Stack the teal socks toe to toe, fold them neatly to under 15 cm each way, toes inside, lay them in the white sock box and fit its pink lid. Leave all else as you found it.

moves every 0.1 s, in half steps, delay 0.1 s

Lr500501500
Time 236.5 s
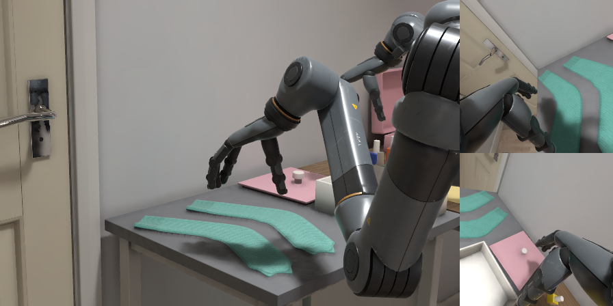C515 R570579656499600500408499538096t517487622i529606624m506607625r482607621e659571602 L510595562499600499593500462096t517513622i529394623m506393625r482393621e554599483

R489504495t500506502i499494501m500494500r501494500 L504500501500504500500t500495502i499506501m500506500r501506500
R469508486500498500500t500511502i499489501m500488500r501488500 L513502504500510500500t500489502i499511501m500512500r501512500e490502487
R444514477t500512501i499489501m500488500r501488500 L524504507501516501500i499511501m500512500r501512500e480502478
R425520471500496500500t500512500i499488500m500488500r501489500 L531506508501522501500t500489500i499512500m500512500r501512500e481502473
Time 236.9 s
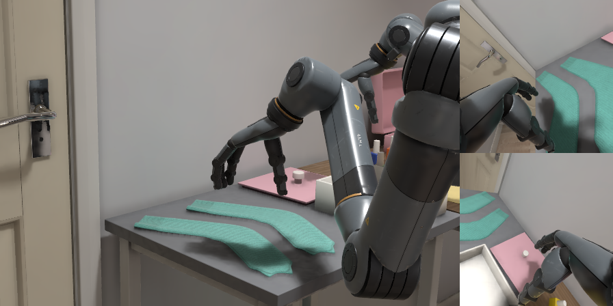C515 R565581654499600500407499538087t517495624i528597625m506599625r483598621e658571603 L512595563499600500591501458087t517505624i528403625m506401625r483402621e553599483

R415524465500496500500t500510500i499488500m500488500r501488500 L536508509503528500500t500490500i499512500m500512500r501512500e493504476
R410524463500496500500t500511500i499489500m500488500r501488500 L540508511501530499500t500490500i499511500m500512500r501512500
R409524462500496500500t500513500i499489500m500488500r501488500 L540508511500530500500t500488500i499511500m500512500r501512500e493502479
R410524463500496500500t500511500i499488500m500488500r501488500 L541508512501530501500t500489500i499512500m500512500r501512500e474498475
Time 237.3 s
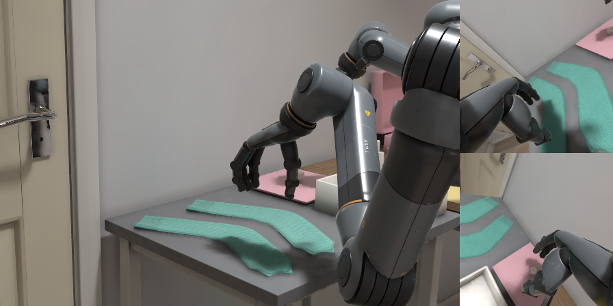C515 R547586647500600500406500535059t517508624i527583625m506584625r484584621e651571611 L520597565499600501580501440061t517493624i527417625m506416625r484417621e551600477

R409524462500496500500t500510500i499488500m500488500r501488500 L540508511503530500500t500491500i499512500m500512500r501511500e463496472
R409524462500496500500t500509500i499495500m500495500r500495500 L540508511503530500500t500491500i499505500m500505500r500505500e457492475
R407524463500494500500t500502500i500496500m500495500r500496500 L537508511503530500500t500495500m500502500r500504500e456488477
R407524463t500503500 L536510509503530500500t500493499i500506499m500503499e454486478
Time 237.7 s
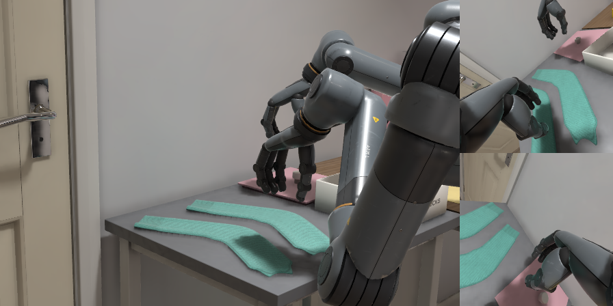C515 R527591638501600500405501532035t517521624i526572625m506573625r485572621e637571620 L528599568498600502564503424037t517482624i526428625m506427625r485428621e544599472

R409524462500496503500i500497500m500499500 L534512508501528499500t500499500i500502500m500503500e466488481
R409524462500494503500t500508498i500495499m500498499 L531512508501528499500t500497500i500502500m500501500
R409526462500494500500t500503500i500499500m500499500 L528514508503530500500t501488498i500506499m500503500
R410530463500496500500t500501500i500501500 L524518507501530501500t500498500i500499500m500501500
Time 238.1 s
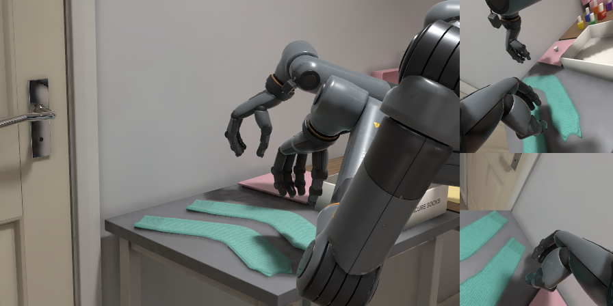C515 R508596631502600500404502529028t517525623i525568624m506570624r485571621e620573624 L535601570498600504546504411031t517478624i526431625m506430624r485430621e537596468

R420538467499496501500 L524522507501524501500m500501500
R433544471499496501500m500501500 L524528507501516499500m500499501
R452552478t500499500 L524538507501508499500m500499500
R467558485 L523548505
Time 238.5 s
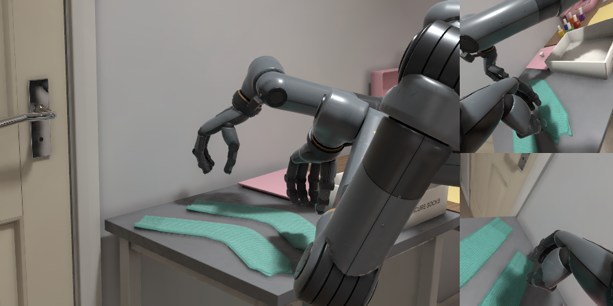C515 R492605624502600500403502526029t517524624i526570625m506570625r485571621e604576622 L541607572499600505532505405029t517476624i526430625m506430625r485430621e536596465

R483556492 L514546503
R491546494 L504538501
R497532497 L501524501
L503510500
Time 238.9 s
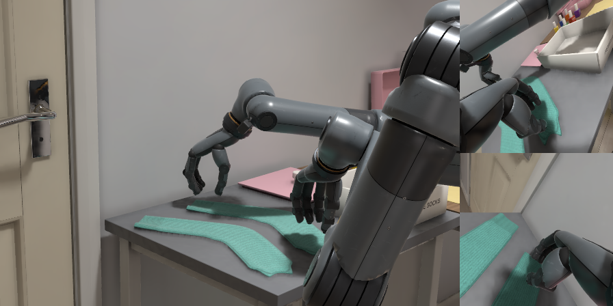C515 R488616622502600499403502526030t517524624i526570625m506570625r485571621e600580619 L543616573498600505531505405030t517476624i526430625m506430624r485430621e539597463

hold
hold
R500502500 L499500499
R500510500 L497512500
R500520500500498500500 L497524500
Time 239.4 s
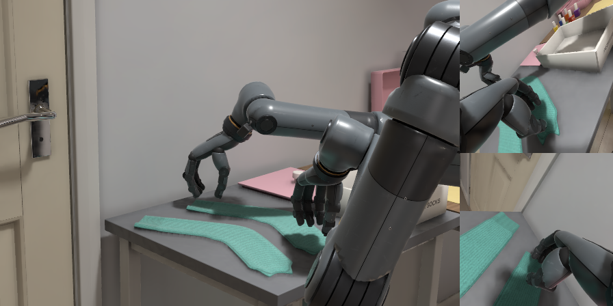C515 R488617623502600499403502526030t517523624i526570625m506570625r485571621e601580618 L543617572499600505531505405030t517476624i526430625m506430624r485430621e539597462

R499526501 L499530501
R499528501 L499532501
R500524500 L497530500
R500520500 L499526499
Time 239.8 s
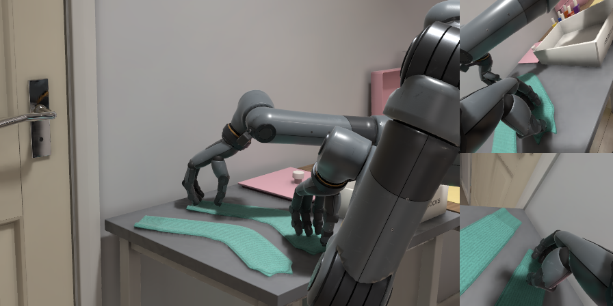C515 R488622623502600499403502525030t517523624i526570625m506570625r485571621e601581617 L543623573498600505531505405030t517476624i526430625m506430624r485430621e540598460

R500512500
Ri500501500 L500514497497500500500
hold
hold
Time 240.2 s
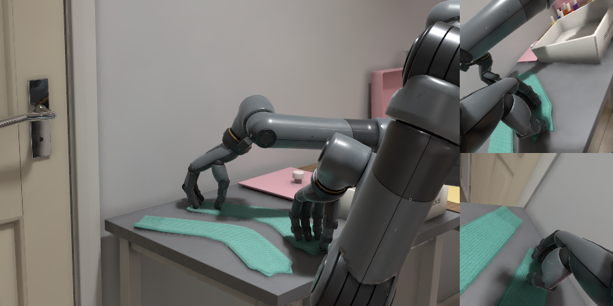C515 R488623623501600500403501525030t517523624i526569624m506570624r485571621e601582617 L543625573498600505531505405029t517475623i526430625m506430624r485430621e540598460

Ri500502501 Lt500502500
hold
Rt500504500i500498500m500497500r500496500 L497512500t500498501i500504500m500504500r500504500
R503508500t500505500i500495500m500496500r500494500 L497508503i500505500m500505500r500505500
R506508500t500505500m500496500 L496504504t500497501i500505500r500505500
R508506500t500505500i500496500m500496500r501494500 L496506507t500495500i500505500m500505500r500505500
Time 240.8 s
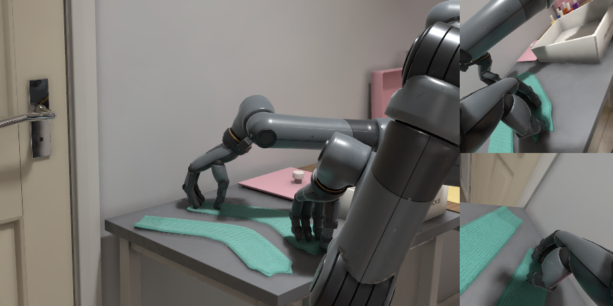C515 R488623623501600500403501525026t517526624i525568625m506568624r486567621e601582617 L543624573498600504531505405026t516475624i525433625m506433624r486433621e540598461

R508506500t500504500i500495500m500496500r501494500 L494506509t500494500i500505500m500505500r500505500
R508506500t500504500m500496500r501494500 L496506507t500494500i499505500m500505500r500505500
R508506500t500504500i500495500m500496500r501494500 L496506507t501494500i499505500m500505500r500505500
R508506500t500504500i500495500m500496500r501494500 L496506507t501493500i499506500m500505500r500505500
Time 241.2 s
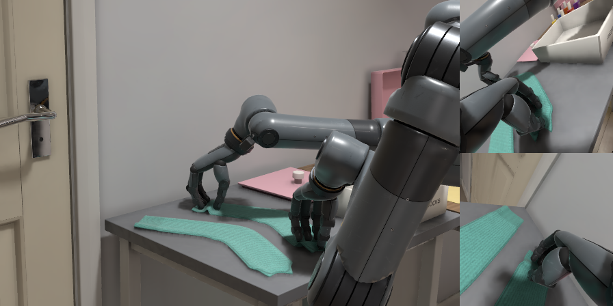C515 R489623622501600500403501525015t517531624i525562625m506563624r486560621e602582617 L542624574499600504531504405016t516471624i525438625m506439625r486438621e540598462

R508506500t500504500i500495500m500496500r501494500 L496506507t501493500i499506500m500505500r500506500
R507506498t500504500i500495500m500496500r501494499 L496506507t500493500i499506500m500505500r500506500
R507506498t500504500i500495500m500496500r501494499 L497506506t500493499i499506500m500505500r501506500
R506506500t500504500i499495500m500496500r500494500 L497506506t500493499i499507499m500505500r501506500
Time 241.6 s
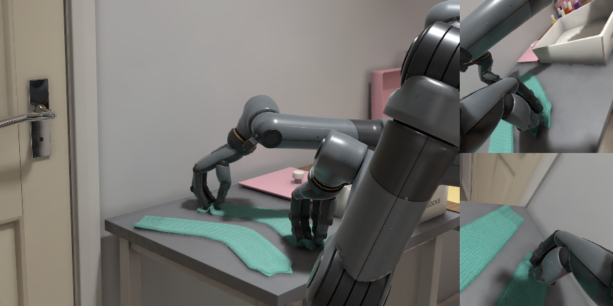C515 R490623622501600500403501525006t517536624i524557625m506558624r487553621e604582617 L542624575499600504531505405003t516464624i524445625m506445625r487445621e539598463

Rt500505500i499494500m500495500 Lt501493500m500505500r501506500
Rt500505500i499493499m500495500 Lt501494500i500505499m500505500
R503502500t500507499m500495500 L499498499t501493499i500502499m500501499
R499482496i500496499m500494500 L496482496t502483493i499510496m500505497e490496499
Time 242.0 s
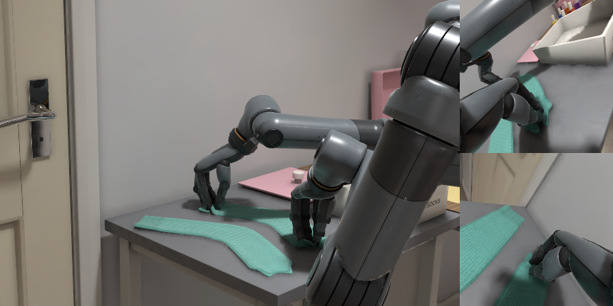C515 R491623622501600500403501525000t517538624i524553626m506554625r487547621e604582617 L541624576498600505531505405000t516460625i524450625m506450625r487452621e539598464

R491458492t500503499m500494500 L491460492t504472488i499517493m500508496e484494499
R484436485t501513496i499491497m500497498 L486442486t506467483i498521490m500510495e483492500
R478430476t503526490i499484493m500494495 L483436478
R470438465500498500500t505536483i498479490m500491493 L476440471500498500500t506469484
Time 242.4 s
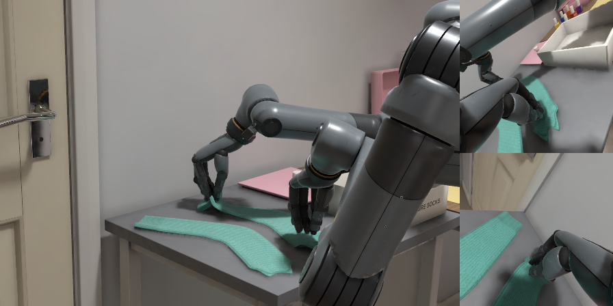C515 R489615620502600499403502525000t516537625i524552625m506551626r487547621e602581618 L540617574498600505531505405000t515457624i524450625m506450625r487453621e537597464

R463452455500496500500t505536483 L467450462
R455468448501494499500i498478490m500490495 L461464454500494500500t502502500i500498500m500499500r500496500
R454482447500494497500 L461478451500492500500
R461492454499494499500 L467490459500494500500t502501500
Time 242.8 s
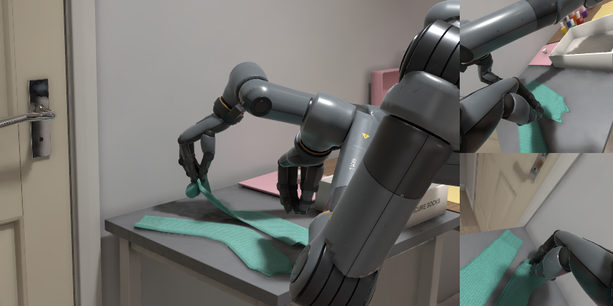C515 R482605611502600500403502523000t515541624i524552625m506552625r487547621e592579618 L533606566498600505533505406000t515457624i524450625m506450625r487452621e534595459

R473496468 L477496472500496500500t502489497i500506498m500502499
R487500485 L488500486t502488496i499507497m500503498
Lt501494498i500504499m500501499
Lt501499500i500501500m500500499
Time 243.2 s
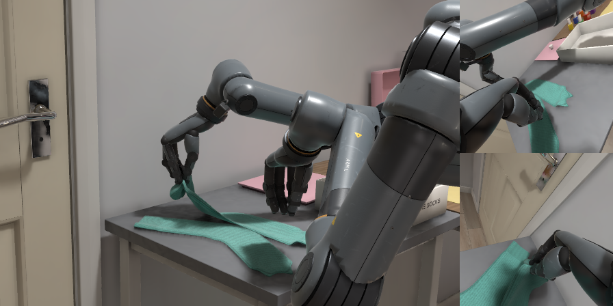C515 R476604604503600499402503520000t515540624i524552625m506552625r487547621e585579615 L528605560498600505537506407000t516457624i524448625m506449625r487449621e534594452

hold
Lt501499499
Li500501499m500501500
hold
Lt501497499i500502499
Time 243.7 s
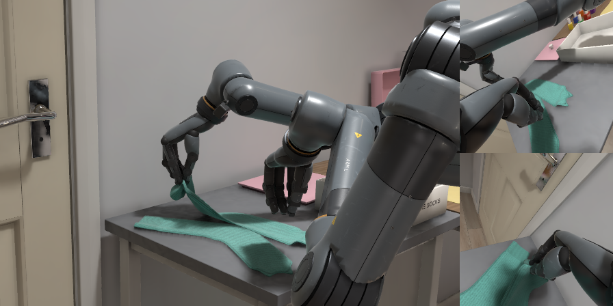C515 R476604604502600499402503520000t515540624i524552625m506552625r487547621e585579615 L528605560498600505537505407000t516458624i524448625m506449624r487449621e534594452

Lt501496499
L502502507500496500500t501498500i500501500m500499500r500498500
L505506518499490499500t500507500i501492501m500492500r499492500
L510510532499482499500t500517500i501486500m500480502r498481501
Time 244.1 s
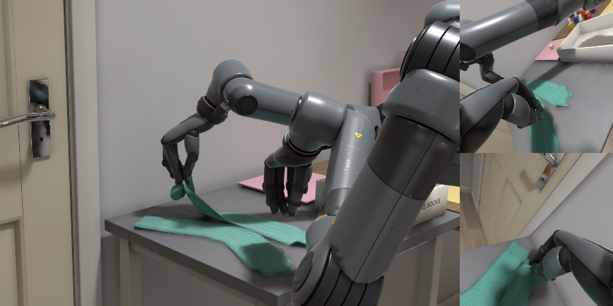C515 R476604604502600499402503520000t515540624i524552625m506552625r487547621e585579615 L528605560498600505538506408000t516458623i524448625m506449625r487449621e534594453

L513516546497474500500t501518500i502482500m500486500r499485500
L516518555497468500500t500515500i501486500m500488500r499492499
L518518556497466500500t500507500i501493499m500495499r499494499e501500571
L516522552497468500500t500503500e490492565
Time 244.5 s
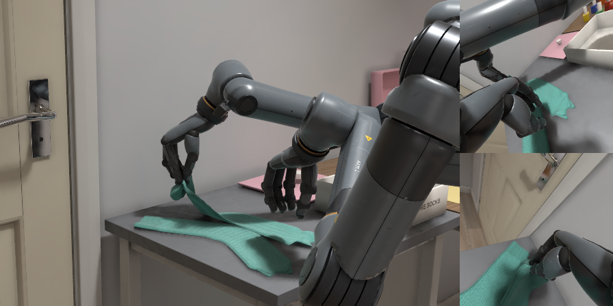C515 R476604604502600499402503520000t515540624i524552625m506552625r487547621e585579615 L530608569498600503554503416027t517475624i526431625m506432625r486432621e538597465

L511524547499470499500e505494558
L509528537499476499500r500499500e518500542
L509532525499484499500e516500527
L507536515500492500500
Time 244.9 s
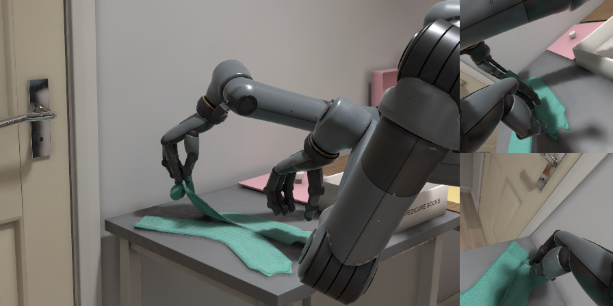C515 R476604604502600499402503520000t515540624i524552625m506552625r487547621e585579615 L533613580499600501571501430033t517478624i526429624m506429625r485428621e539596478

L504538507
L500528503
hold
hold
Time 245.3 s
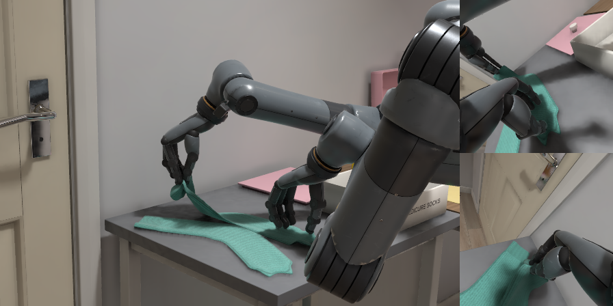C515 R476604604502600499402503520000t515540624i524552625m506552625r487547621e585579615 L534620582499600501574501432033t517478624i526429624m506429625r485428621e540596478

hold
L500512497
L500522497
L500524500
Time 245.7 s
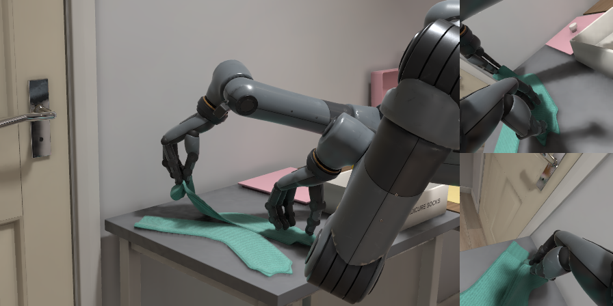C515 R476604604502600499402503520000t515540624i524552625m506552625r487547621e585579615 L534621582499600501574502432033t517478624i526429624m506429625r485428621e540596478

L500520500
L500514500
Lm500499500
Li500500501
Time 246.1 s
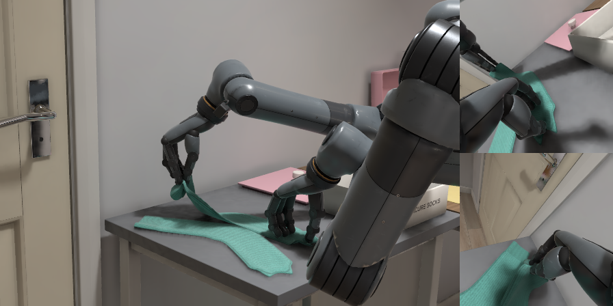C515 R476603604502600499402502520000t515540624i524552625m506552625r487547621e585579615 L534625582498600501573502432033t516478623i526429624m506429624r485428621e541597477

hold
L499510499500500500500t501497500i500501500m500502500r500503500
L497508500t501495500i500505500m500504500r500505500
L496508501
L494508503t500495500m500504500r500505500
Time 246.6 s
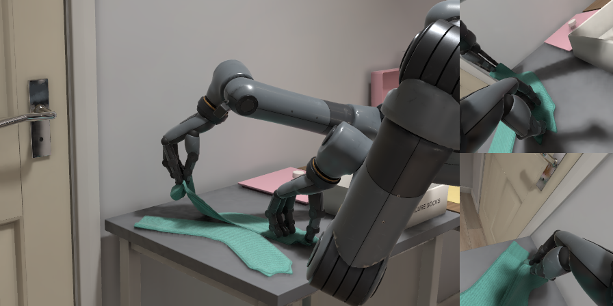C515 R476604604502600499402502520000t515540624i524552625m506552625r487547621e585579615 L534625582499600501573502432031t516478623i526430625m506430624r485431621e541597477

L496508504t500496500i499505500m500504500r500505500
L493508504t500496500i500505500m500504500r500505500
L493508504t501495500i500505500m500504500r500505500
L494508503i499505500m500504501r500505500
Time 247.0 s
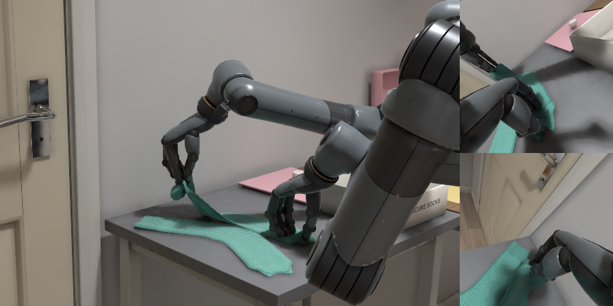C515 R476604604502600499402502520000t515540624i524552625m506552625r487547621e585579615 L533624583499600501573502432021t516474624i525436625m506436624r486437621e541597478

L494508503t500495500i500505500m500504501r500505500
L494508503t500495500i499505500m500504500r500505500
L494508503t500495500i499506500m500505500r500505500
L493508504t500494500i499506500m500505500r500505500
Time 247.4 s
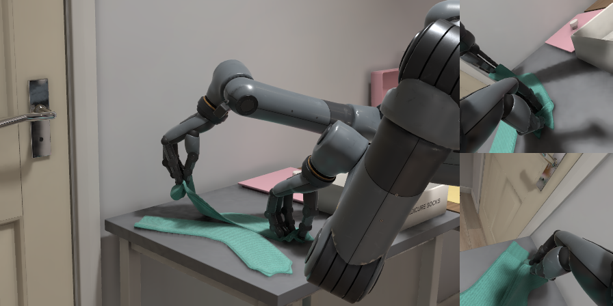C515 R476604604502600499402502520000t515540624i524552625m506552625r487547621e585579615 L532624584499600501573502432011t516469624i524442625m506441625r486443621e540596479

Lt501494500i499506500m500505500r500505500
L496508501t501494500i499506499m500505500r500505500
Lt501493500i500506499m500505500r500505500
Lt501497499m500505500r500504500
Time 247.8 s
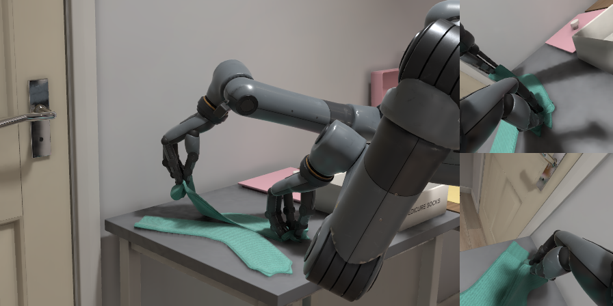C515 R476604604502600499402502520000t515540624i524552625m506552625r487547621e585579615 L531624585499600501573502432001t516465624i524448625m506447625r487448621e540596479

Lt501494498i500503499m500501499
Lt502482495i499509497m500504498
L499506499t504470489i499515494m500507497
L497492497t505463484i498519491m500509496
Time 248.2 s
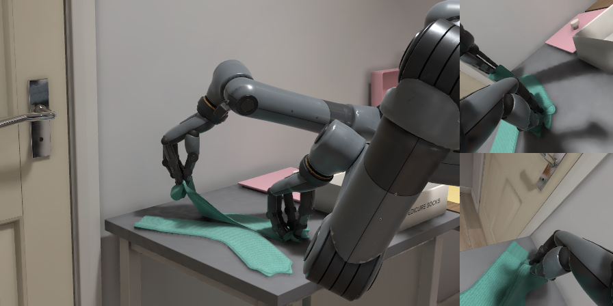C515 R476604604502600499402502520000t515540624i524552625m506552625r487547621e585579615 L531624585499600501573502432000t516465624i524450625m506450624r487452621e540596479

L496474499t505464483m500509495
L494454494i498520490m500510494e487494504
L493442487
L488436475m500510495
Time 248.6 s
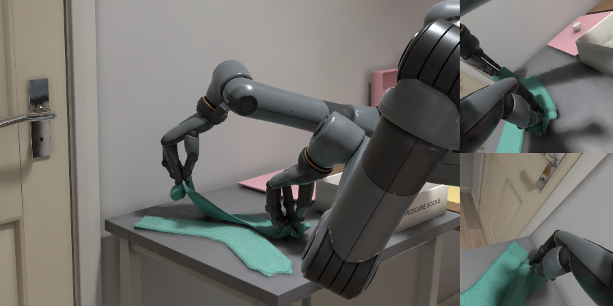C515 R476604604503600499402503520000t515540624i524552625m506552625r487547621e585579615 L530619584499600501574502432000t515462624i524449625m506450625r487452621e539595480

L487438462500502500500
L489456459500514500500e468494467
L494472460500528500500e461490454
L497484458500536500500e469492442
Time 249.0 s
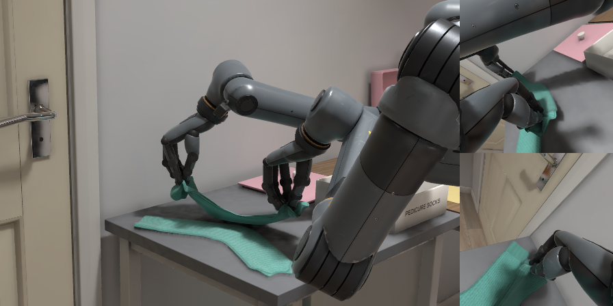C515 R476604604502600499402503520000t515540624i524552625m506552625r487547621e585579615 L528607577499600502571502429000t515462624i524449625m506449625r487452621e535595476

L498490453501536501500e478494434
L501496450501536501500
L501498450501534499500
L499500460501526499500
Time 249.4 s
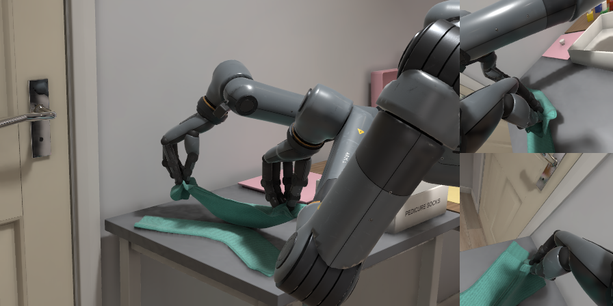C515 R476604604502600499402503520000t515540624i524552625m506552625r487547621e585579615 L528605567498600503549503413000t516461624i524449625m506449625r487452621e529593462

L500500475500516500500
L500500489500508500500
hold
hold
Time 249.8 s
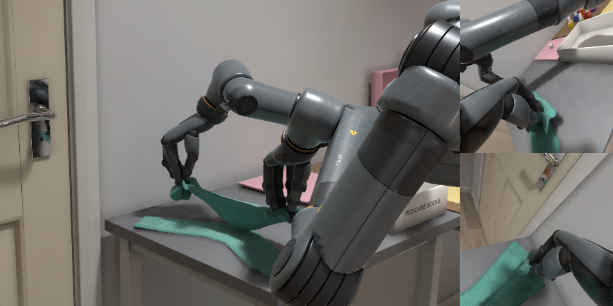C515 R476604604502600499402503520000t515540624i524552625m506552625r487547621e585579615 L527604561499600504536504407000t516461624i524449625m506449625r487452621e528591454

hold
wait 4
R499502499 L500502497
R490514487 L491514486
R480528475 L481528476
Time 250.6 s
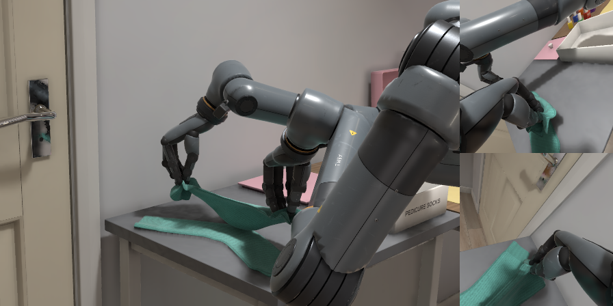C515 R475604604502600499402503520000t515540624i524552625m506552625r487547621e585579615 L527605561499600503536504407000t516461624i524449625m506449625r487452621e528591454

R475538468501500501500 L474540469
R474542466 L474544466
R477548472 L478550471
R483550478 L483550478
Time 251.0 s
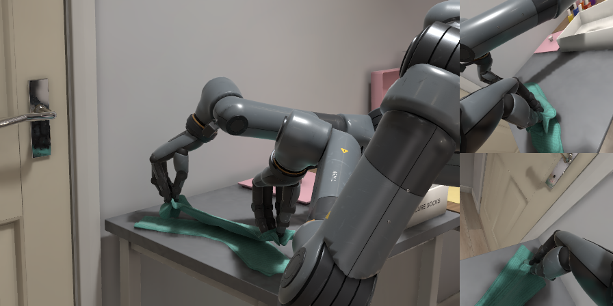C515 R470613597502600500402502520000t515540624i524552625m506552625r487547621e581581611 L522614554499600503536504407000t516461624i524449625m506449625r487452621e530590444

R490544485 L487544485
R494532492 L493532490
R497522497 L499524496
R500518500 L500518500
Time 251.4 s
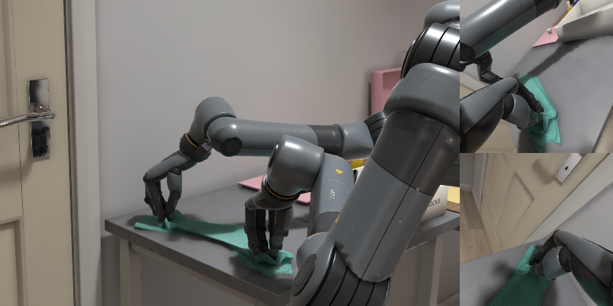C515 R468621594502600500402502520000t515540624i524552625m506552625r487547621e579583607 L520622551499600503536503407000t516461624i524449625m506449625r487452621e533590439

R500510500 L500510500
R500506500
hold
R500504500500500500500
hold
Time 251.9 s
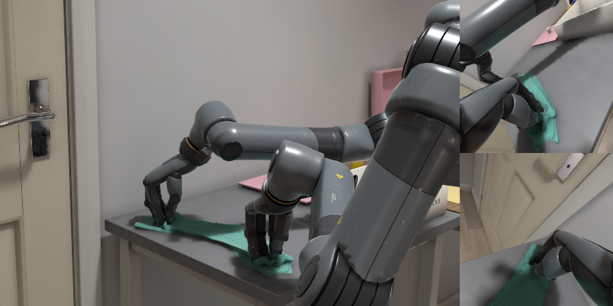C515 R468622594502600500402502520000t515541624i524552625m506552625r487547621e579584607 L520624551499600504536504407000t516461624i524449625m506449625r487452621e534590438

Rt506533484i498479490r500501500 Lt505467485m500510495
R499502501t504520491i499490495m500499497r499508501 L500502497t504480491i499510495m500501497r499492501
R496500501t502495498i501509500m500514499r498521501 L501500496t502506499i501488500m500486500r498476502
R494498503t502478500i502523499m500519500r497528500 L501500496t501525500i502477500m500476500r497468501
R493498502t502472500i502522499m500523500r498521499 L501500496t501528500i503473499r498478500
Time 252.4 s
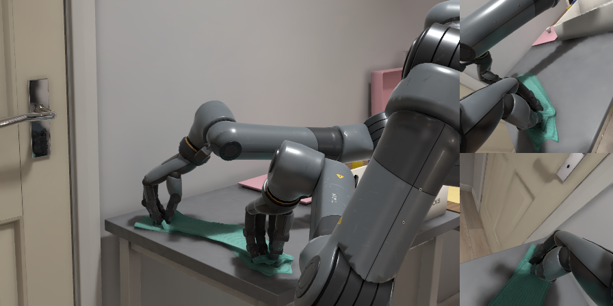C515 R467622594502600500402502520001t516540623i524556625m506559624r486560622e579583607 L520624551499600503536504407002t516462623i524444625m506442624r486438623e534590438

R493498502t501475500i502518499m500515500 L503500494t500524500i502476499m500486500r499491498
R494498500t500490500i501508500r500505499 L503500494t500514499m500491500r500496498
R494496500t500499500m500502500 L503498494t500508499i500497500
R494496500 L503498494t500501500i500502501m500496500
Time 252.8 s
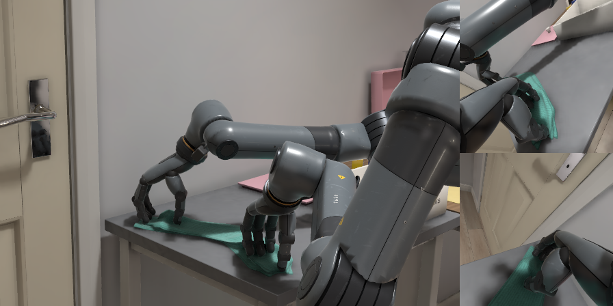C515 R466622594502600500402502520047t517514623i526577625m506578624r485577621e578583606 L520624550499600503536504407054t517490623i527417624m506422625r485422621e534590437

R496498501 L501498493t500496501
R496494501 L501496496i500501500m500501500r500501500
R497474500 L501478499t500493500i500502499m500503499r500505500
R501454499500502500500 L499458499t500490499i500504499m500504499
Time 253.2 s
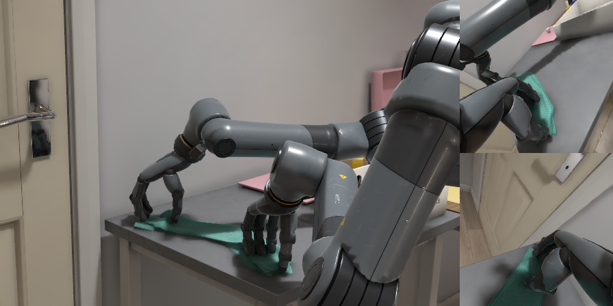C515 R465620595502600500402502520046t517516623i526578625m506578624r485578621e577582606 L521623549499600503536503407051t517487624i527419625m506421625r484420621e535589435

R524446493500510500500 L491434494t500500499i500501500m500499500r500498500
R546452484501520501500 L483420489497498500500t500503500
R568472476501528501500e544520501 L467426479497490500500i500498501
R580488472501534501500 L449442470499480499500i500499500r500499500
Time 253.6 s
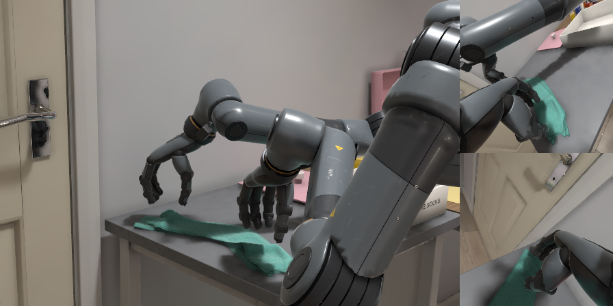C515 R471610592500600500405500530046t517516623i526578625m506578624r485578621e579583607 L518608547499600503538503407048t517485623i526421625m506421625r484420621e530587437

R587498468501536501500 L432460461499472499500
R589502466501538501500 L422474455497470500500
R589502466501538501500 L417482450496468499500
R587502468503538500500 L417486450496470499500
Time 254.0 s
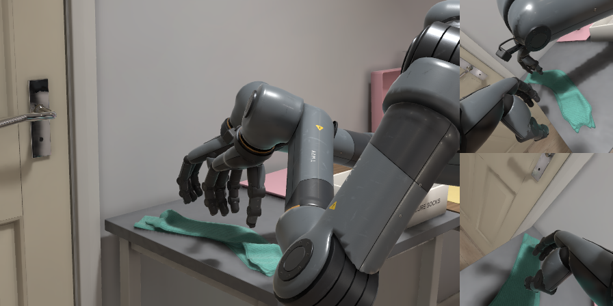C515 R490609586498600501416498554046t517516623i526578625m506578624r485578621e591590604 L503600538499600501556502417050t517486623i527420624m506420625r484420621e528584433

R577506472503536500500e538522475 L423488453497472500500
R565516476501530501500 L429488459499474501500
R544528484500518500500 L443492467497478500500e493486487
R524536490 L461494477497486500500e491488492
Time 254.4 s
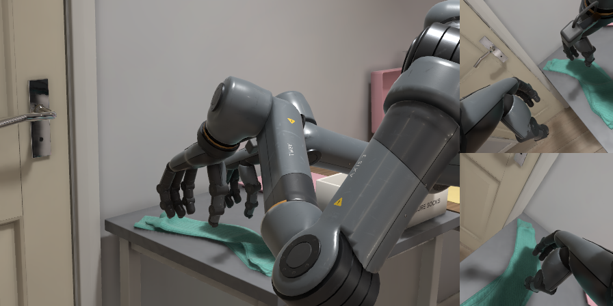C515 R505612580497600502431496573046t517516623i526578625m506578624r485578621e600595599 L487598528500600500572500430050t517486623i527420624m506420625r484420621e528581430

R508526497 L481496490500494500500
R503510500
L500500500
hold
R500502500
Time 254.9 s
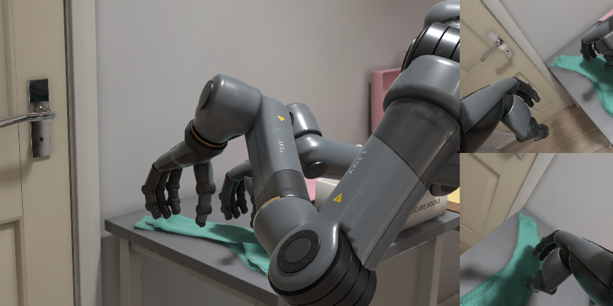C515 R507616580497600502432497573046t517516623i526578625m506578624r485578621e604595598 L483597526500600500575499434050t517486623i527420624m506420625r484420621e527580429

R500516500
R500532497501502499500
R500538497
R500534497
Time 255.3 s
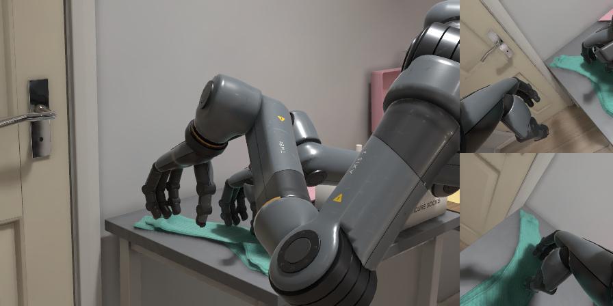C515 R507620579498600503433497574046t517516623i526578625m506578624r485578621e604596597 L483597526500600499575500433050t517486623i527420624m506420625r484420621e527580429

R501520499
hold
R500506500
hold
Ri500499500
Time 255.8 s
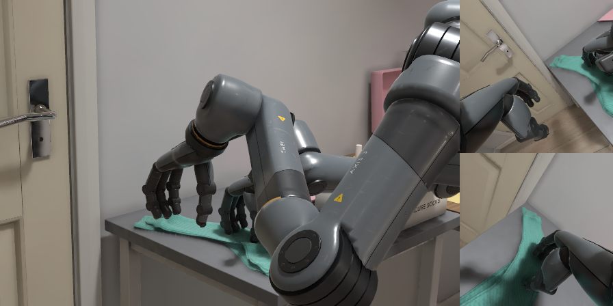C515 R507623579498600503433497574045t517516623i526578625m506578624r485578621e605596597 L483597526500600499575500433050t517486623i527420624m506420625r484420621e527580429

Rt500503500i500497500m500497500r500498500
R500506503t500505500i500495500m500495500r500495500
R497506506i500495500
R496506507i500495500m500495500r500495500
R494506506t500504500i500495500m500495500r500496500
R496506507t500504500i500495500m500495500r500496500
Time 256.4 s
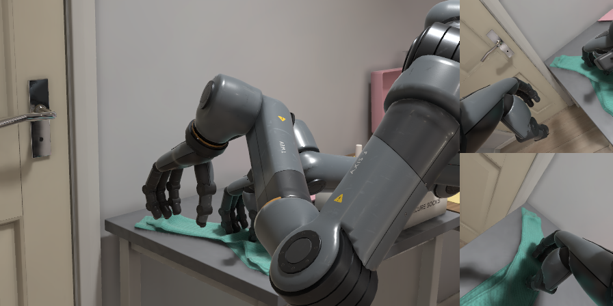C515 R506623580498600503433497574038t516518623i526573625m506573624r485573621e605596597 L483597526500600500575500433050t517486623i527420624m506420625r484420621e527580429

R496506507t501505500i499495500m500495500r500496500
R496506507i499495500m500495500r500496500
R496506507t501505500i499494500m500496500r500496500
R496506507t500505500i499494500m500495500r500496500
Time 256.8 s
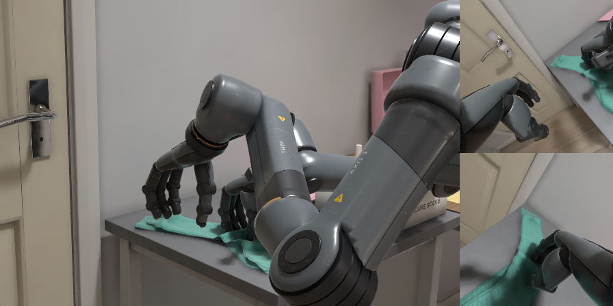C515 R505623581498600503433497574030t516521624i525567625m506567624r486568621e604596597 L483597526500600500575500433050t517486623i527420624m506420625r484420621e527580429

R496506507t500505500i499494500m500495500r500496500
R496506507t500506500i499494500m500496500r500496500
R496506507t501506500i499494500m500495500r500496500
R496506507t501506499i499493499m500495500r500496500
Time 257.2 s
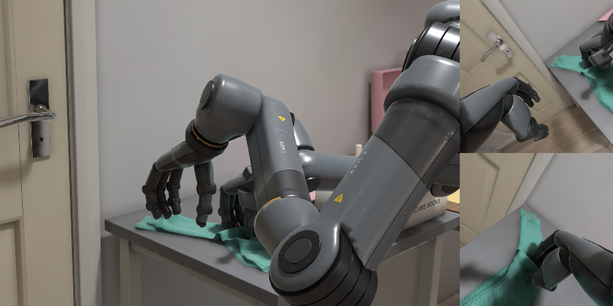C515 R504623582498600503433497574020t516524624i525560625m506561624r486563621e604596597 L483597526500600500575500433050t517486623i527420624m506420625r484420621e527580429

R497506506t501507499i499493499r500496500
R497508506t500506500i499493500m500495500r500496500
R496506504m500495500r500496500
R499506504t500505500i499494499r500496500
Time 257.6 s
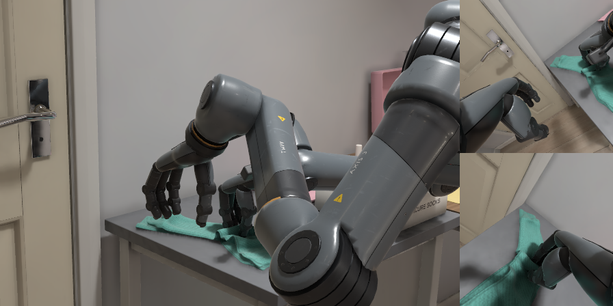C515 R503623583498600503433497574008t517530623i524553625m506556624r486558621e603595598 L483597526500600500575500433050t517486623i527420624m506420625r484420621e527580429

Rt501501500m500495500r500495500
R500508503m500495500r500495500
Rm500494500r500495500
Rt502517496i499493497m500497498r500494500
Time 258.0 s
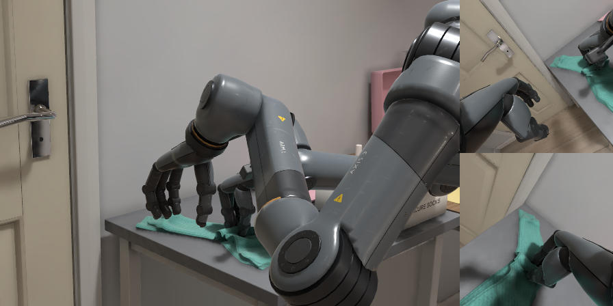C515 R503623583498600503433496574006t516528624i524550625m506551625r487553621e603595598 L483597526500600500575500433050t517486623i527420624m506420625r484420621e527580429

R500506500t503529491i499487494m500495496
R499496501t504537485i499482491m500492494e496496507
R497486503
R492478506
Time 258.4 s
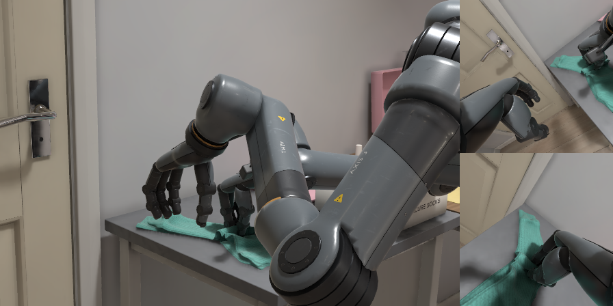C515 R503623583498600503433497574002t516532624i524550625m506551625r487548621e603595598 L483597526500600500575500433050t517486623i527420624m506420625r484420621e527580429

R486474506501500501500
R483476509i498480491
R483482509500498503500
R490490504500498503500t505534485
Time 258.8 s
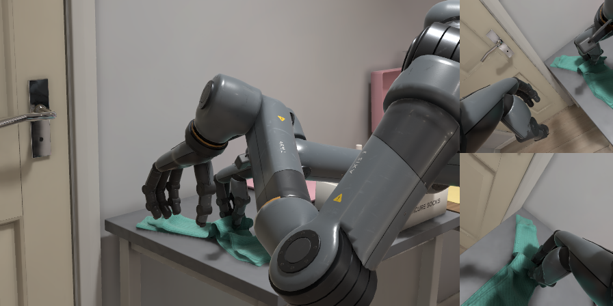C515 R500618585498600503433496574002t516533624i524550625m506552625r487547621e600594599 L483597526500600499575500433050t517486623i527420624m506420625r484420621e527580429

R499496501501500501500m500489495 L500500500
hold
R500500500
Rt505535485
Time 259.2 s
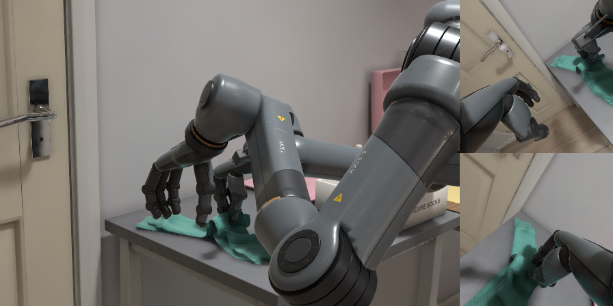C515 R499617585496600504433495574002t516532624i524549625m506551625r487547621e599594599 L483597526500600499575500433050t517486623i527420624m506420625r484420621e527580429

hold
R500488500m500489494e499488501 L500488500e500490500
R500472500e499470501 L500472500e500472500
R500456500e499458501 L500456500e499458501
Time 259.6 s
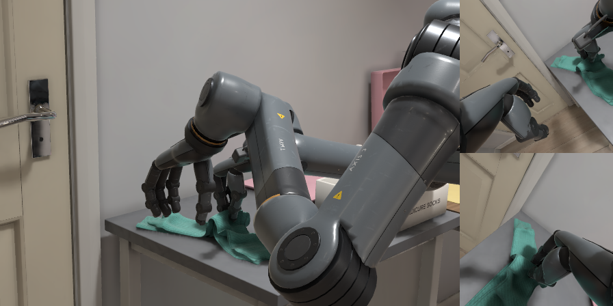C515 R499615585496600504433495574002t516532624i524549625m506551625r487547621e599593599 L483595526500600499575499433050t517486623i527420624m506420625r484420621e527579429

R501450499e497456500 L501450499e497456503
R500450500e497458500 L500450500e496458501
R500456500e499460501 L500456500e499458501
R500470500e503460500 L500470500e504462499
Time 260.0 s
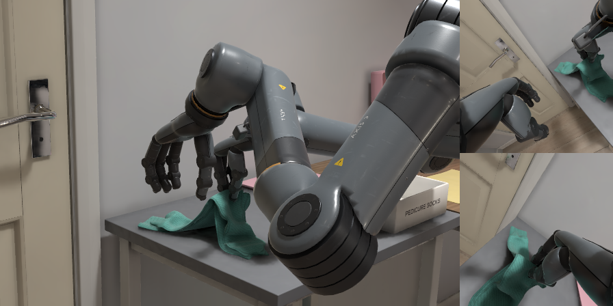C515 R499604585496600504433495574002t516532624i524549625m506551625r487547621e598584600 L483584526500600499575500433050t517486623i527420624m506420625r484420621e526570429

Re504476499 Le504478499
hold
hold
hold
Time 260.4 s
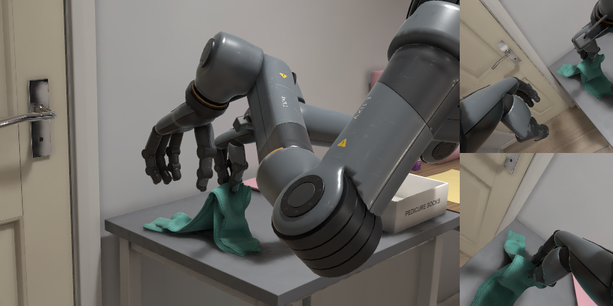C515 R499602585497600504433495574002t516532624i524549625m506551625r487547621e599579599 L483582526500600499575499433050t517486623i527420624m506420625r484420621e527565429

L500498500
hold
hold
R486484506503500503500
R471470513506500506500
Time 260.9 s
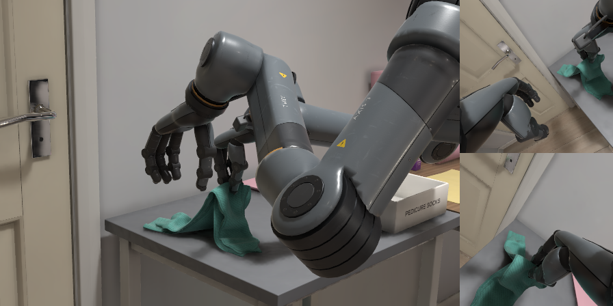C515 R499602585496600504433495574002t516532624i524549625m506551625r487547621e599579599 L483582526500600499575500433050t517486623i527420624m506420625r484420621e527565429

R459460519507500507500
R454456522509500508500
R451452525510500510500
R451450525510500510500
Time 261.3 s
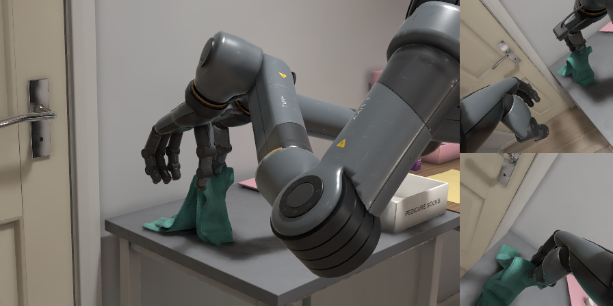C515 R489593590491599510433486573002t516532624i524550625m506551625r487547621e592577601 L483582526500600499575500433050t517486623i527420624m506420625r484420621e527565429

R452450523510500510500e459476513
R454454522509500508500
R462462519507500507500
R473472513506500506500
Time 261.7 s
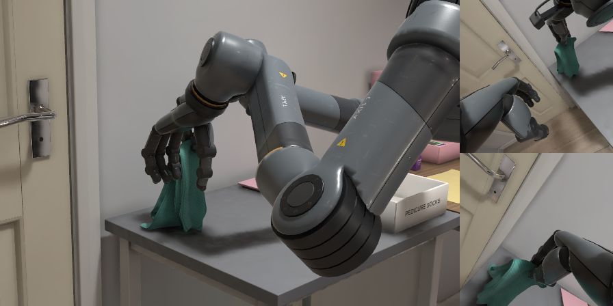C515 R479582595485597517434477572002t516532624i524550625m506551625r487547621e583572603 L483582526500600499575500433050t517486623i527420624m506420625r484420621e527565429

R486484506
R496494501
R500500500501498501500
hold
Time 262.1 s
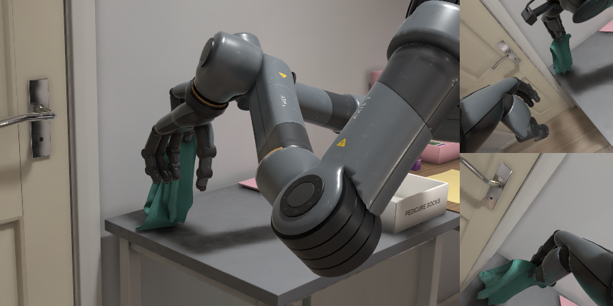C515 R476579596483597519435475572002t516532624i524550625m506551625r487547621e580571603 L483582526500600499575499433050t517486623i527420624m506420625r484420621e527565429

hold
hold
hold
hold
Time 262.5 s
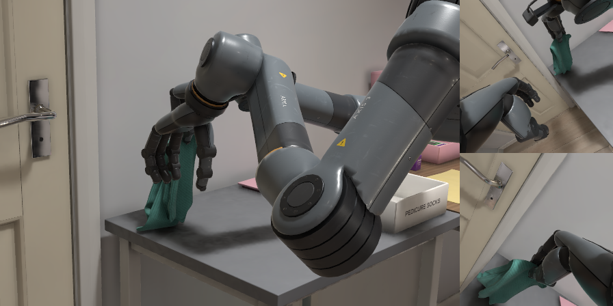C515 R476579596482597519434474571002t516532624i524550625m506551625r487547621e580571603 L483582526500600499575499433050t517486623i527420624m506420625r484420621e527565429

hold
hold
hold
hold
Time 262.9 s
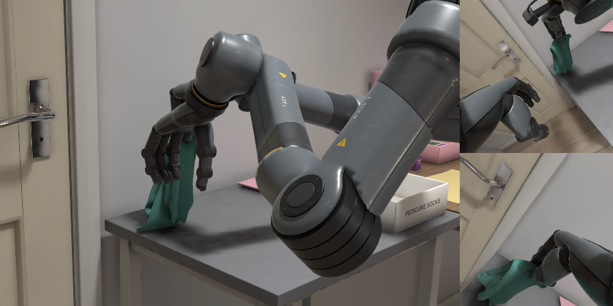C515 R476579596482597519434474571002t516532624i524550625m506551625r487547621e580571603 L483582526500600499575500433050t517486623i527420624m506420625r484420621e527565429

hold
hold
hold
hold
hold
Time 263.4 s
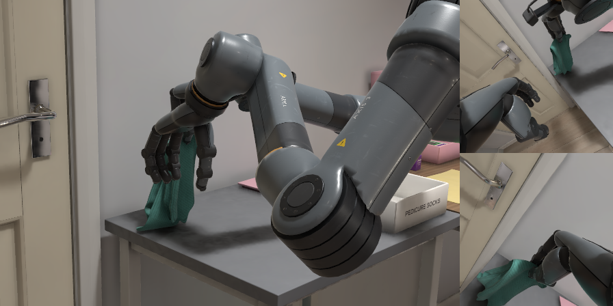C515 R476579596482597519434474571002t516532624i524550625m506551625r487547621e580571603 L483582526500600499575500433050t517486623i527420624m506420625r484420621e527565429

hold
hold
hold
hold
hold
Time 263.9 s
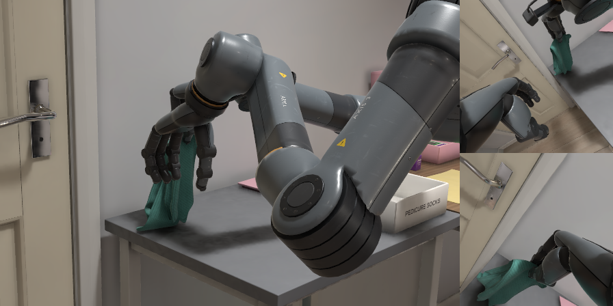C515 R476579596482597519434474571002t516532624i524550625m506551625r487547621e580571603 L483582526500600499575499433050t517486623i527420624m506420625r484420621e527565429

Ri498480490
hold
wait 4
R500506500506500506500
R499512501511502511500
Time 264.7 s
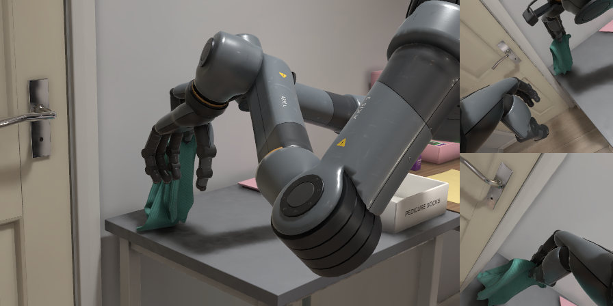C515 R476579596482596520435473571002t516533624i524551625m506552626r487547621e580571603 L483582526500600499575499433050t517486623i527420624m506420625r484420621e527565429

R497518503517502517500
R497522500523500519500
R507526496521500518500
R520524488514500514500
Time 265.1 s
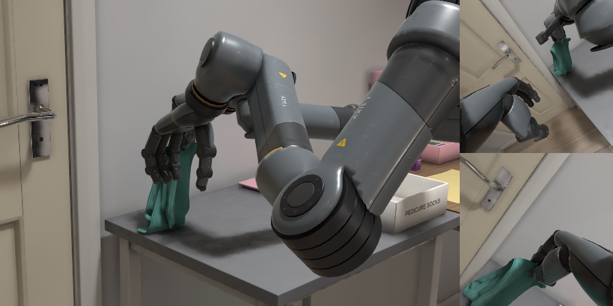C515 R475583597471590533439456566002t516533624i524551625m506552626r487547621e583572604 L483582526500600499575499433050t517486623i527420624m506420625r484420621e527565429

R535524481e533510504
R549522475e535510504
R555522472
R555524472
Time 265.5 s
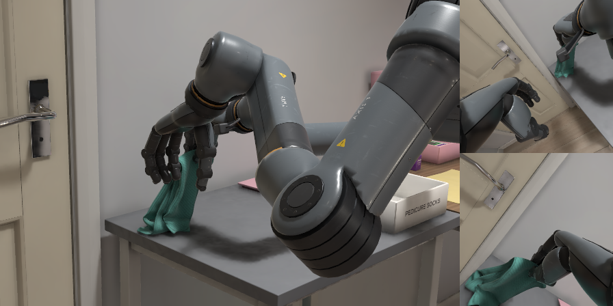C515 R484588593467587537442450564002t516534624i524551625m506552626r487547621e590574605 L483582526500600499575499433050t517486623i527420624m506420625r484420621e527565429

R552528475
R549532475
R546538475e534506497
R545542477
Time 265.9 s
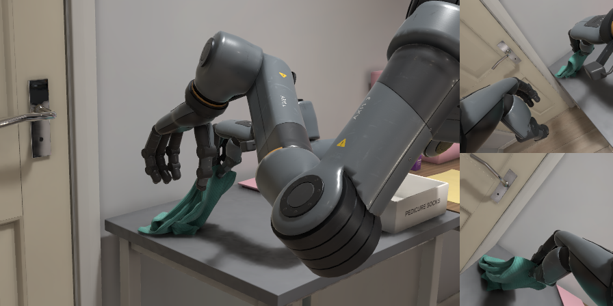C515 R495595587467587537442450564002t516534624i524551625m506552626r487547621e599577603 L483582526500600499575499433050t517486623i527420624m506420625r484420621e527565429

R544544478
R542544480
R542544480
R544544478
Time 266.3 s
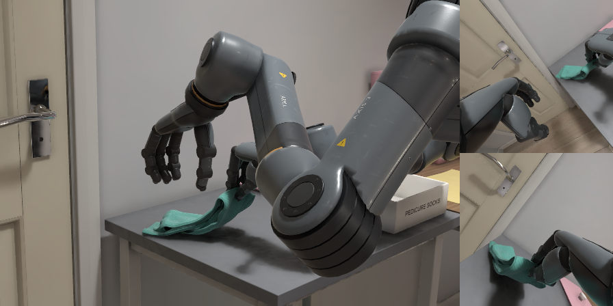C515 R504604583467587537442450564002t516534624i524551625m506552626r487547621e607578602 L483582526500600499575499433050t517486623i527420624m506420625r484420621e527565429

R542546477e527502495
R541544478e523502497
R537538482
R531534485
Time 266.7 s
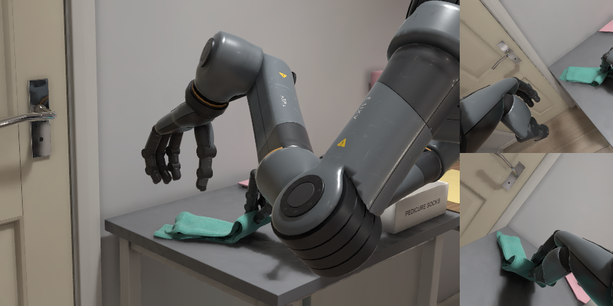C515 R513614578467587537442450564002t516534624i524551625m506552626r487547621e613579601 L483582526500600499575499433050t517486623i527420624m506420625r484420621e527565429

R524528487
R518522490
R511514494
hold
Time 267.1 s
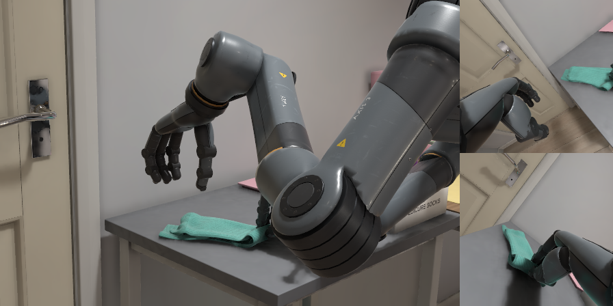C515 R518620576467587537442450564002t516534624i524551625m506552626r487547621e617579600 L483582526500600499575500433050t517486623i527420624m506420625r484420621e527565429

hold
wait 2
R501498499501500501500t503527489i499484493m500493495r500505501
R503496497t501505498i501508502m500511500r499517502
R504496496499500499500t501482500i503527501m500525500r497533501
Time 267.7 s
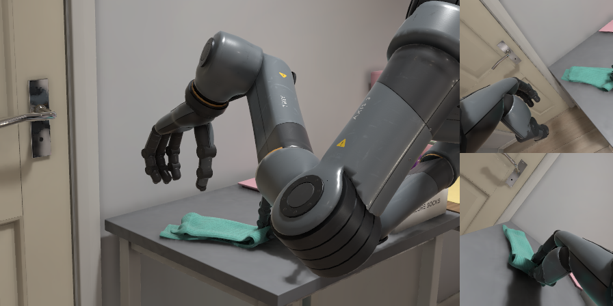C515 R518620575466586537442450564002t516534624i524552625m506553626r487550621e617580599 L483582526500600499575499433050t517486623i527420624m506420625r484420621e527565429

R506494494497500497500t501474500i503528500m500529500r498527500
R507492493496500496500t500471500i502524498m500522498
R507492493493500496500t500486500i501514498m500512499r499509498
R507490493490500493500r499507499
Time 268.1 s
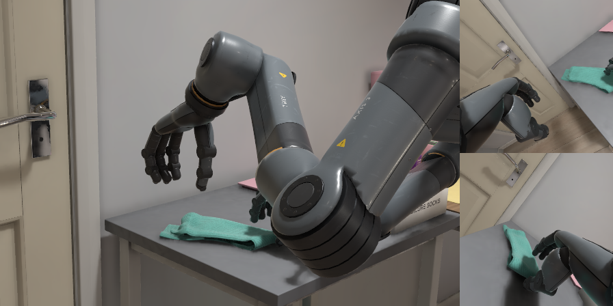C515 R519618574468588535441453565056t517510624i527581626m506582625r485579622e618580599 L483582526500600499575499433050t517486623i527420624m506420625r484420621e527565429

R506486494490500490500
R503472497490496490500t500501500r500502500
R499458499489488489500e500488520
R489450503487482485500e493484530
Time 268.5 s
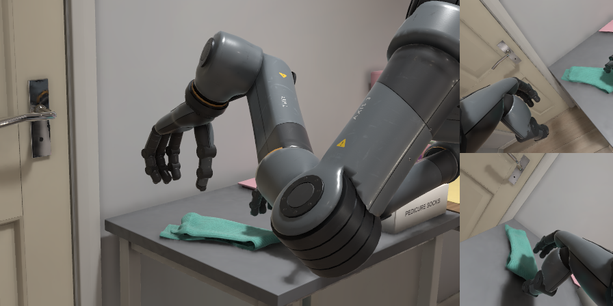C515 R520614572474593527436462567061t517508624i527585625m506585625r484585621e619579599 L483582526500600499575500433050t517486623i527420624m506420625r484420621e527565429

R475452509484478482500
R459470513486472480500
R447486518490470482500i500499500
R437500522490470482500
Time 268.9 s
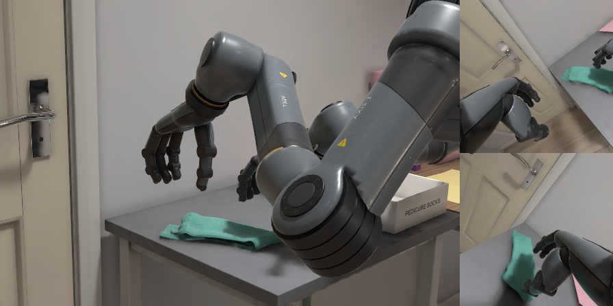C515 R514606574483598513420479557061t517508624i527585625m506585625r484585621e616576606 L483582526500600499575500433050t517486623i527420624m506420625r484420621e527565429

R431506522490468482500e450478535
R430508524490468485500e445474533
R435508524491472486500e448476528
R448506519491478489500
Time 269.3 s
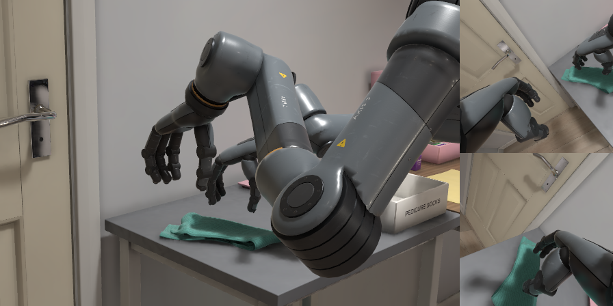C515 R500608578495600504408494537060t517508624i527585625m506585625r484585621e606572612 L483582526500600499575500433050t517486623i527420624m506420625r484420621e527565429

R463502512494486492500
R482500507497492497500
R496500501
R503502500500500500500
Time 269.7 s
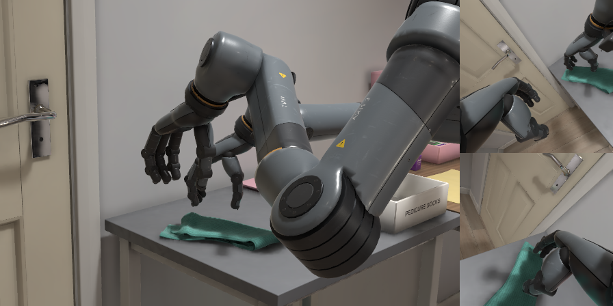C515 R493608580500600500404500528060t517508624i527585625m506585625r484585621e598568615 L483582526500600499575499433050t517486623i527420624m506420625r484420621e527565429

hold
R500502500
R501516501500498500500
R506530500
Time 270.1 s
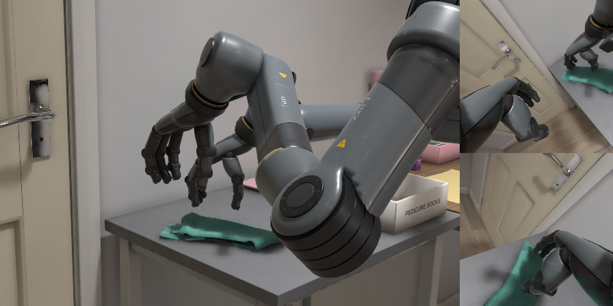C515 R494608580500600500404500528060t517508624i527585625m506585625r484585621e599569615 L483582526500600499575500433050t517486623i527420624m506420625r484420621e527565429

R508536500500496500500
R507534501500494500500
R507536501
R507536501500496500500
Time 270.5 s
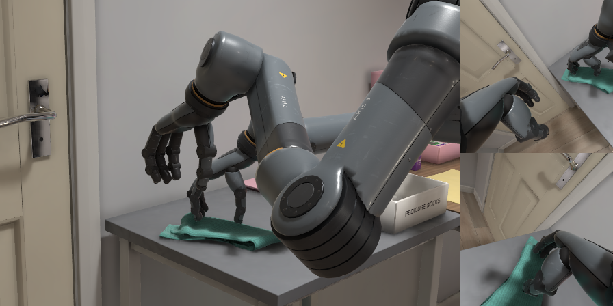C515 R495616581500600500403500525060t517508624i527585625m506585625r484585621e601569614 L483582526500600499575500433050t517486623i527420624m506420625r484420621e527565429

R507534501500496500500
R506530500500496500500
R504518499
hold
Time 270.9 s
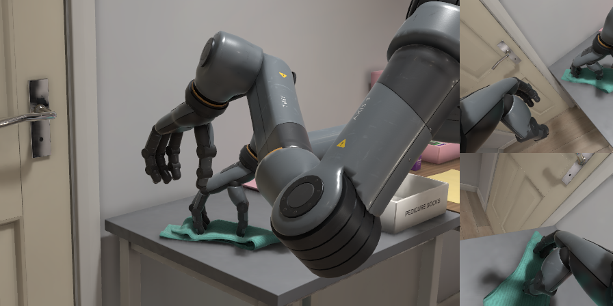C515 R496622581500600500403499522060t517509624i527585625m506585625r484585621e603570614 L483582526500600499575500433050t517486623i527420624m506420625r484420621e527565429

R503508500
hold
R503508500t500502500i500498500m500497500r500497500
Rt500504500i500496500m500495500r500495500
Ri500495500
Rt500504500i500495500m500495500r500495500
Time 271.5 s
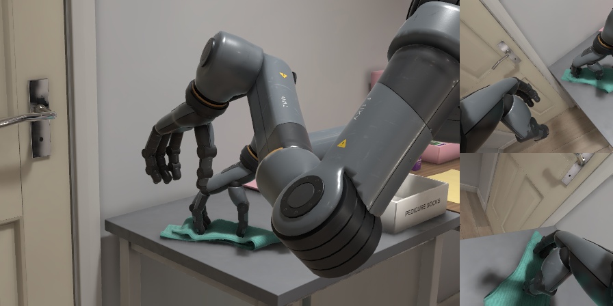C515 R496622581499600501403499522058t517510624i527583625m506584624r484583621e603570613 L483582526500600499575500433050t517486623i527420624m506420625r484420621e527565429

Rt500504500i500495500m500495500r500495500
Rt500504500i500495500r500495500
Rt500505500i500495500m500496501r500495500
Ri500495500m500496501r500495500
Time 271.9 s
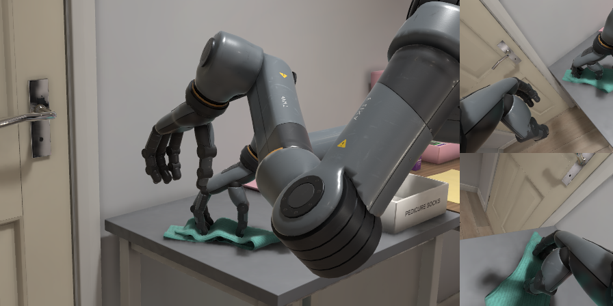C515 R496622581499600500402499522051t517511624i526578625m506579624r485577621e603570614 L483582526500600499575500433050t517486623i527420624m506420625r484420621e527565429

Rt500505500i499494500m500496501r500495500
Rt500505500i499494500m500495500r500495500
Rt500505500i499494500m500495500r500495500
Rt500506500i499494500m500495500r501494500
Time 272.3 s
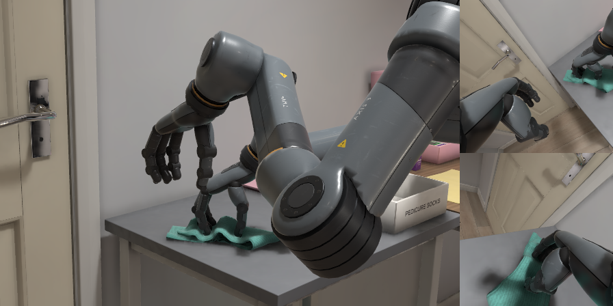C515 R496622581499600500402499522042t517514624i526572625m506575624r485571621e603570614 L483582526500600500575500433050t517486623i527420624m506420625r484420621e527565429

Ri499493500m500496501r501494500
Rt500506500i499493500m500496501r501494500
Rt500506499i499493499m500496500r501494500
Rt501507499i499492499m500495500r501494500
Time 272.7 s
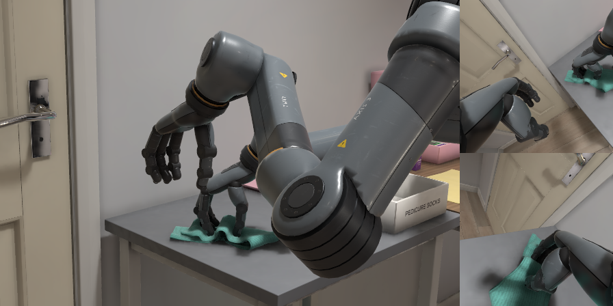C515 R496622581500600500402499522033t516517624i525565625m506569624r486565621e603570614 L483582526500600500575500433050t517486623i527420624m506420625r484420621e527565429

Rt501507499i499493499m500495500r501494499
Rt501506500i499494500r501494499
Ri499494500m500496501r501494500
Rt500506500i499494500m500496501
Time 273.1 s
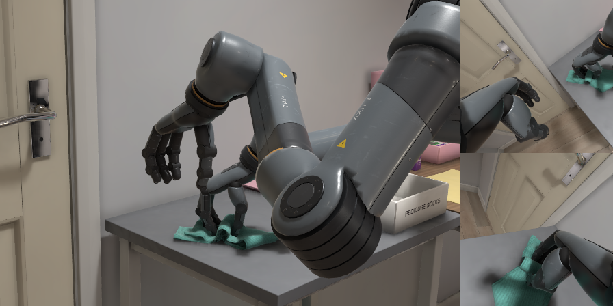C515 R496622581500600500402500522022t517522623i525558625m506563624r486558621e603570614 L483582526500600499575500433050t517486623i527420624m506420625r484420621e527565429

Rt500508500i499492499m500496501r500495500
Rt500508500i499492498m500495500r501494499
Rt501503500i499492498m500495500r501494499
Ri500497499m500495500
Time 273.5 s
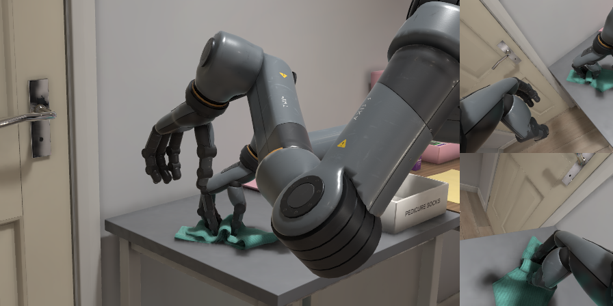C515 R496622581500600500402499522016t516524624i524554626m506558625r487552621e603570614 L483582526500600500575500433050t517486623i527420624m506420625r484420621e527565429

Rt501503499m500495500
Rm500494500
Rm500494500
Rt501508499i500497499m500499499
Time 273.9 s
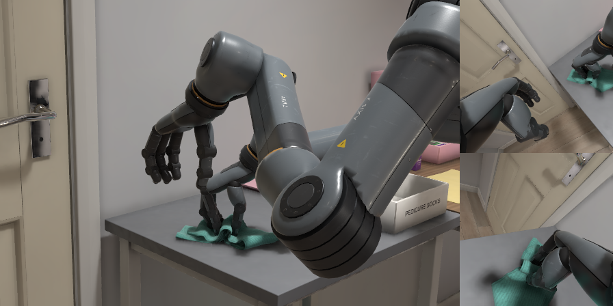C515 R496622581500600500402499522014t516522624i524550625m506554625r487548621e603570614 L483582526500600499575500433050t517486623i527420624m506420625r484420621e527565429

Rt502520496i499491497m500497498
Rt503532491i499485493m500494496
Rt504538486i498481490m500491495
hold
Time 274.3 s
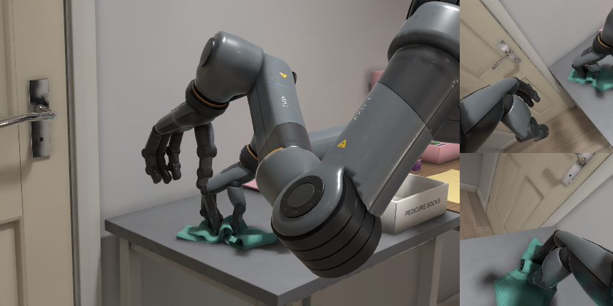C515 R496622581500600500402500522008t515526624i524550625m506552624r487548621e603570614 L483582526500600500575500433050t517486623i527420624m506420625r484420621e527565429

Ri498480490
Rt505534487
Rm500491496
hold
Rt505534487
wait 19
R501506501
R501492501
R500476503
R496460504501500504500t505534487m500490495e496486513
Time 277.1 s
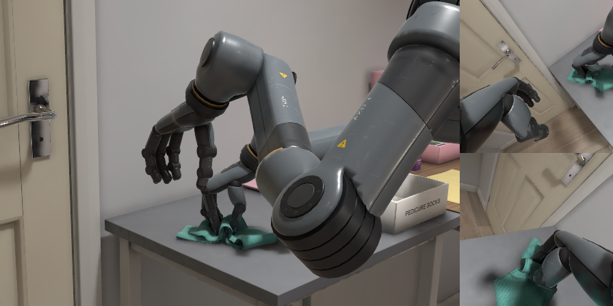C515 R496621581500600500402500522007t515528623i524551625m506552624r487549621e603570614 L483582526500600499575500433050t517486623i527420624m506420625r484420621e527565429

R492448503503500508500
R487438502503500514500
R480428503503500520500
R479424505505500521500
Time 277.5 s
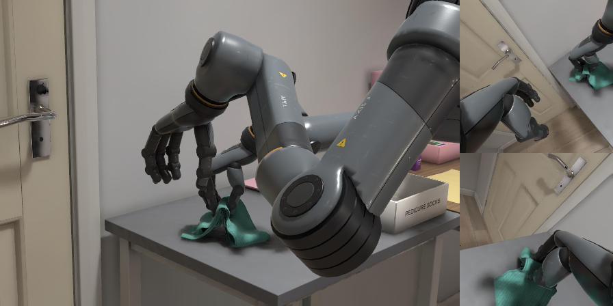C515 R495611581494600502403494522007t515528623i524551625m506552625r487549621e603568616 L483582526500600499575500433050t517486623i527420624m506420625r484420621e527565429

R479426505505500521500
R483438503505500518500
R489456503503498514500
R493476502
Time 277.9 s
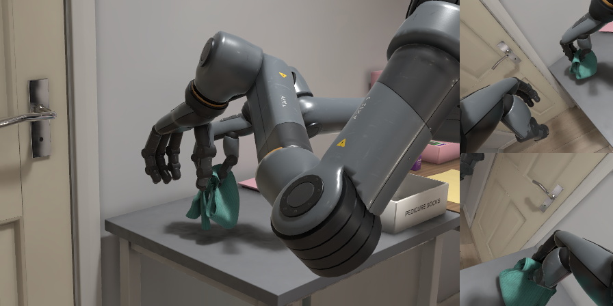C515 R490596582479598505405479522007t515529623i524551625m506553625r487549621e603567617 L483582526500600499575499433050t517486623i527420624m506420625r484420621e527565429

R499492501500500503500
hold
hold
hold
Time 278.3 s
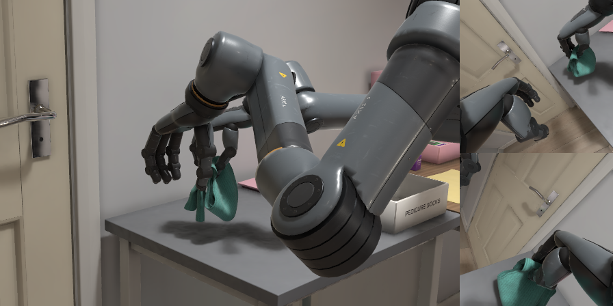C515 R489592583476597505405475521007t515529623i524551625m506553625r487549621e603567618 L483582526500600499575499433050t517486623i527420624m506420625r484420621e527565429

hold
hold
hold
hold
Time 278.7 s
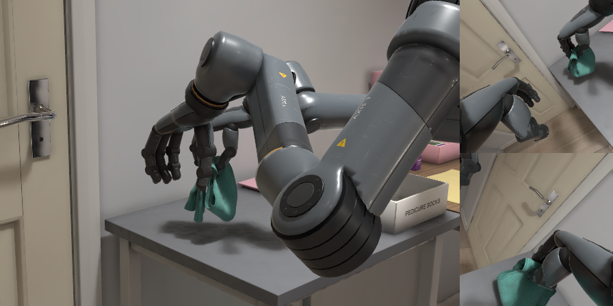C515 R489593583476597505405475521007t515529623i524551625m506553625r487549621e603567618 L483582526500600499575500433050t517486623i527420624m506420625r484420621e527565429

hold
hold
hold
hold
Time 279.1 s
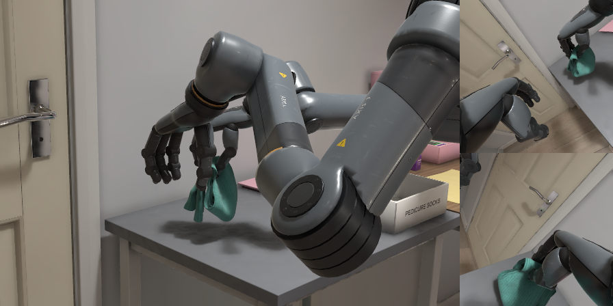C515 R489593583476597505405475521007t515529623i524551625m506553625r487549621e603567618 L483582526500600499575500433050t517486623i527420624m506420625r484420621e527565429

hold
hold
hold
hold
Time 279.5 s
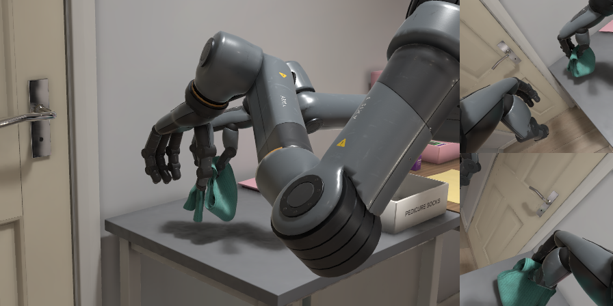C515 R489593583476597505405475521007t515529623i524551625m506553625r487549621e603567618 L483582526500600499575499433050t517486623i527420624m506420625r484420621e527565429

hold
hold
hold
hold
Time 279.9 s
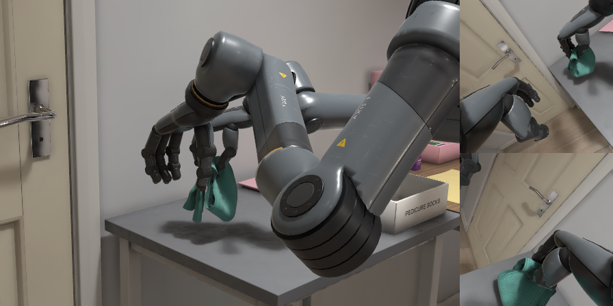C515 R489593583476597505405475521007t515529623i524551625m506553625r487549621e603567618 L483582526500600499575499433050t517486623i527420624m506420625r484420621e527565429

hold
hold
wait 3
R499510501502500507500
R500522500504500515500e522510491
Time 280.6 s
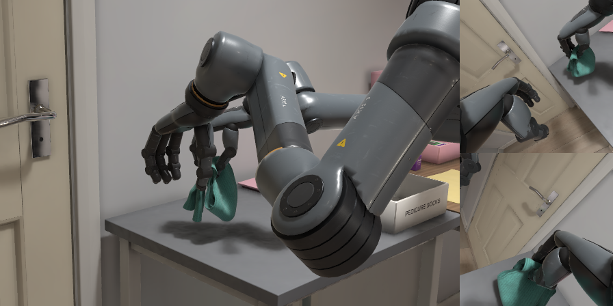C515 R489593583475597505406475521007t515529623i524551625m506553625r487549621e603567618 L483582526500600499575499433050t517486623i527420624m506420625r484420621e527565429

R504532499506500523500e535516484
R510536496506500525500e545522477
R525542491505500518500
R538544490502500510500
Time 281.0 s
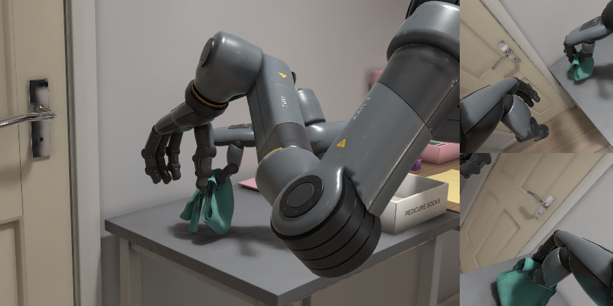C515 R490600582461592509411460520007t515529623i524552625m506553625r487549621e610570614 L483582526500600499575499433050t517486623i527420624m506420625r484420621e527565429

R544544489500500506500
R547544489
R547544489500500503500
R545544491
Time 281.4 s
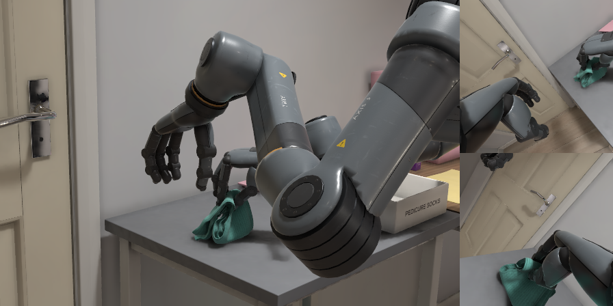C515 R499609580458590510412456520007t515529623i524552625m506553625r487549621e621572610 L483582526500600499575499433050t517486623i527420624m506420625r484420621e527565429

R539538491e537498488
R532532492
R524528495500500497500
R516524498499500496500
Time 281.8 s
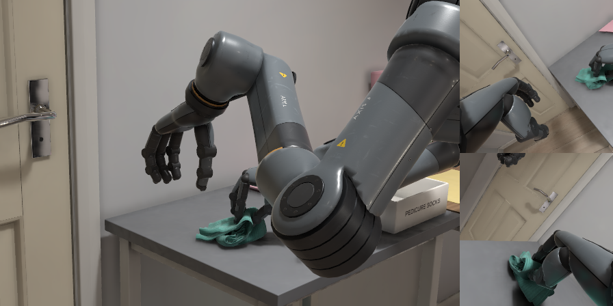C515 R507617578457590510412456520007t515529623i524552625m506553625r487549621e630573606 L483582526500600499575500433050t517486623i527420624m506420625r484420621e527565429

R507512498
hold
hold
hold
R500500500501500499500t504529489i499482492m500492496r500501500
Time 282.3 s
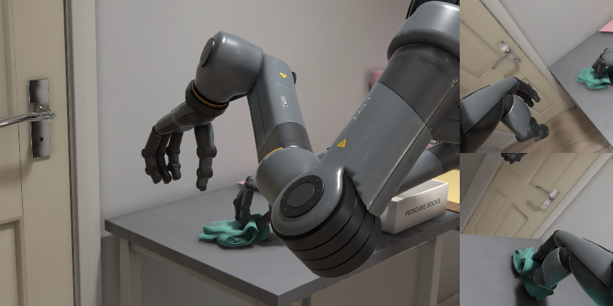C515 R509619578458590509412457520007t515529623i524552625m506553625r487549621e631573606 L483582526500600499575500433050t517486623i527420624m506420625r484420621e527565429

R500498500t503512496i500502500m500506499r499508501
R500498500500500497500t502492500i502522501m500517500r498525501
R503496500499500496500t501484500i503526499m500521500r498527500
R503492500498500493500t501480501i502524497m500518499r498522499
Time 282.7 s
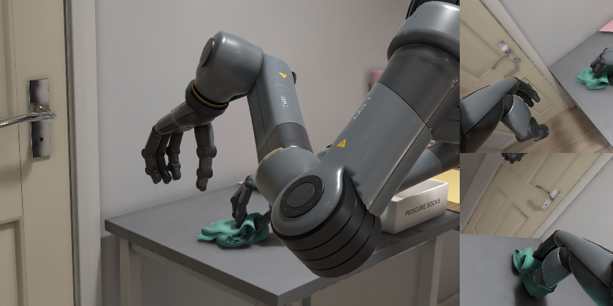C515 R509619578460591510411459520019t517528623i525564627m506564625r486564623e631572606 L483582526500600499575500433050t517486623i527420624m506420625r484420621e527565429

R504490499497500492500i501513498m500514499
R504486499497500489500t500495500i500504499m500507499
R504486499497500489500t500501500m500503500
R503486500498500490500
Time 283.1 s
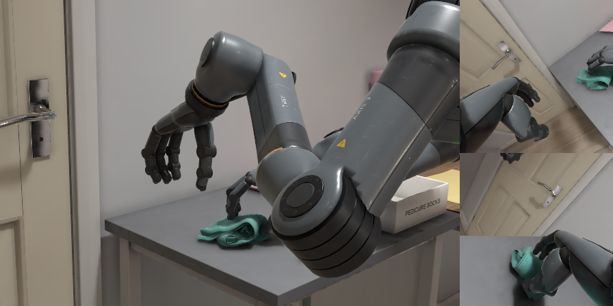C515 R510616578466594508408466521053t517512624i527581624m506580624r484580621e630571609 L483582526500600499575500433050t517486623i527420624m506420625r484420621e527565429

R503486500498502493500
R501486501500504494500
R500484503499506496500i500499501
R499480501499504496500
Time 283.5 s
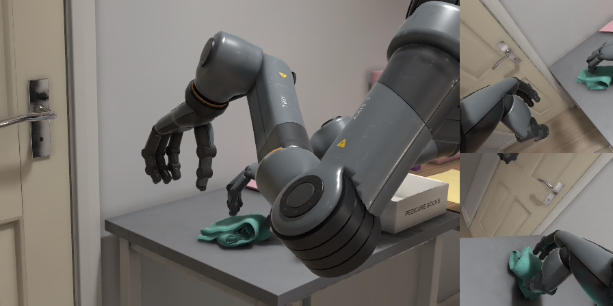C515 R511614578471596507407470523050t517514624i527581624m506580624r484580621e628570610 L483582526500600499575500433050t517486623i527420624m506420625r484420621e527565429

R500480500498504493500
R501482501500504494500
R501484501499504496500
R501490501499504496500
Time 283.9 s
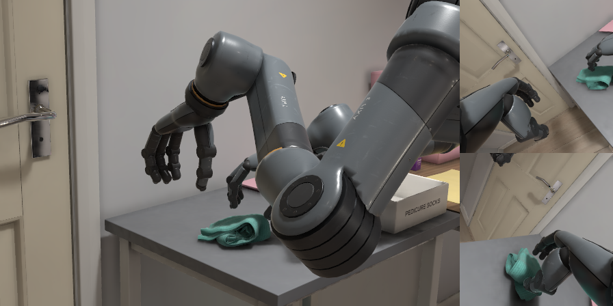C515 R511610578475597507407474526050t517514624i527580625m506580624r484580621e626570611 L483582526500600499575499433050t517486623i527420624m506420625r484420621e527565429

R500492500
hold
R500498500
hold
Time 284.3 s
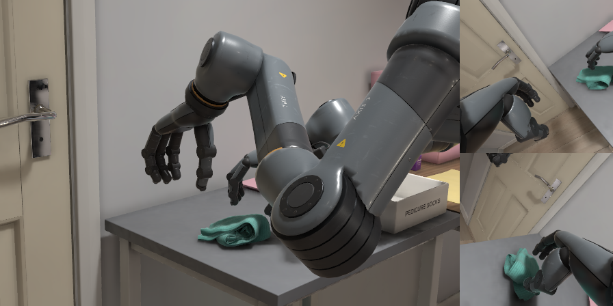C515 R511608578477597507407476527050t517514624i527580625m506580624r484580621e625570611 L483582526500600499575499433050t517486623i527420624m506420625r484420621e527565429

hold
R501514496501502499500
R500528492e497506492
R501534490500502500500e498508490
R501536490500504500500e501510487
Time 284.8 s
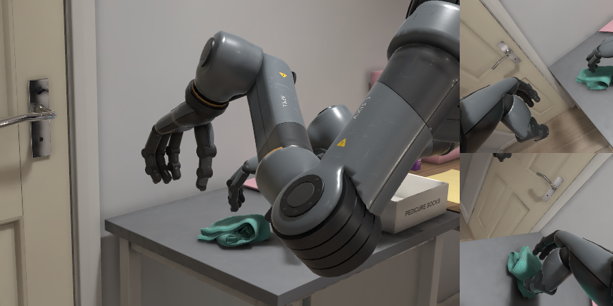C515 R511612577478597508407476528050t517514624i527580625m506580624r484580621e625571610 L483582526500600499575500433050t517486623i527420624m506420625r484420621e527565429

R501536490
R501534490500502500500
R503534491500502500500
R503530491
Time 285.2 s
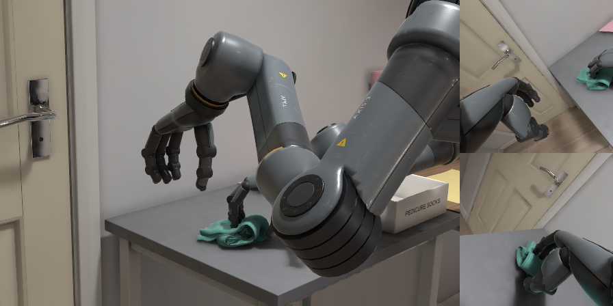C515 R511620575478597508408476530050t517514624i527580625m506580624r484580621e625573607 L483582526500600499575500433050t517486623i527420624m506420625r484420621e527565429

R501518496500502500500
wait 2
Rt500499500i500500499
hold
Rm500499501
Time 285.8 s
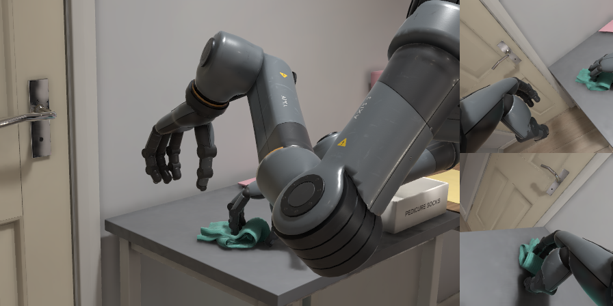C515 R512622574478597509408476531050t517514624i527580625m506581624r484580621e625575605 L483582526500600499575500433050t517486623i527420624m506420625r484420621e527565429

Rt500503500i500496500m500496500r500496500
R497504500t500505500m500495500r500495500
R494504503i500495500m500495500r500495500
R494504503t500504500i500496500m500495500r500495500
R494504503t500504500i500496500m500495500r500494500
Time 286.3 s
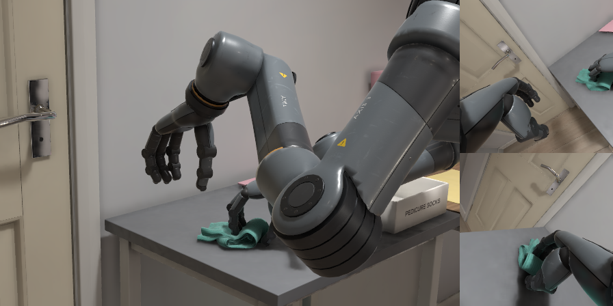C515 R511622575477597509408476531042t517518624i526576624m506577624r485576621e624575605 L483582526500600499575500433050t517486623i527420624m506420625r484420621e527565429

R494504503i500496500m500496500r501494500
R494504503t500504500i500496500m500496500r501494500
R493504502t500504500i500496500m500496500r501494500
R493506502t500504500m500496501r501494499
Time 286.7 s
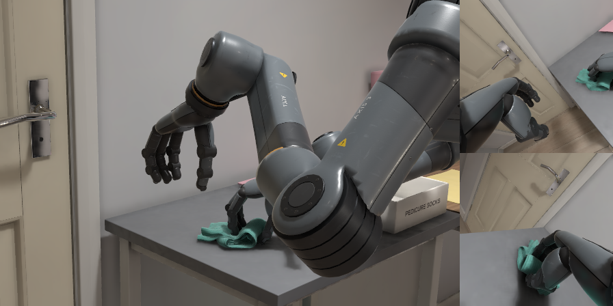C515 R509622575477597509408476531033t517522624i526571624m506572624r485570621e623575605 L483582526500600499575500433050t517486623i527420624m506420625r484420621e527565429

R494506503t500504500i500497501m500496501r501494499
R494504503t500505500i500497501m500496501r501494500
R494506503t500505500i500496500m500496500
R494506503t500505500i499494500m500496501r500495500
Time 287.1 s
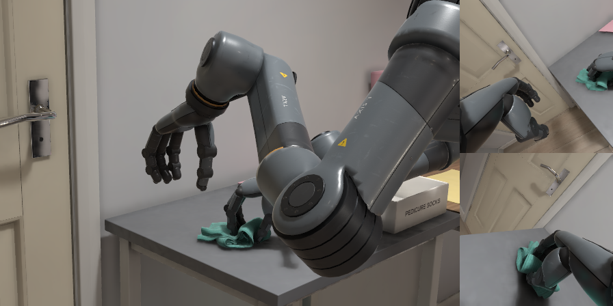C515 R508622575477597509408476531025t517526624i525567625m506567624r486564621e622575605 L483582526500600500575500433050t517486623i527420624m506420625r484420621e527565429

R494508503t500505500i499494500m500496501r501494499
R494508503t500506500i499495500m500496501r501494499
R494508503t500507499i499493499m500495500r501494500
R494510503t500502499i499493499m500495500r500495500
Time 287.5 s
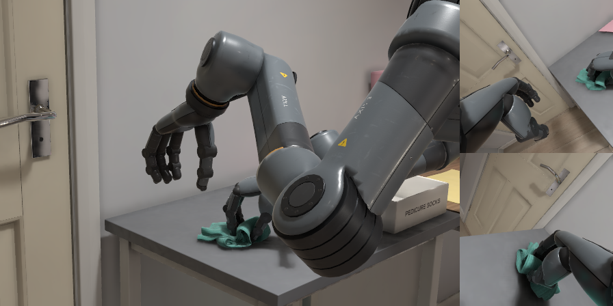C515 R507622576477597509408475531017t516528624i525562625m506562625r486558621e621575605 L483582526500600500575500433050t517486623i527420624m506420625r484420621e527565429

R493510504m500495500r501494500
R494510503i499493499m500501500r501493499
Rm500502500r501493499
R499510501i499494499r501494499
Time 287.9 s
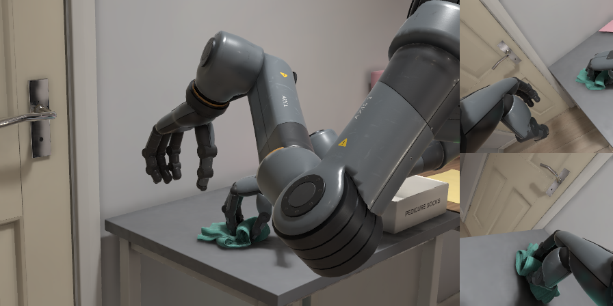C515 R506621576477597509408476531017t516525624i524557625m506559624r487553622e620576605 L483582526500600500575500433050t517486623i527420624m506420625r484420621e527565429

Ri500496499r500499499
Rt502518496i499491497m500497500r500501499
Rt503529491i499485494m500494498r500500499
R500506503t504535487i498481491m500492497r500495498
R500490503m500492497
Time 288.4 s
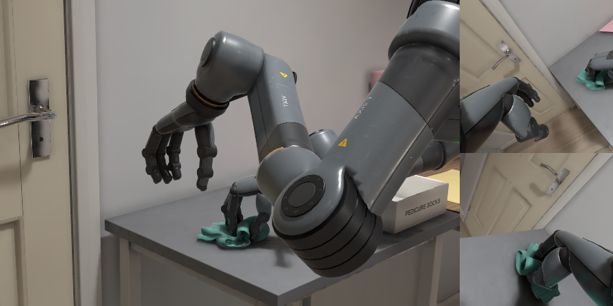C515 R506621576477597509408476531012t516529624i524555625m506559624r487554621e620576605 L483582526500600500575500433050t517486623i527420624m506420625r484420621e527565429

R500474503
R499462501t505531488i498481492m500491497e495492514
R499448501t505531487i498480491e493490518
R499430501t505532487r500495498e492490517
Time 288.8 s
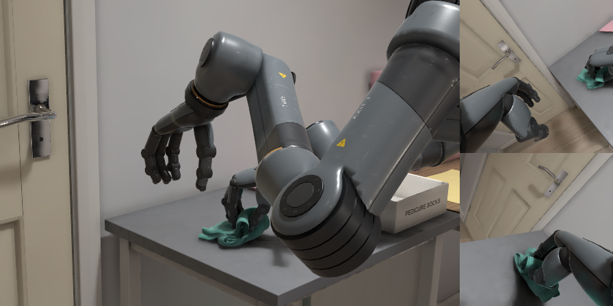C515 R506617576478597508408476531009t516531623i524555625m506558624r487552621e620575607 L483582526500600499575499433050t517486623i527420624m506420625r484420621e527565429

R499414501499500501500i498479491m500491496e489490517
R500404500e482490519
R500402500t505532487i498478491m500490496e476490516
R499402501e468492513
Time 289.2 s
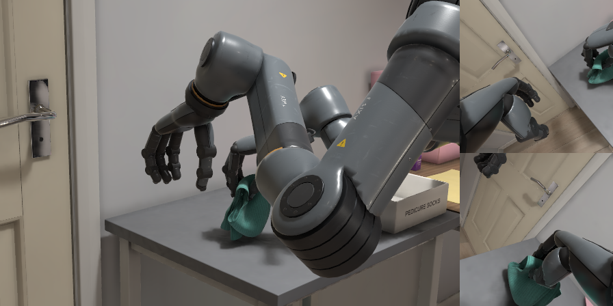C515 R506599576477597508408476531009t516531623i524555626m506558624r487551621e617573610 L483582526500600499575499433050t517486623i527420624m506420625r484420621e527565429

R499408501t505533486e466494512
R500430500i498478490m500490496
R500454500t505534486
R500478500i498477490
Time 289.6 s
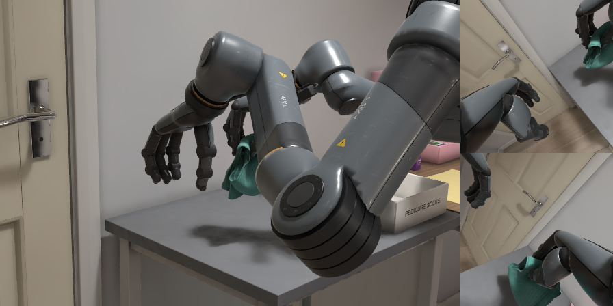C515 R506580577477597508408476531009t516531623i524555626m506557625r487551621e611571613 L483582526500600499575500433050t517486623i527420624m506420625r484420621e527565429

hold
hold
R500500500m500490495
Rt505535486
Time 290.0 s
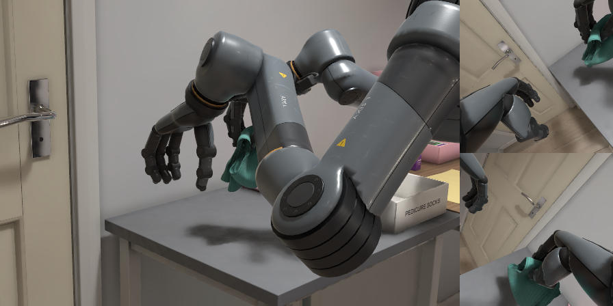C515 R506578577477597508408476531009t516530624i524554626m506557625r487551621e609571613 L483582526500600499575499433050t517486623i527420624m506420625r484420621e527565429

hold
hold
Ri498477490
hold
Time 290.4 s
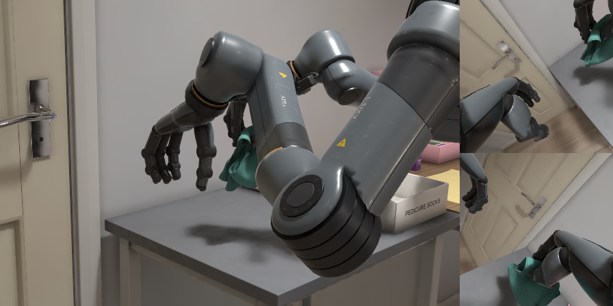C515 R506577577477597508408476531009t516530624i524554626m506557625r487551621e609571613 L483582526500600499575499433050t517486623i527420624m506420625r484420621e527565429

hold
Rm500489496
Rt505536485
Rm500489495
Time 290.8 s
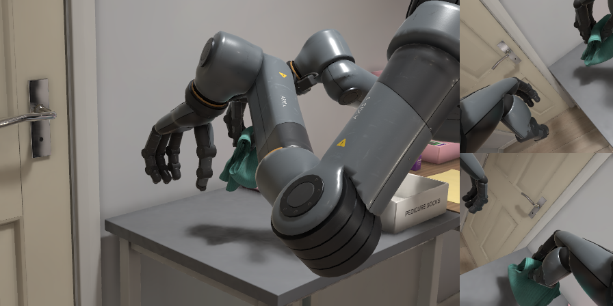C515 R506577577477597508408476531009t516530624i524553626m506557625r487551621e609571613 L483582526500600499575500433050t517486623i527420624m506420625r484420621e527565429

Ri498477490
B500500499
Rt505537485 B499500492
B496500479
R501500501 L501500501 B494500464
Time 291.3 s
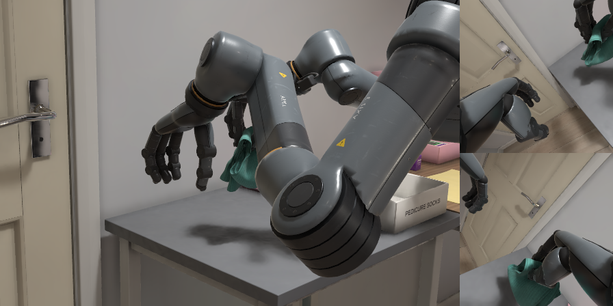C515 R506578577477597508408476532009t515529624i524553626m506556625r487551621e610571613 L483582526500600499574499433050t517486623i527420624m506420625r484420621e526565429

B492500452
L503498503 B490501441
R503500503 B488501433
L501500501 B488501427
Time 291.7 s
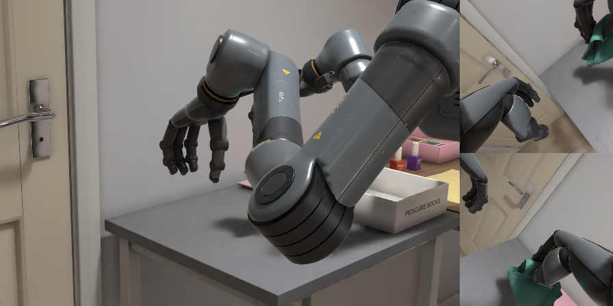C515 R519578588479597511413476544008t515529624i524552625m506556625r487551621e627571610 L490582541500600499565499424050t517486623i527420624m506420625r484420621e520565439

B487501426
B487501424
B487501426
B488501431
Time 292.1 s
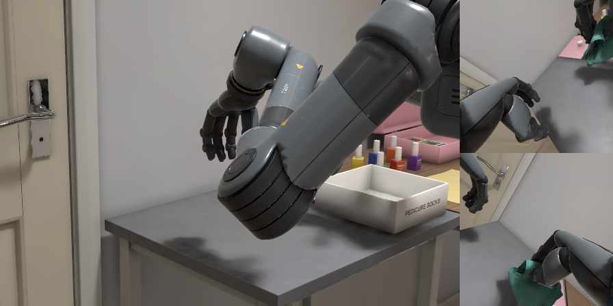C515 R544578603481597515425476562008t514529624i524552625m506556625r487551621e654571600 L505582563500600499546499411050t517486623i527420624m506420625r484420621e511565457

B489501440
R499498499 B491501449
L499500499 B493500461
B496500473
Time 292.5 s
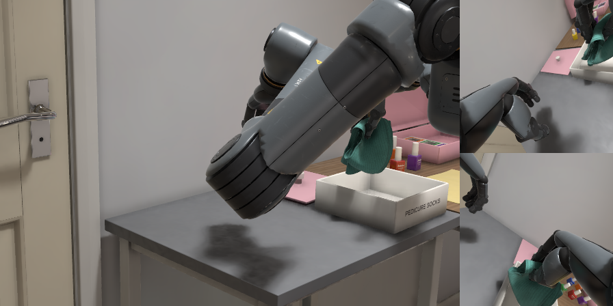C515 R567578610484597518438476574008t513529624i524552625m506556625r487551621e674571587 L521582579500600499529499404050t517486623i527420624m506420625r484420621e507565473

R496500499 B498500487
L496500499
hold
hold
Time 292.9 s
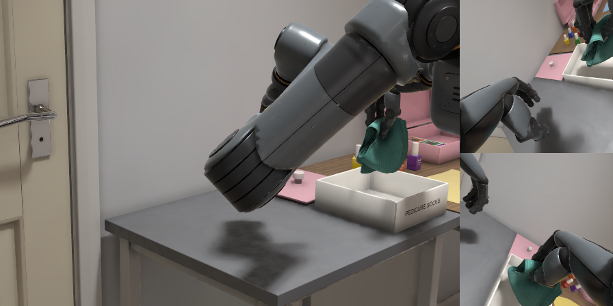C515 R573577611485597519442476578008t513529624i524552625m506556625r487551621e679571583 L526582582500600499524499403050t517486623i527420624m506420625r484420621e507565477

hold
hold
hold
hold
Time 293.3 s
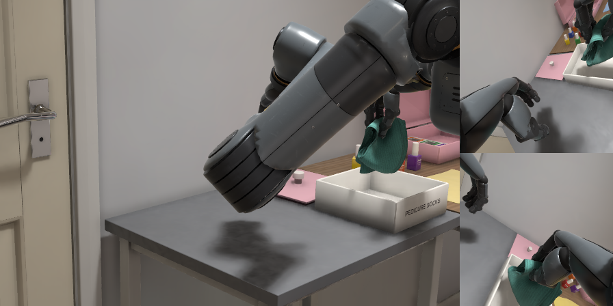C515 R573577611485597519442476578008t513529624i524552625m506556625r487551621e679571583 L526582582500600499524500403050t517486623i527420624m506420625r484420621e507565477

hold
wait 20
R500500503
R500504523501496501500
R502510547501490501500
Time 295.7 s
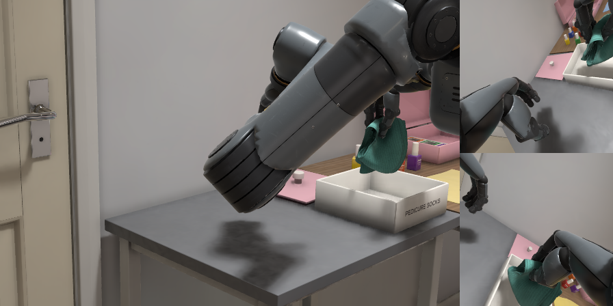C515 R573577611485597519442476578008t513529624i524552625m506556625r487551621e679571583 L526582582500600499524500403050t517486623i527420624m506420625r484420621e507565477

R504514562501488501500
R504518568503488503500
R501526565504486504500
R501536557504488504500
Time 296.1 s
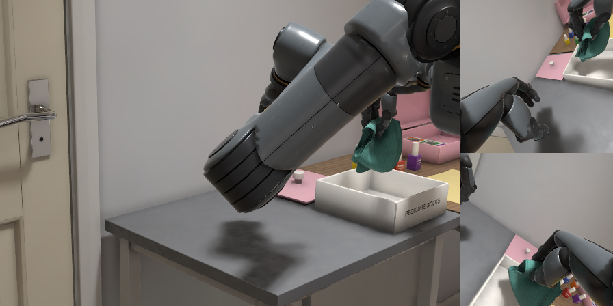C515 R573580623483597519436474572008t513529624i524552625m506556625r487551621e683567585 L526582582500600499524500403050t517486623i527420624m506420625r484420621e507565477

R502552538504492504500
R502566516506498506500
R506572497506500506500
R513568487506500506500
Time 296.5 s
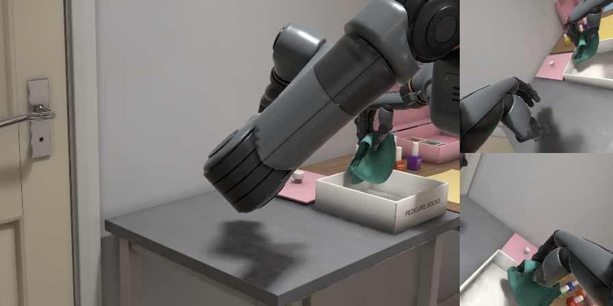C515 R573591632479595521432470567008t513529624i524552625m506556625r487551621e686567582 L526582582500600499524499403050t517486623i527420624m506420625r484420621e507565477

R524560476
R535552464m500489495e535504450
R539548460500500500500e536498454
R536548463497500497500
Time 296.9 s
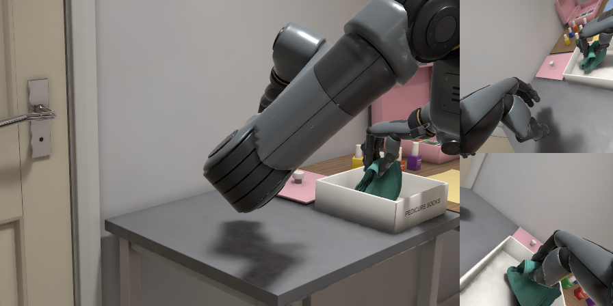C515 R578604628477594523433467566008t513529624i524552625m506556625r487551621e691570572 L525582582500600499524499403050t517486623i527420624m506420625r484420621e507565477

R531544468496500496500
R526538476494500494500
R518528481494500494500
R511522489494500494500
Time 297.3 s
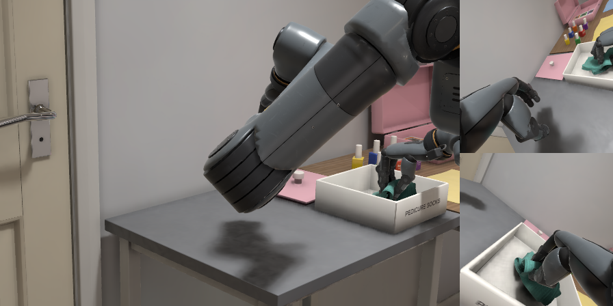C515 R585614621479596521432471567008t513529624i524552625m506556625r487551621e697570565 L526582582500600499524499403050t517486623i527420624m506420625r484420621e507565477

R506512494
hold
R500502500
hold
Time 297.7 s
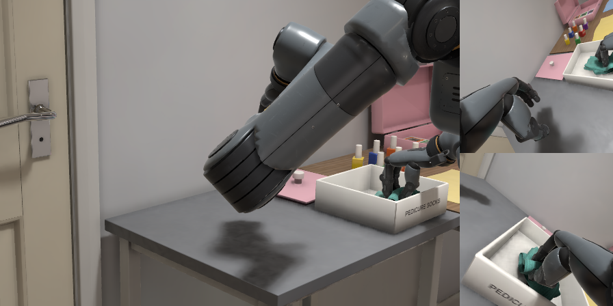C515 R586617619482597518431474568008t513529624i524552625m506556625r487551621e697569564 L526582582500600499524500403050t517486623i527420624m506420625r484420621e507565477

hold
R500500500
Rt507535486i498481491m500491495r500497498
R500500500497500497500t505519494i500496497m500501498r499507500
R500498500496500496500t503496499i502516501m500511499r498520501
R499496501494500494500t503484500i502522500m500522500r498523501
R499494501494500494500t503481500i502524498m500521500r498518499
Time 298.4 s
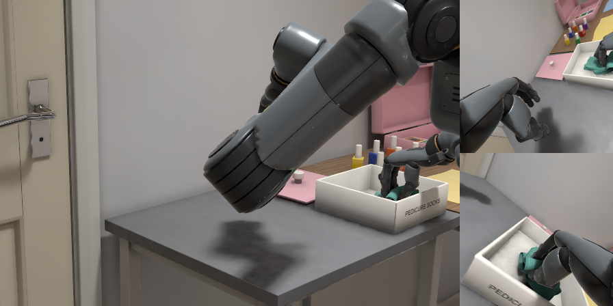C515 R586617619483597517431476568012t515531624i524557626m506561625r486559622e697569566 L526582582500600499524500403050t517486623i527420624m506420625r484420621e507565477

R497492503493500493500t501485500
R497490503493500493500t500495500i501507499m500504500r500505499
R497488503493500493500t500501500i500501500
R499486504494500494500t500502500
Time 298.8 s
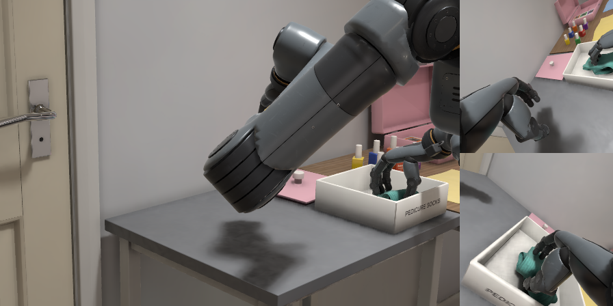C515 R586615619488599512430483569052t517512624i527580624m506581625r485577621e696568570 L526582582500600499524500403050t517486623i527420624m506420625r484420621e507565477

R499484504494500494500
R496476504494500494500
R492460506
R486442514
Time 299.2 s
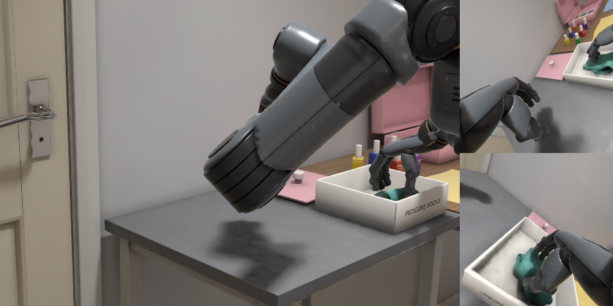C515 R586611620492599507429489570049t517514624i527579624m506579625r485579621e694566575 L526582582500600499524500403050t517486623i527420624m506420625r484420621e507565477

R474428527e477484550
R457432545499498499500e456486563
R440454565496498496500
R429478576496498496500
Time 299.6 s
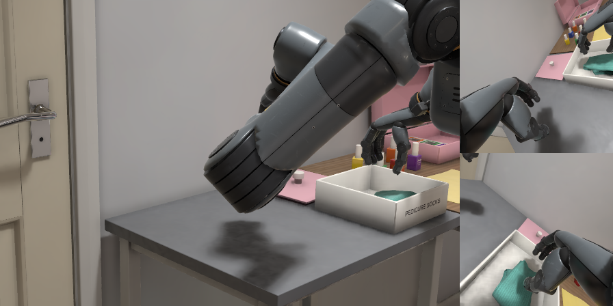C515 R580598625493599507429490570049t517514624i527579624m506579625r485579621e689564585 L526582582500600500524500403050t517486623i527420624m506420625r484420621e507565477

R425492578496498496500
R425498578497496497500
R423500579499496496500
R425502580499498496500
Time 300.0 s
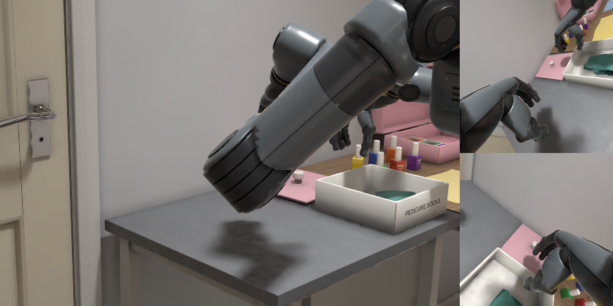C515 R564595642496600503427495568049t517514624i527579624m506579625r485579621e670562597 L525582582500600499524500403050t517486623i527420624m506420625r484420621e507565477

R425502580497498497500
R429508576499498499500
R437524565499498499500
R453542549
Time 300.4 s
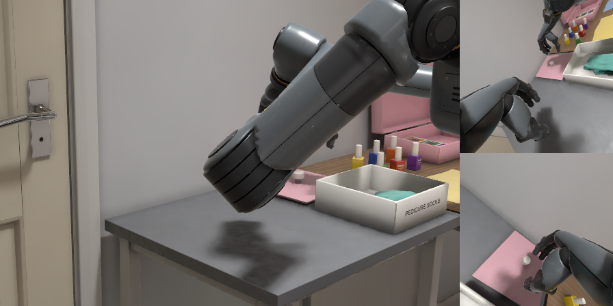C515 R548595659499600500426500567049t517514624i527579624m506579625r485579621e649557605 L525582582500600499524500403050t517486623i527420624m506420625r484420621e507565477

R472558532
R489566514503500500500
R497560506
R500544500
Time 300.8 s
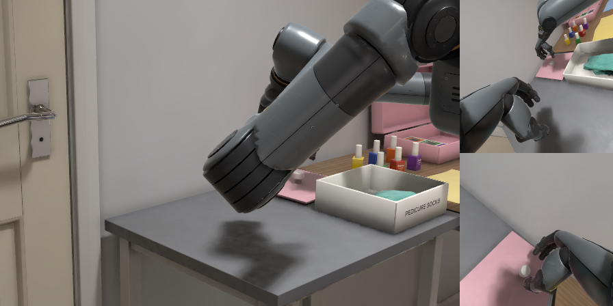C515 R541606666500600499425501567049t517514624i527579624m506579625r485579621e637555604 L525582582500600499524500403050t517486623i527420624m506420625r484420621e507565477

R501524499
hold
hold
hold
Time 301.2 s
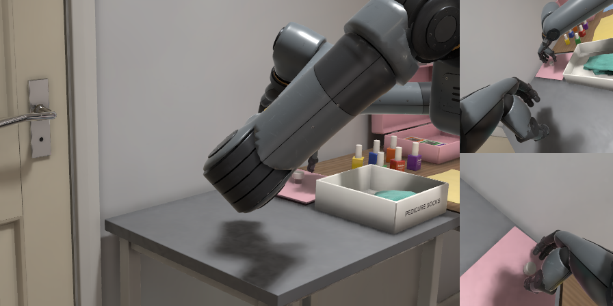C515 R541612666500600500425500567049t517514624i527579624m506579625r485579621e636557603 L526582582500600499524500403050t517486623i527420624m506420625r484420621e507565477

R501512501t500504500i500496500m500495500r500496500
R500524500t500505500i500495500r500495500
R500528500t500505500m500495500
R500528500t500504500i500495500m500495500r500495500
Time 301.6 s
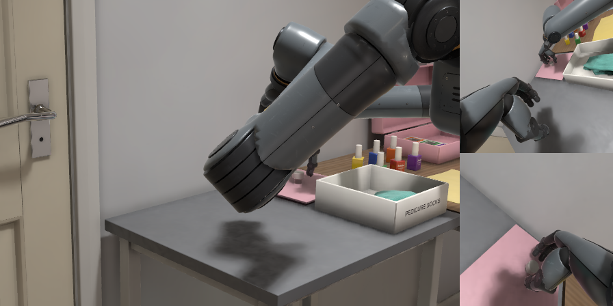C515 R541615666500600500425500567042t517518624i526576624m506575625r485575621e635557602 L526582582500600499524499403050t517486623i527420624m506420625r484420621e507565477

R500526500t500504500i500496500m500495500r500495500
R499522499t500504500i500496500m500494500r500495500
R500512500t500504500i500496500m500494500r500495500
Rt500505500i500496500m500494500r500495500
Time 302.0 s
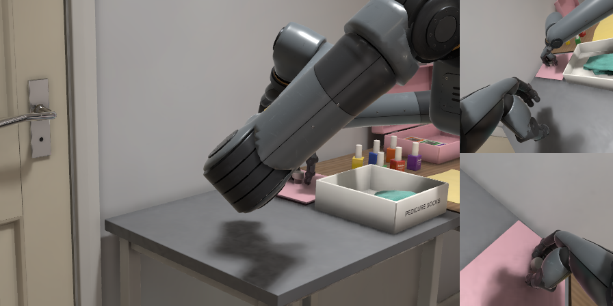C515 R540620666500600500425500567032t517522624i526571624m506569625r485570621e633558601 L526582582500600499524499403050t517486623i527420624m506420625r484420621e507565477

Rt500505500i500496500m500495500r500495500
Rt500505500i500496501m500494500r500495500
Rt500505499i500496500m500500499r500495500
Rt500506500i500495500r500495500
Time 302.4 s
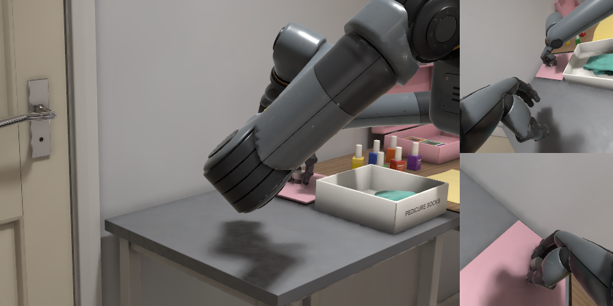C515 R540620667500600500425500567022t517527624i525566625m506564625r486564621e633558601 L526582582500600499524500403050t517486623i527420624m506420625r484420621e507565477

Rt500501500i499493500r500495500
R501502499500498500500r500495500
Rt500504499i500498499m500498500r500499500
Rt500510497i500497498m500497499
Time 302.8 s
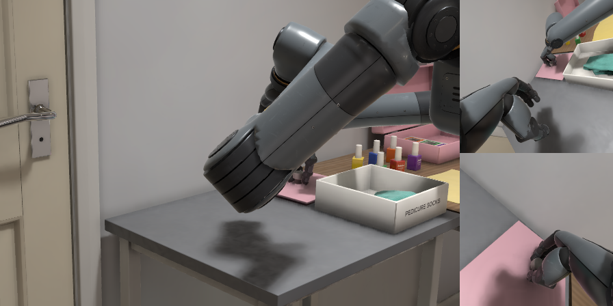C515 R540620666500600500425500566021t517527624i525563626m506566624r486558621e633558601 L526582582500600499524500403050t517486623i527420624m506420625r484420621e507565477

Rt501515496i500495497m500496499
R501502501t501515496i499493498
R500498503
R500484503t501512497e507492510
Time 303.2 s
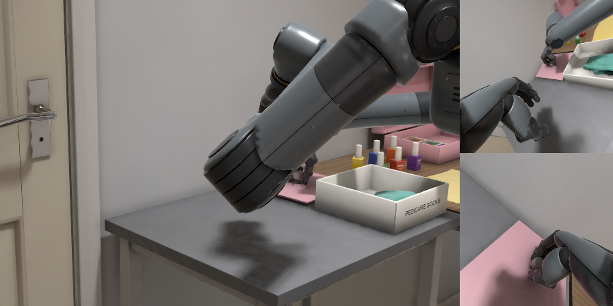C515 R541620666500600500425500566017t517531623i525563625m506565624r486559621e633559601 L526582582500600500524500403050t517486623i527420624m506420625r484420621e507565477

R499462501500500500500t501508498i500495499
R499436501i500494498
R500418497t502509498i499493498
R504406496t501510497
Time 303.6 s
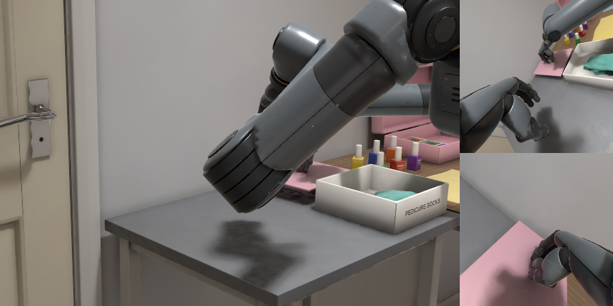C515 R541611667500600500425500566015t517532623i525561624m506565625r486559621e636557603 L526582582500600499524499403050t517486623i527420624m506420625r484420621e507565477

R511408489t501510497i500497499
R535436467499502499500i500497499m500494498r500499500
R559470445t499506498m500492497r500497499
R570492434499502496500t500507498m500495499r500497499e585520487
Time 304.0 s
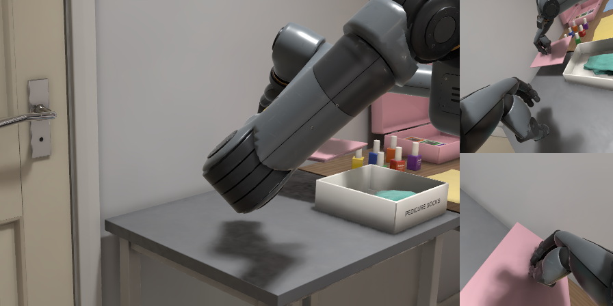C515 R546596662500600500426500567007t519537622i524556623m506565625r486559621e643555606 L525582582500600499524499403050t517486623i527420624m506420625r484420621e507565477

R572500431499504496500e583516483
R571504430499504496500
R570506431499502496500m500495498
R570506431499502496500
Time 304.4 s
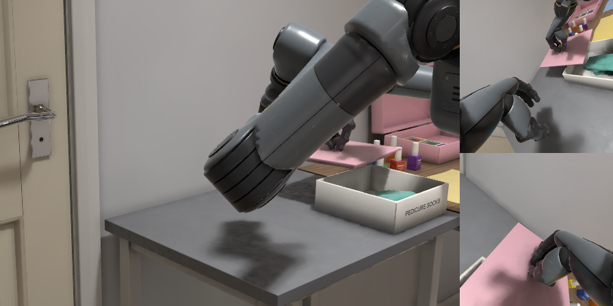C515 R561596647502600500427502569007t519537622i524555622m506565625r486558621e662559602 L526582582500600499524499403050t517486623i527420624m506420625r484420621e507565477

R572506431499502496500
R571504432499502496500
R567504434499502496500
R553504448499502496500
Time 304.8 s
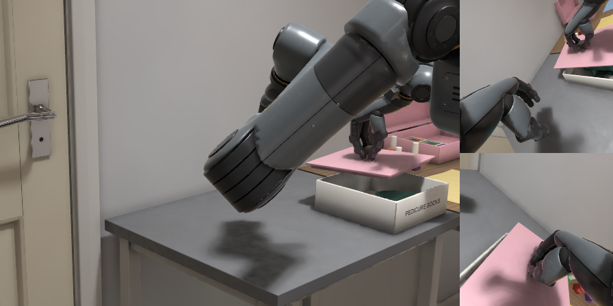C515 R576597633504600500428503570007t519537622i524555622m506565625r486558621e678561595 L526582582500600499524499403050t517486623i527420624m506420625r484420621e507565477

R538504464
R518502481499502499500
hold
hold
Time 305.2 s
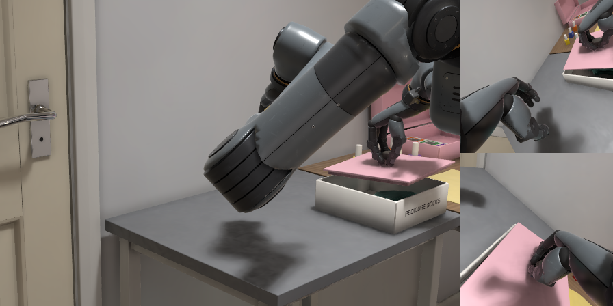C515 R583598626506600499429505571007t519537622i524555622m506565625r486558621e686561590 L526582582500600499524499403050t517486623i527420624m506420625r484420621e507565477

hold
R499502499501502499500
R497504494503504500500
R494508492503506500500
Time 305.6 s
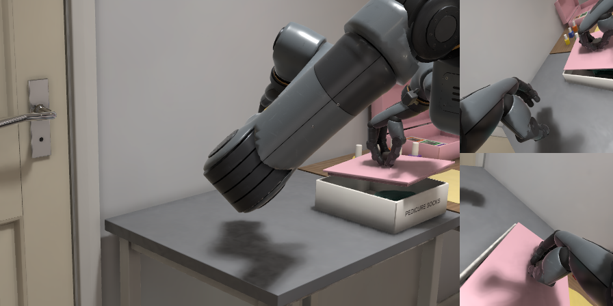C515 R583598626506600500430505571007t519537622i524555622m506565625r486558621e686561590 L526582582500600499524499403050t517486623i527420624m506420625r484420621e507565477

R494510492504508501500
R496510493
R497510494503504500500
R497512497
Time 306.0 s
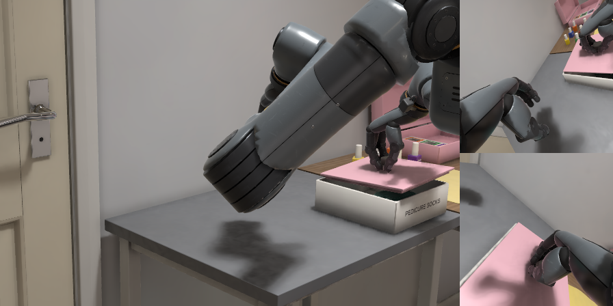C515 R582601624505600502433503574007t519537622i524555622m506565625r486558621e685564588 L526582582500600499524499403050t517486623i527420624m506420625r484420621e507565477

R497516497
R496512499
R492506500500500503500
R490502502
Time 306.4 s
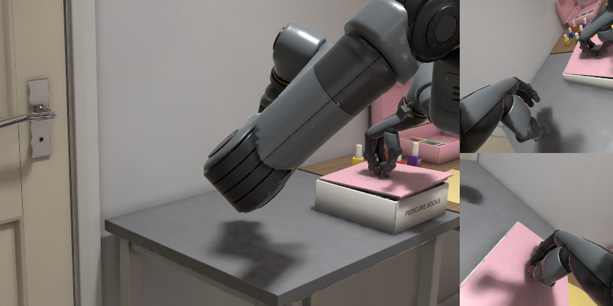C515 R581603624505600502434502575007t519537622i524555622m506565624r486558621e684565587 L526582582500600499524499403050t517486623i527420624m506420625r484420621e507565477

R492502500
R492502500500500503500
R496504499
R499506499500500506500
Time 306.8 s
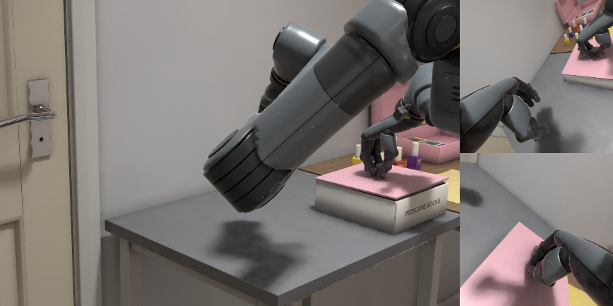C515 R579605624503600502434501575006t519537622i524555622m506564624r486558621e683566587 L526582582500600499524499403050t517486623i527420624m506420625r484420621e507565477

R501508499500500506500
R501508499500500506500
R501508499e510496498
hold
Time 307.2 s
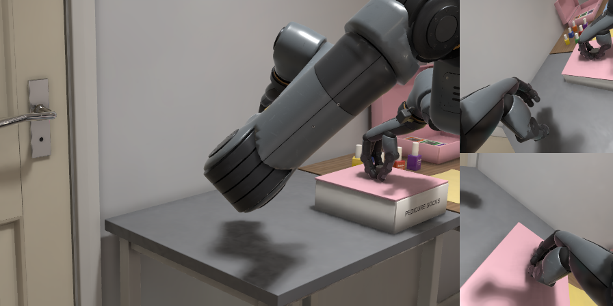C515 R579605624499600502434498575006t519537622i524555622m506564624r486558621e684566585 L526582582500600500524500403050t517486623i527420624m506420625r484420621e507565477

R501508499500500500500
hold
hold
R500504500t499507498m500495499
R500498500t498500499i500505501m500499499r500503500
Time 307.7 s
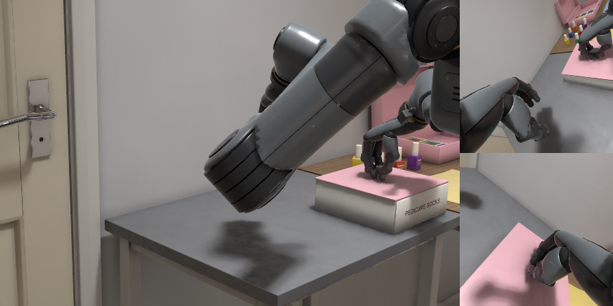C515 R579605624499600502434497575006t519537622i524555622m506565624r486558621e685566586 L526582582500600499524500403050t517486623i527420624m506420625r484420621e507565477

R500496500t498488501i501514502m500507500r499510500
R500494500t498480501i502520502m500509500r499515500
Rt498480501i502517501m500510500r499511500
R501494499t499488501m500508500r499510500
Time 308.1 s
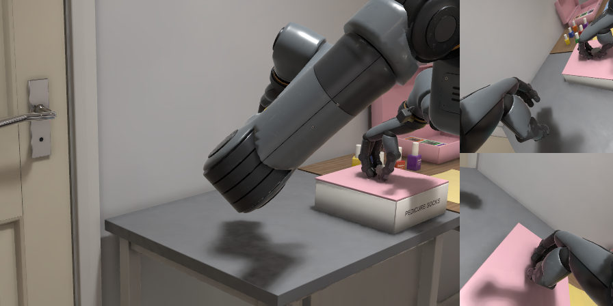C515 R579605624499600502434498575024t518528623i525567624m506570624r486567621e685565586 L525582582500600499524499403050t517486623i527420624m506420625r484420621e507565477

R500494500m500504500
R501490501
R501476501
R499456501
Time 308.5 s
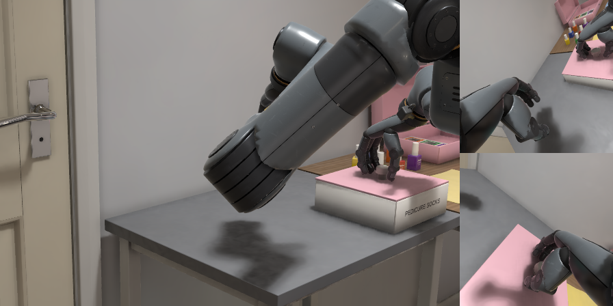C515 R579603624499600502434498575044t517516624i526577624m506577624r485577621e685565586 L526582582500600499524500403050t517486623i527420624m506420625r484420621e507565477

R494434506
R487420513
R478422523496500499500
R471432530
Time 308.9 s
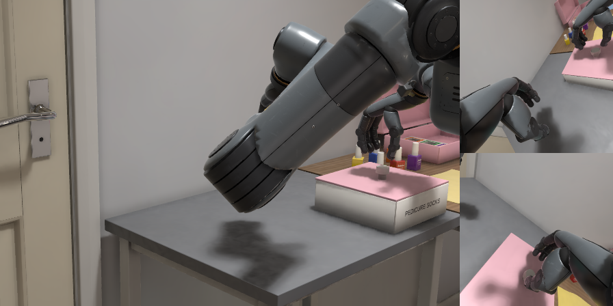C515 R578590626499600502434497575044t517516624i526577624m506577624r485577621e683563591 L526582582500600499524500403050t517486623i527420624m506420625r484420621e507565477

R472448529497500497500
R481466523
R490482513
hold
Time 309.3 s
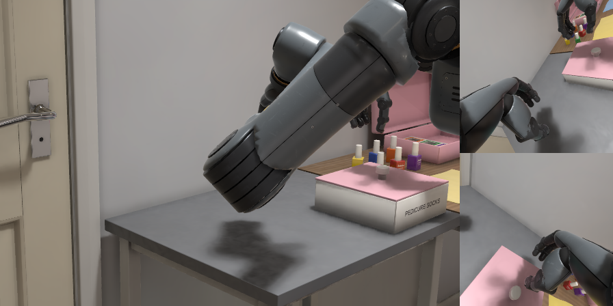C515 R573579631500600500434500575044t517516624i526577624m506577624r485577621e675560598 L525582582500600499524499403050t517486623i527420624m506420625r484420621e507565477

hold
hold
hold
hold
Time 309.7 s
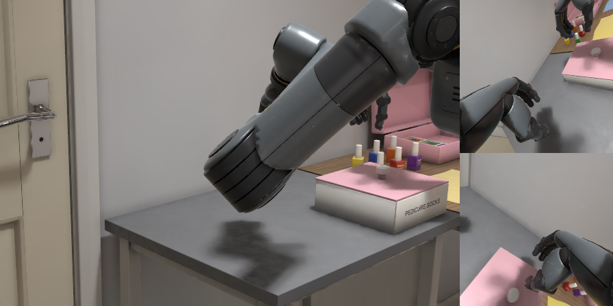C515 R573578632500600500434500575044t517516624i526577624m506577624r485577621e674559598 L526582582500600499524500403050t517486623i527420624m506420625r484420621e507565477

hold
hold
hold
hold
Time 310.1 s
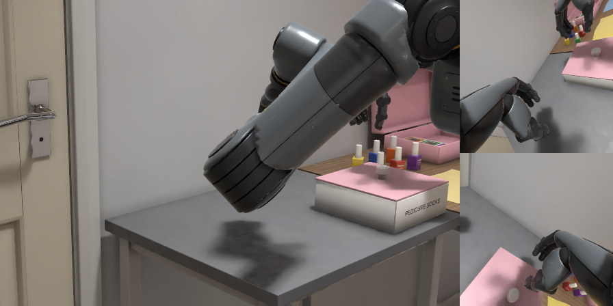C515 R572578632500600500434500575044t517516624i526577624m506577624r485577621e674559598 L526582582500600499524500403050t517486623i527420624m506420625r484420621e507565477

hold
hold
hold
hold
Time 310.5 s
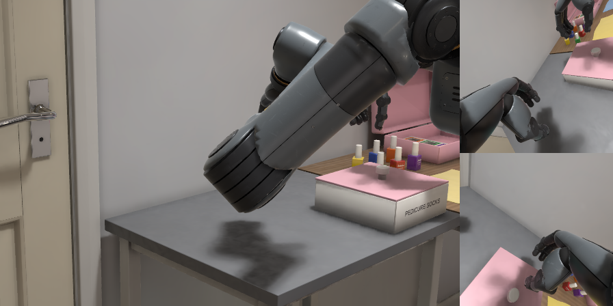C515 R572578632500600500434500575044t517516624i526577624m506577624r485577621e674559598 L526582582500600499524500403050t517486623i527420624m506420625r484420621e507565477

done
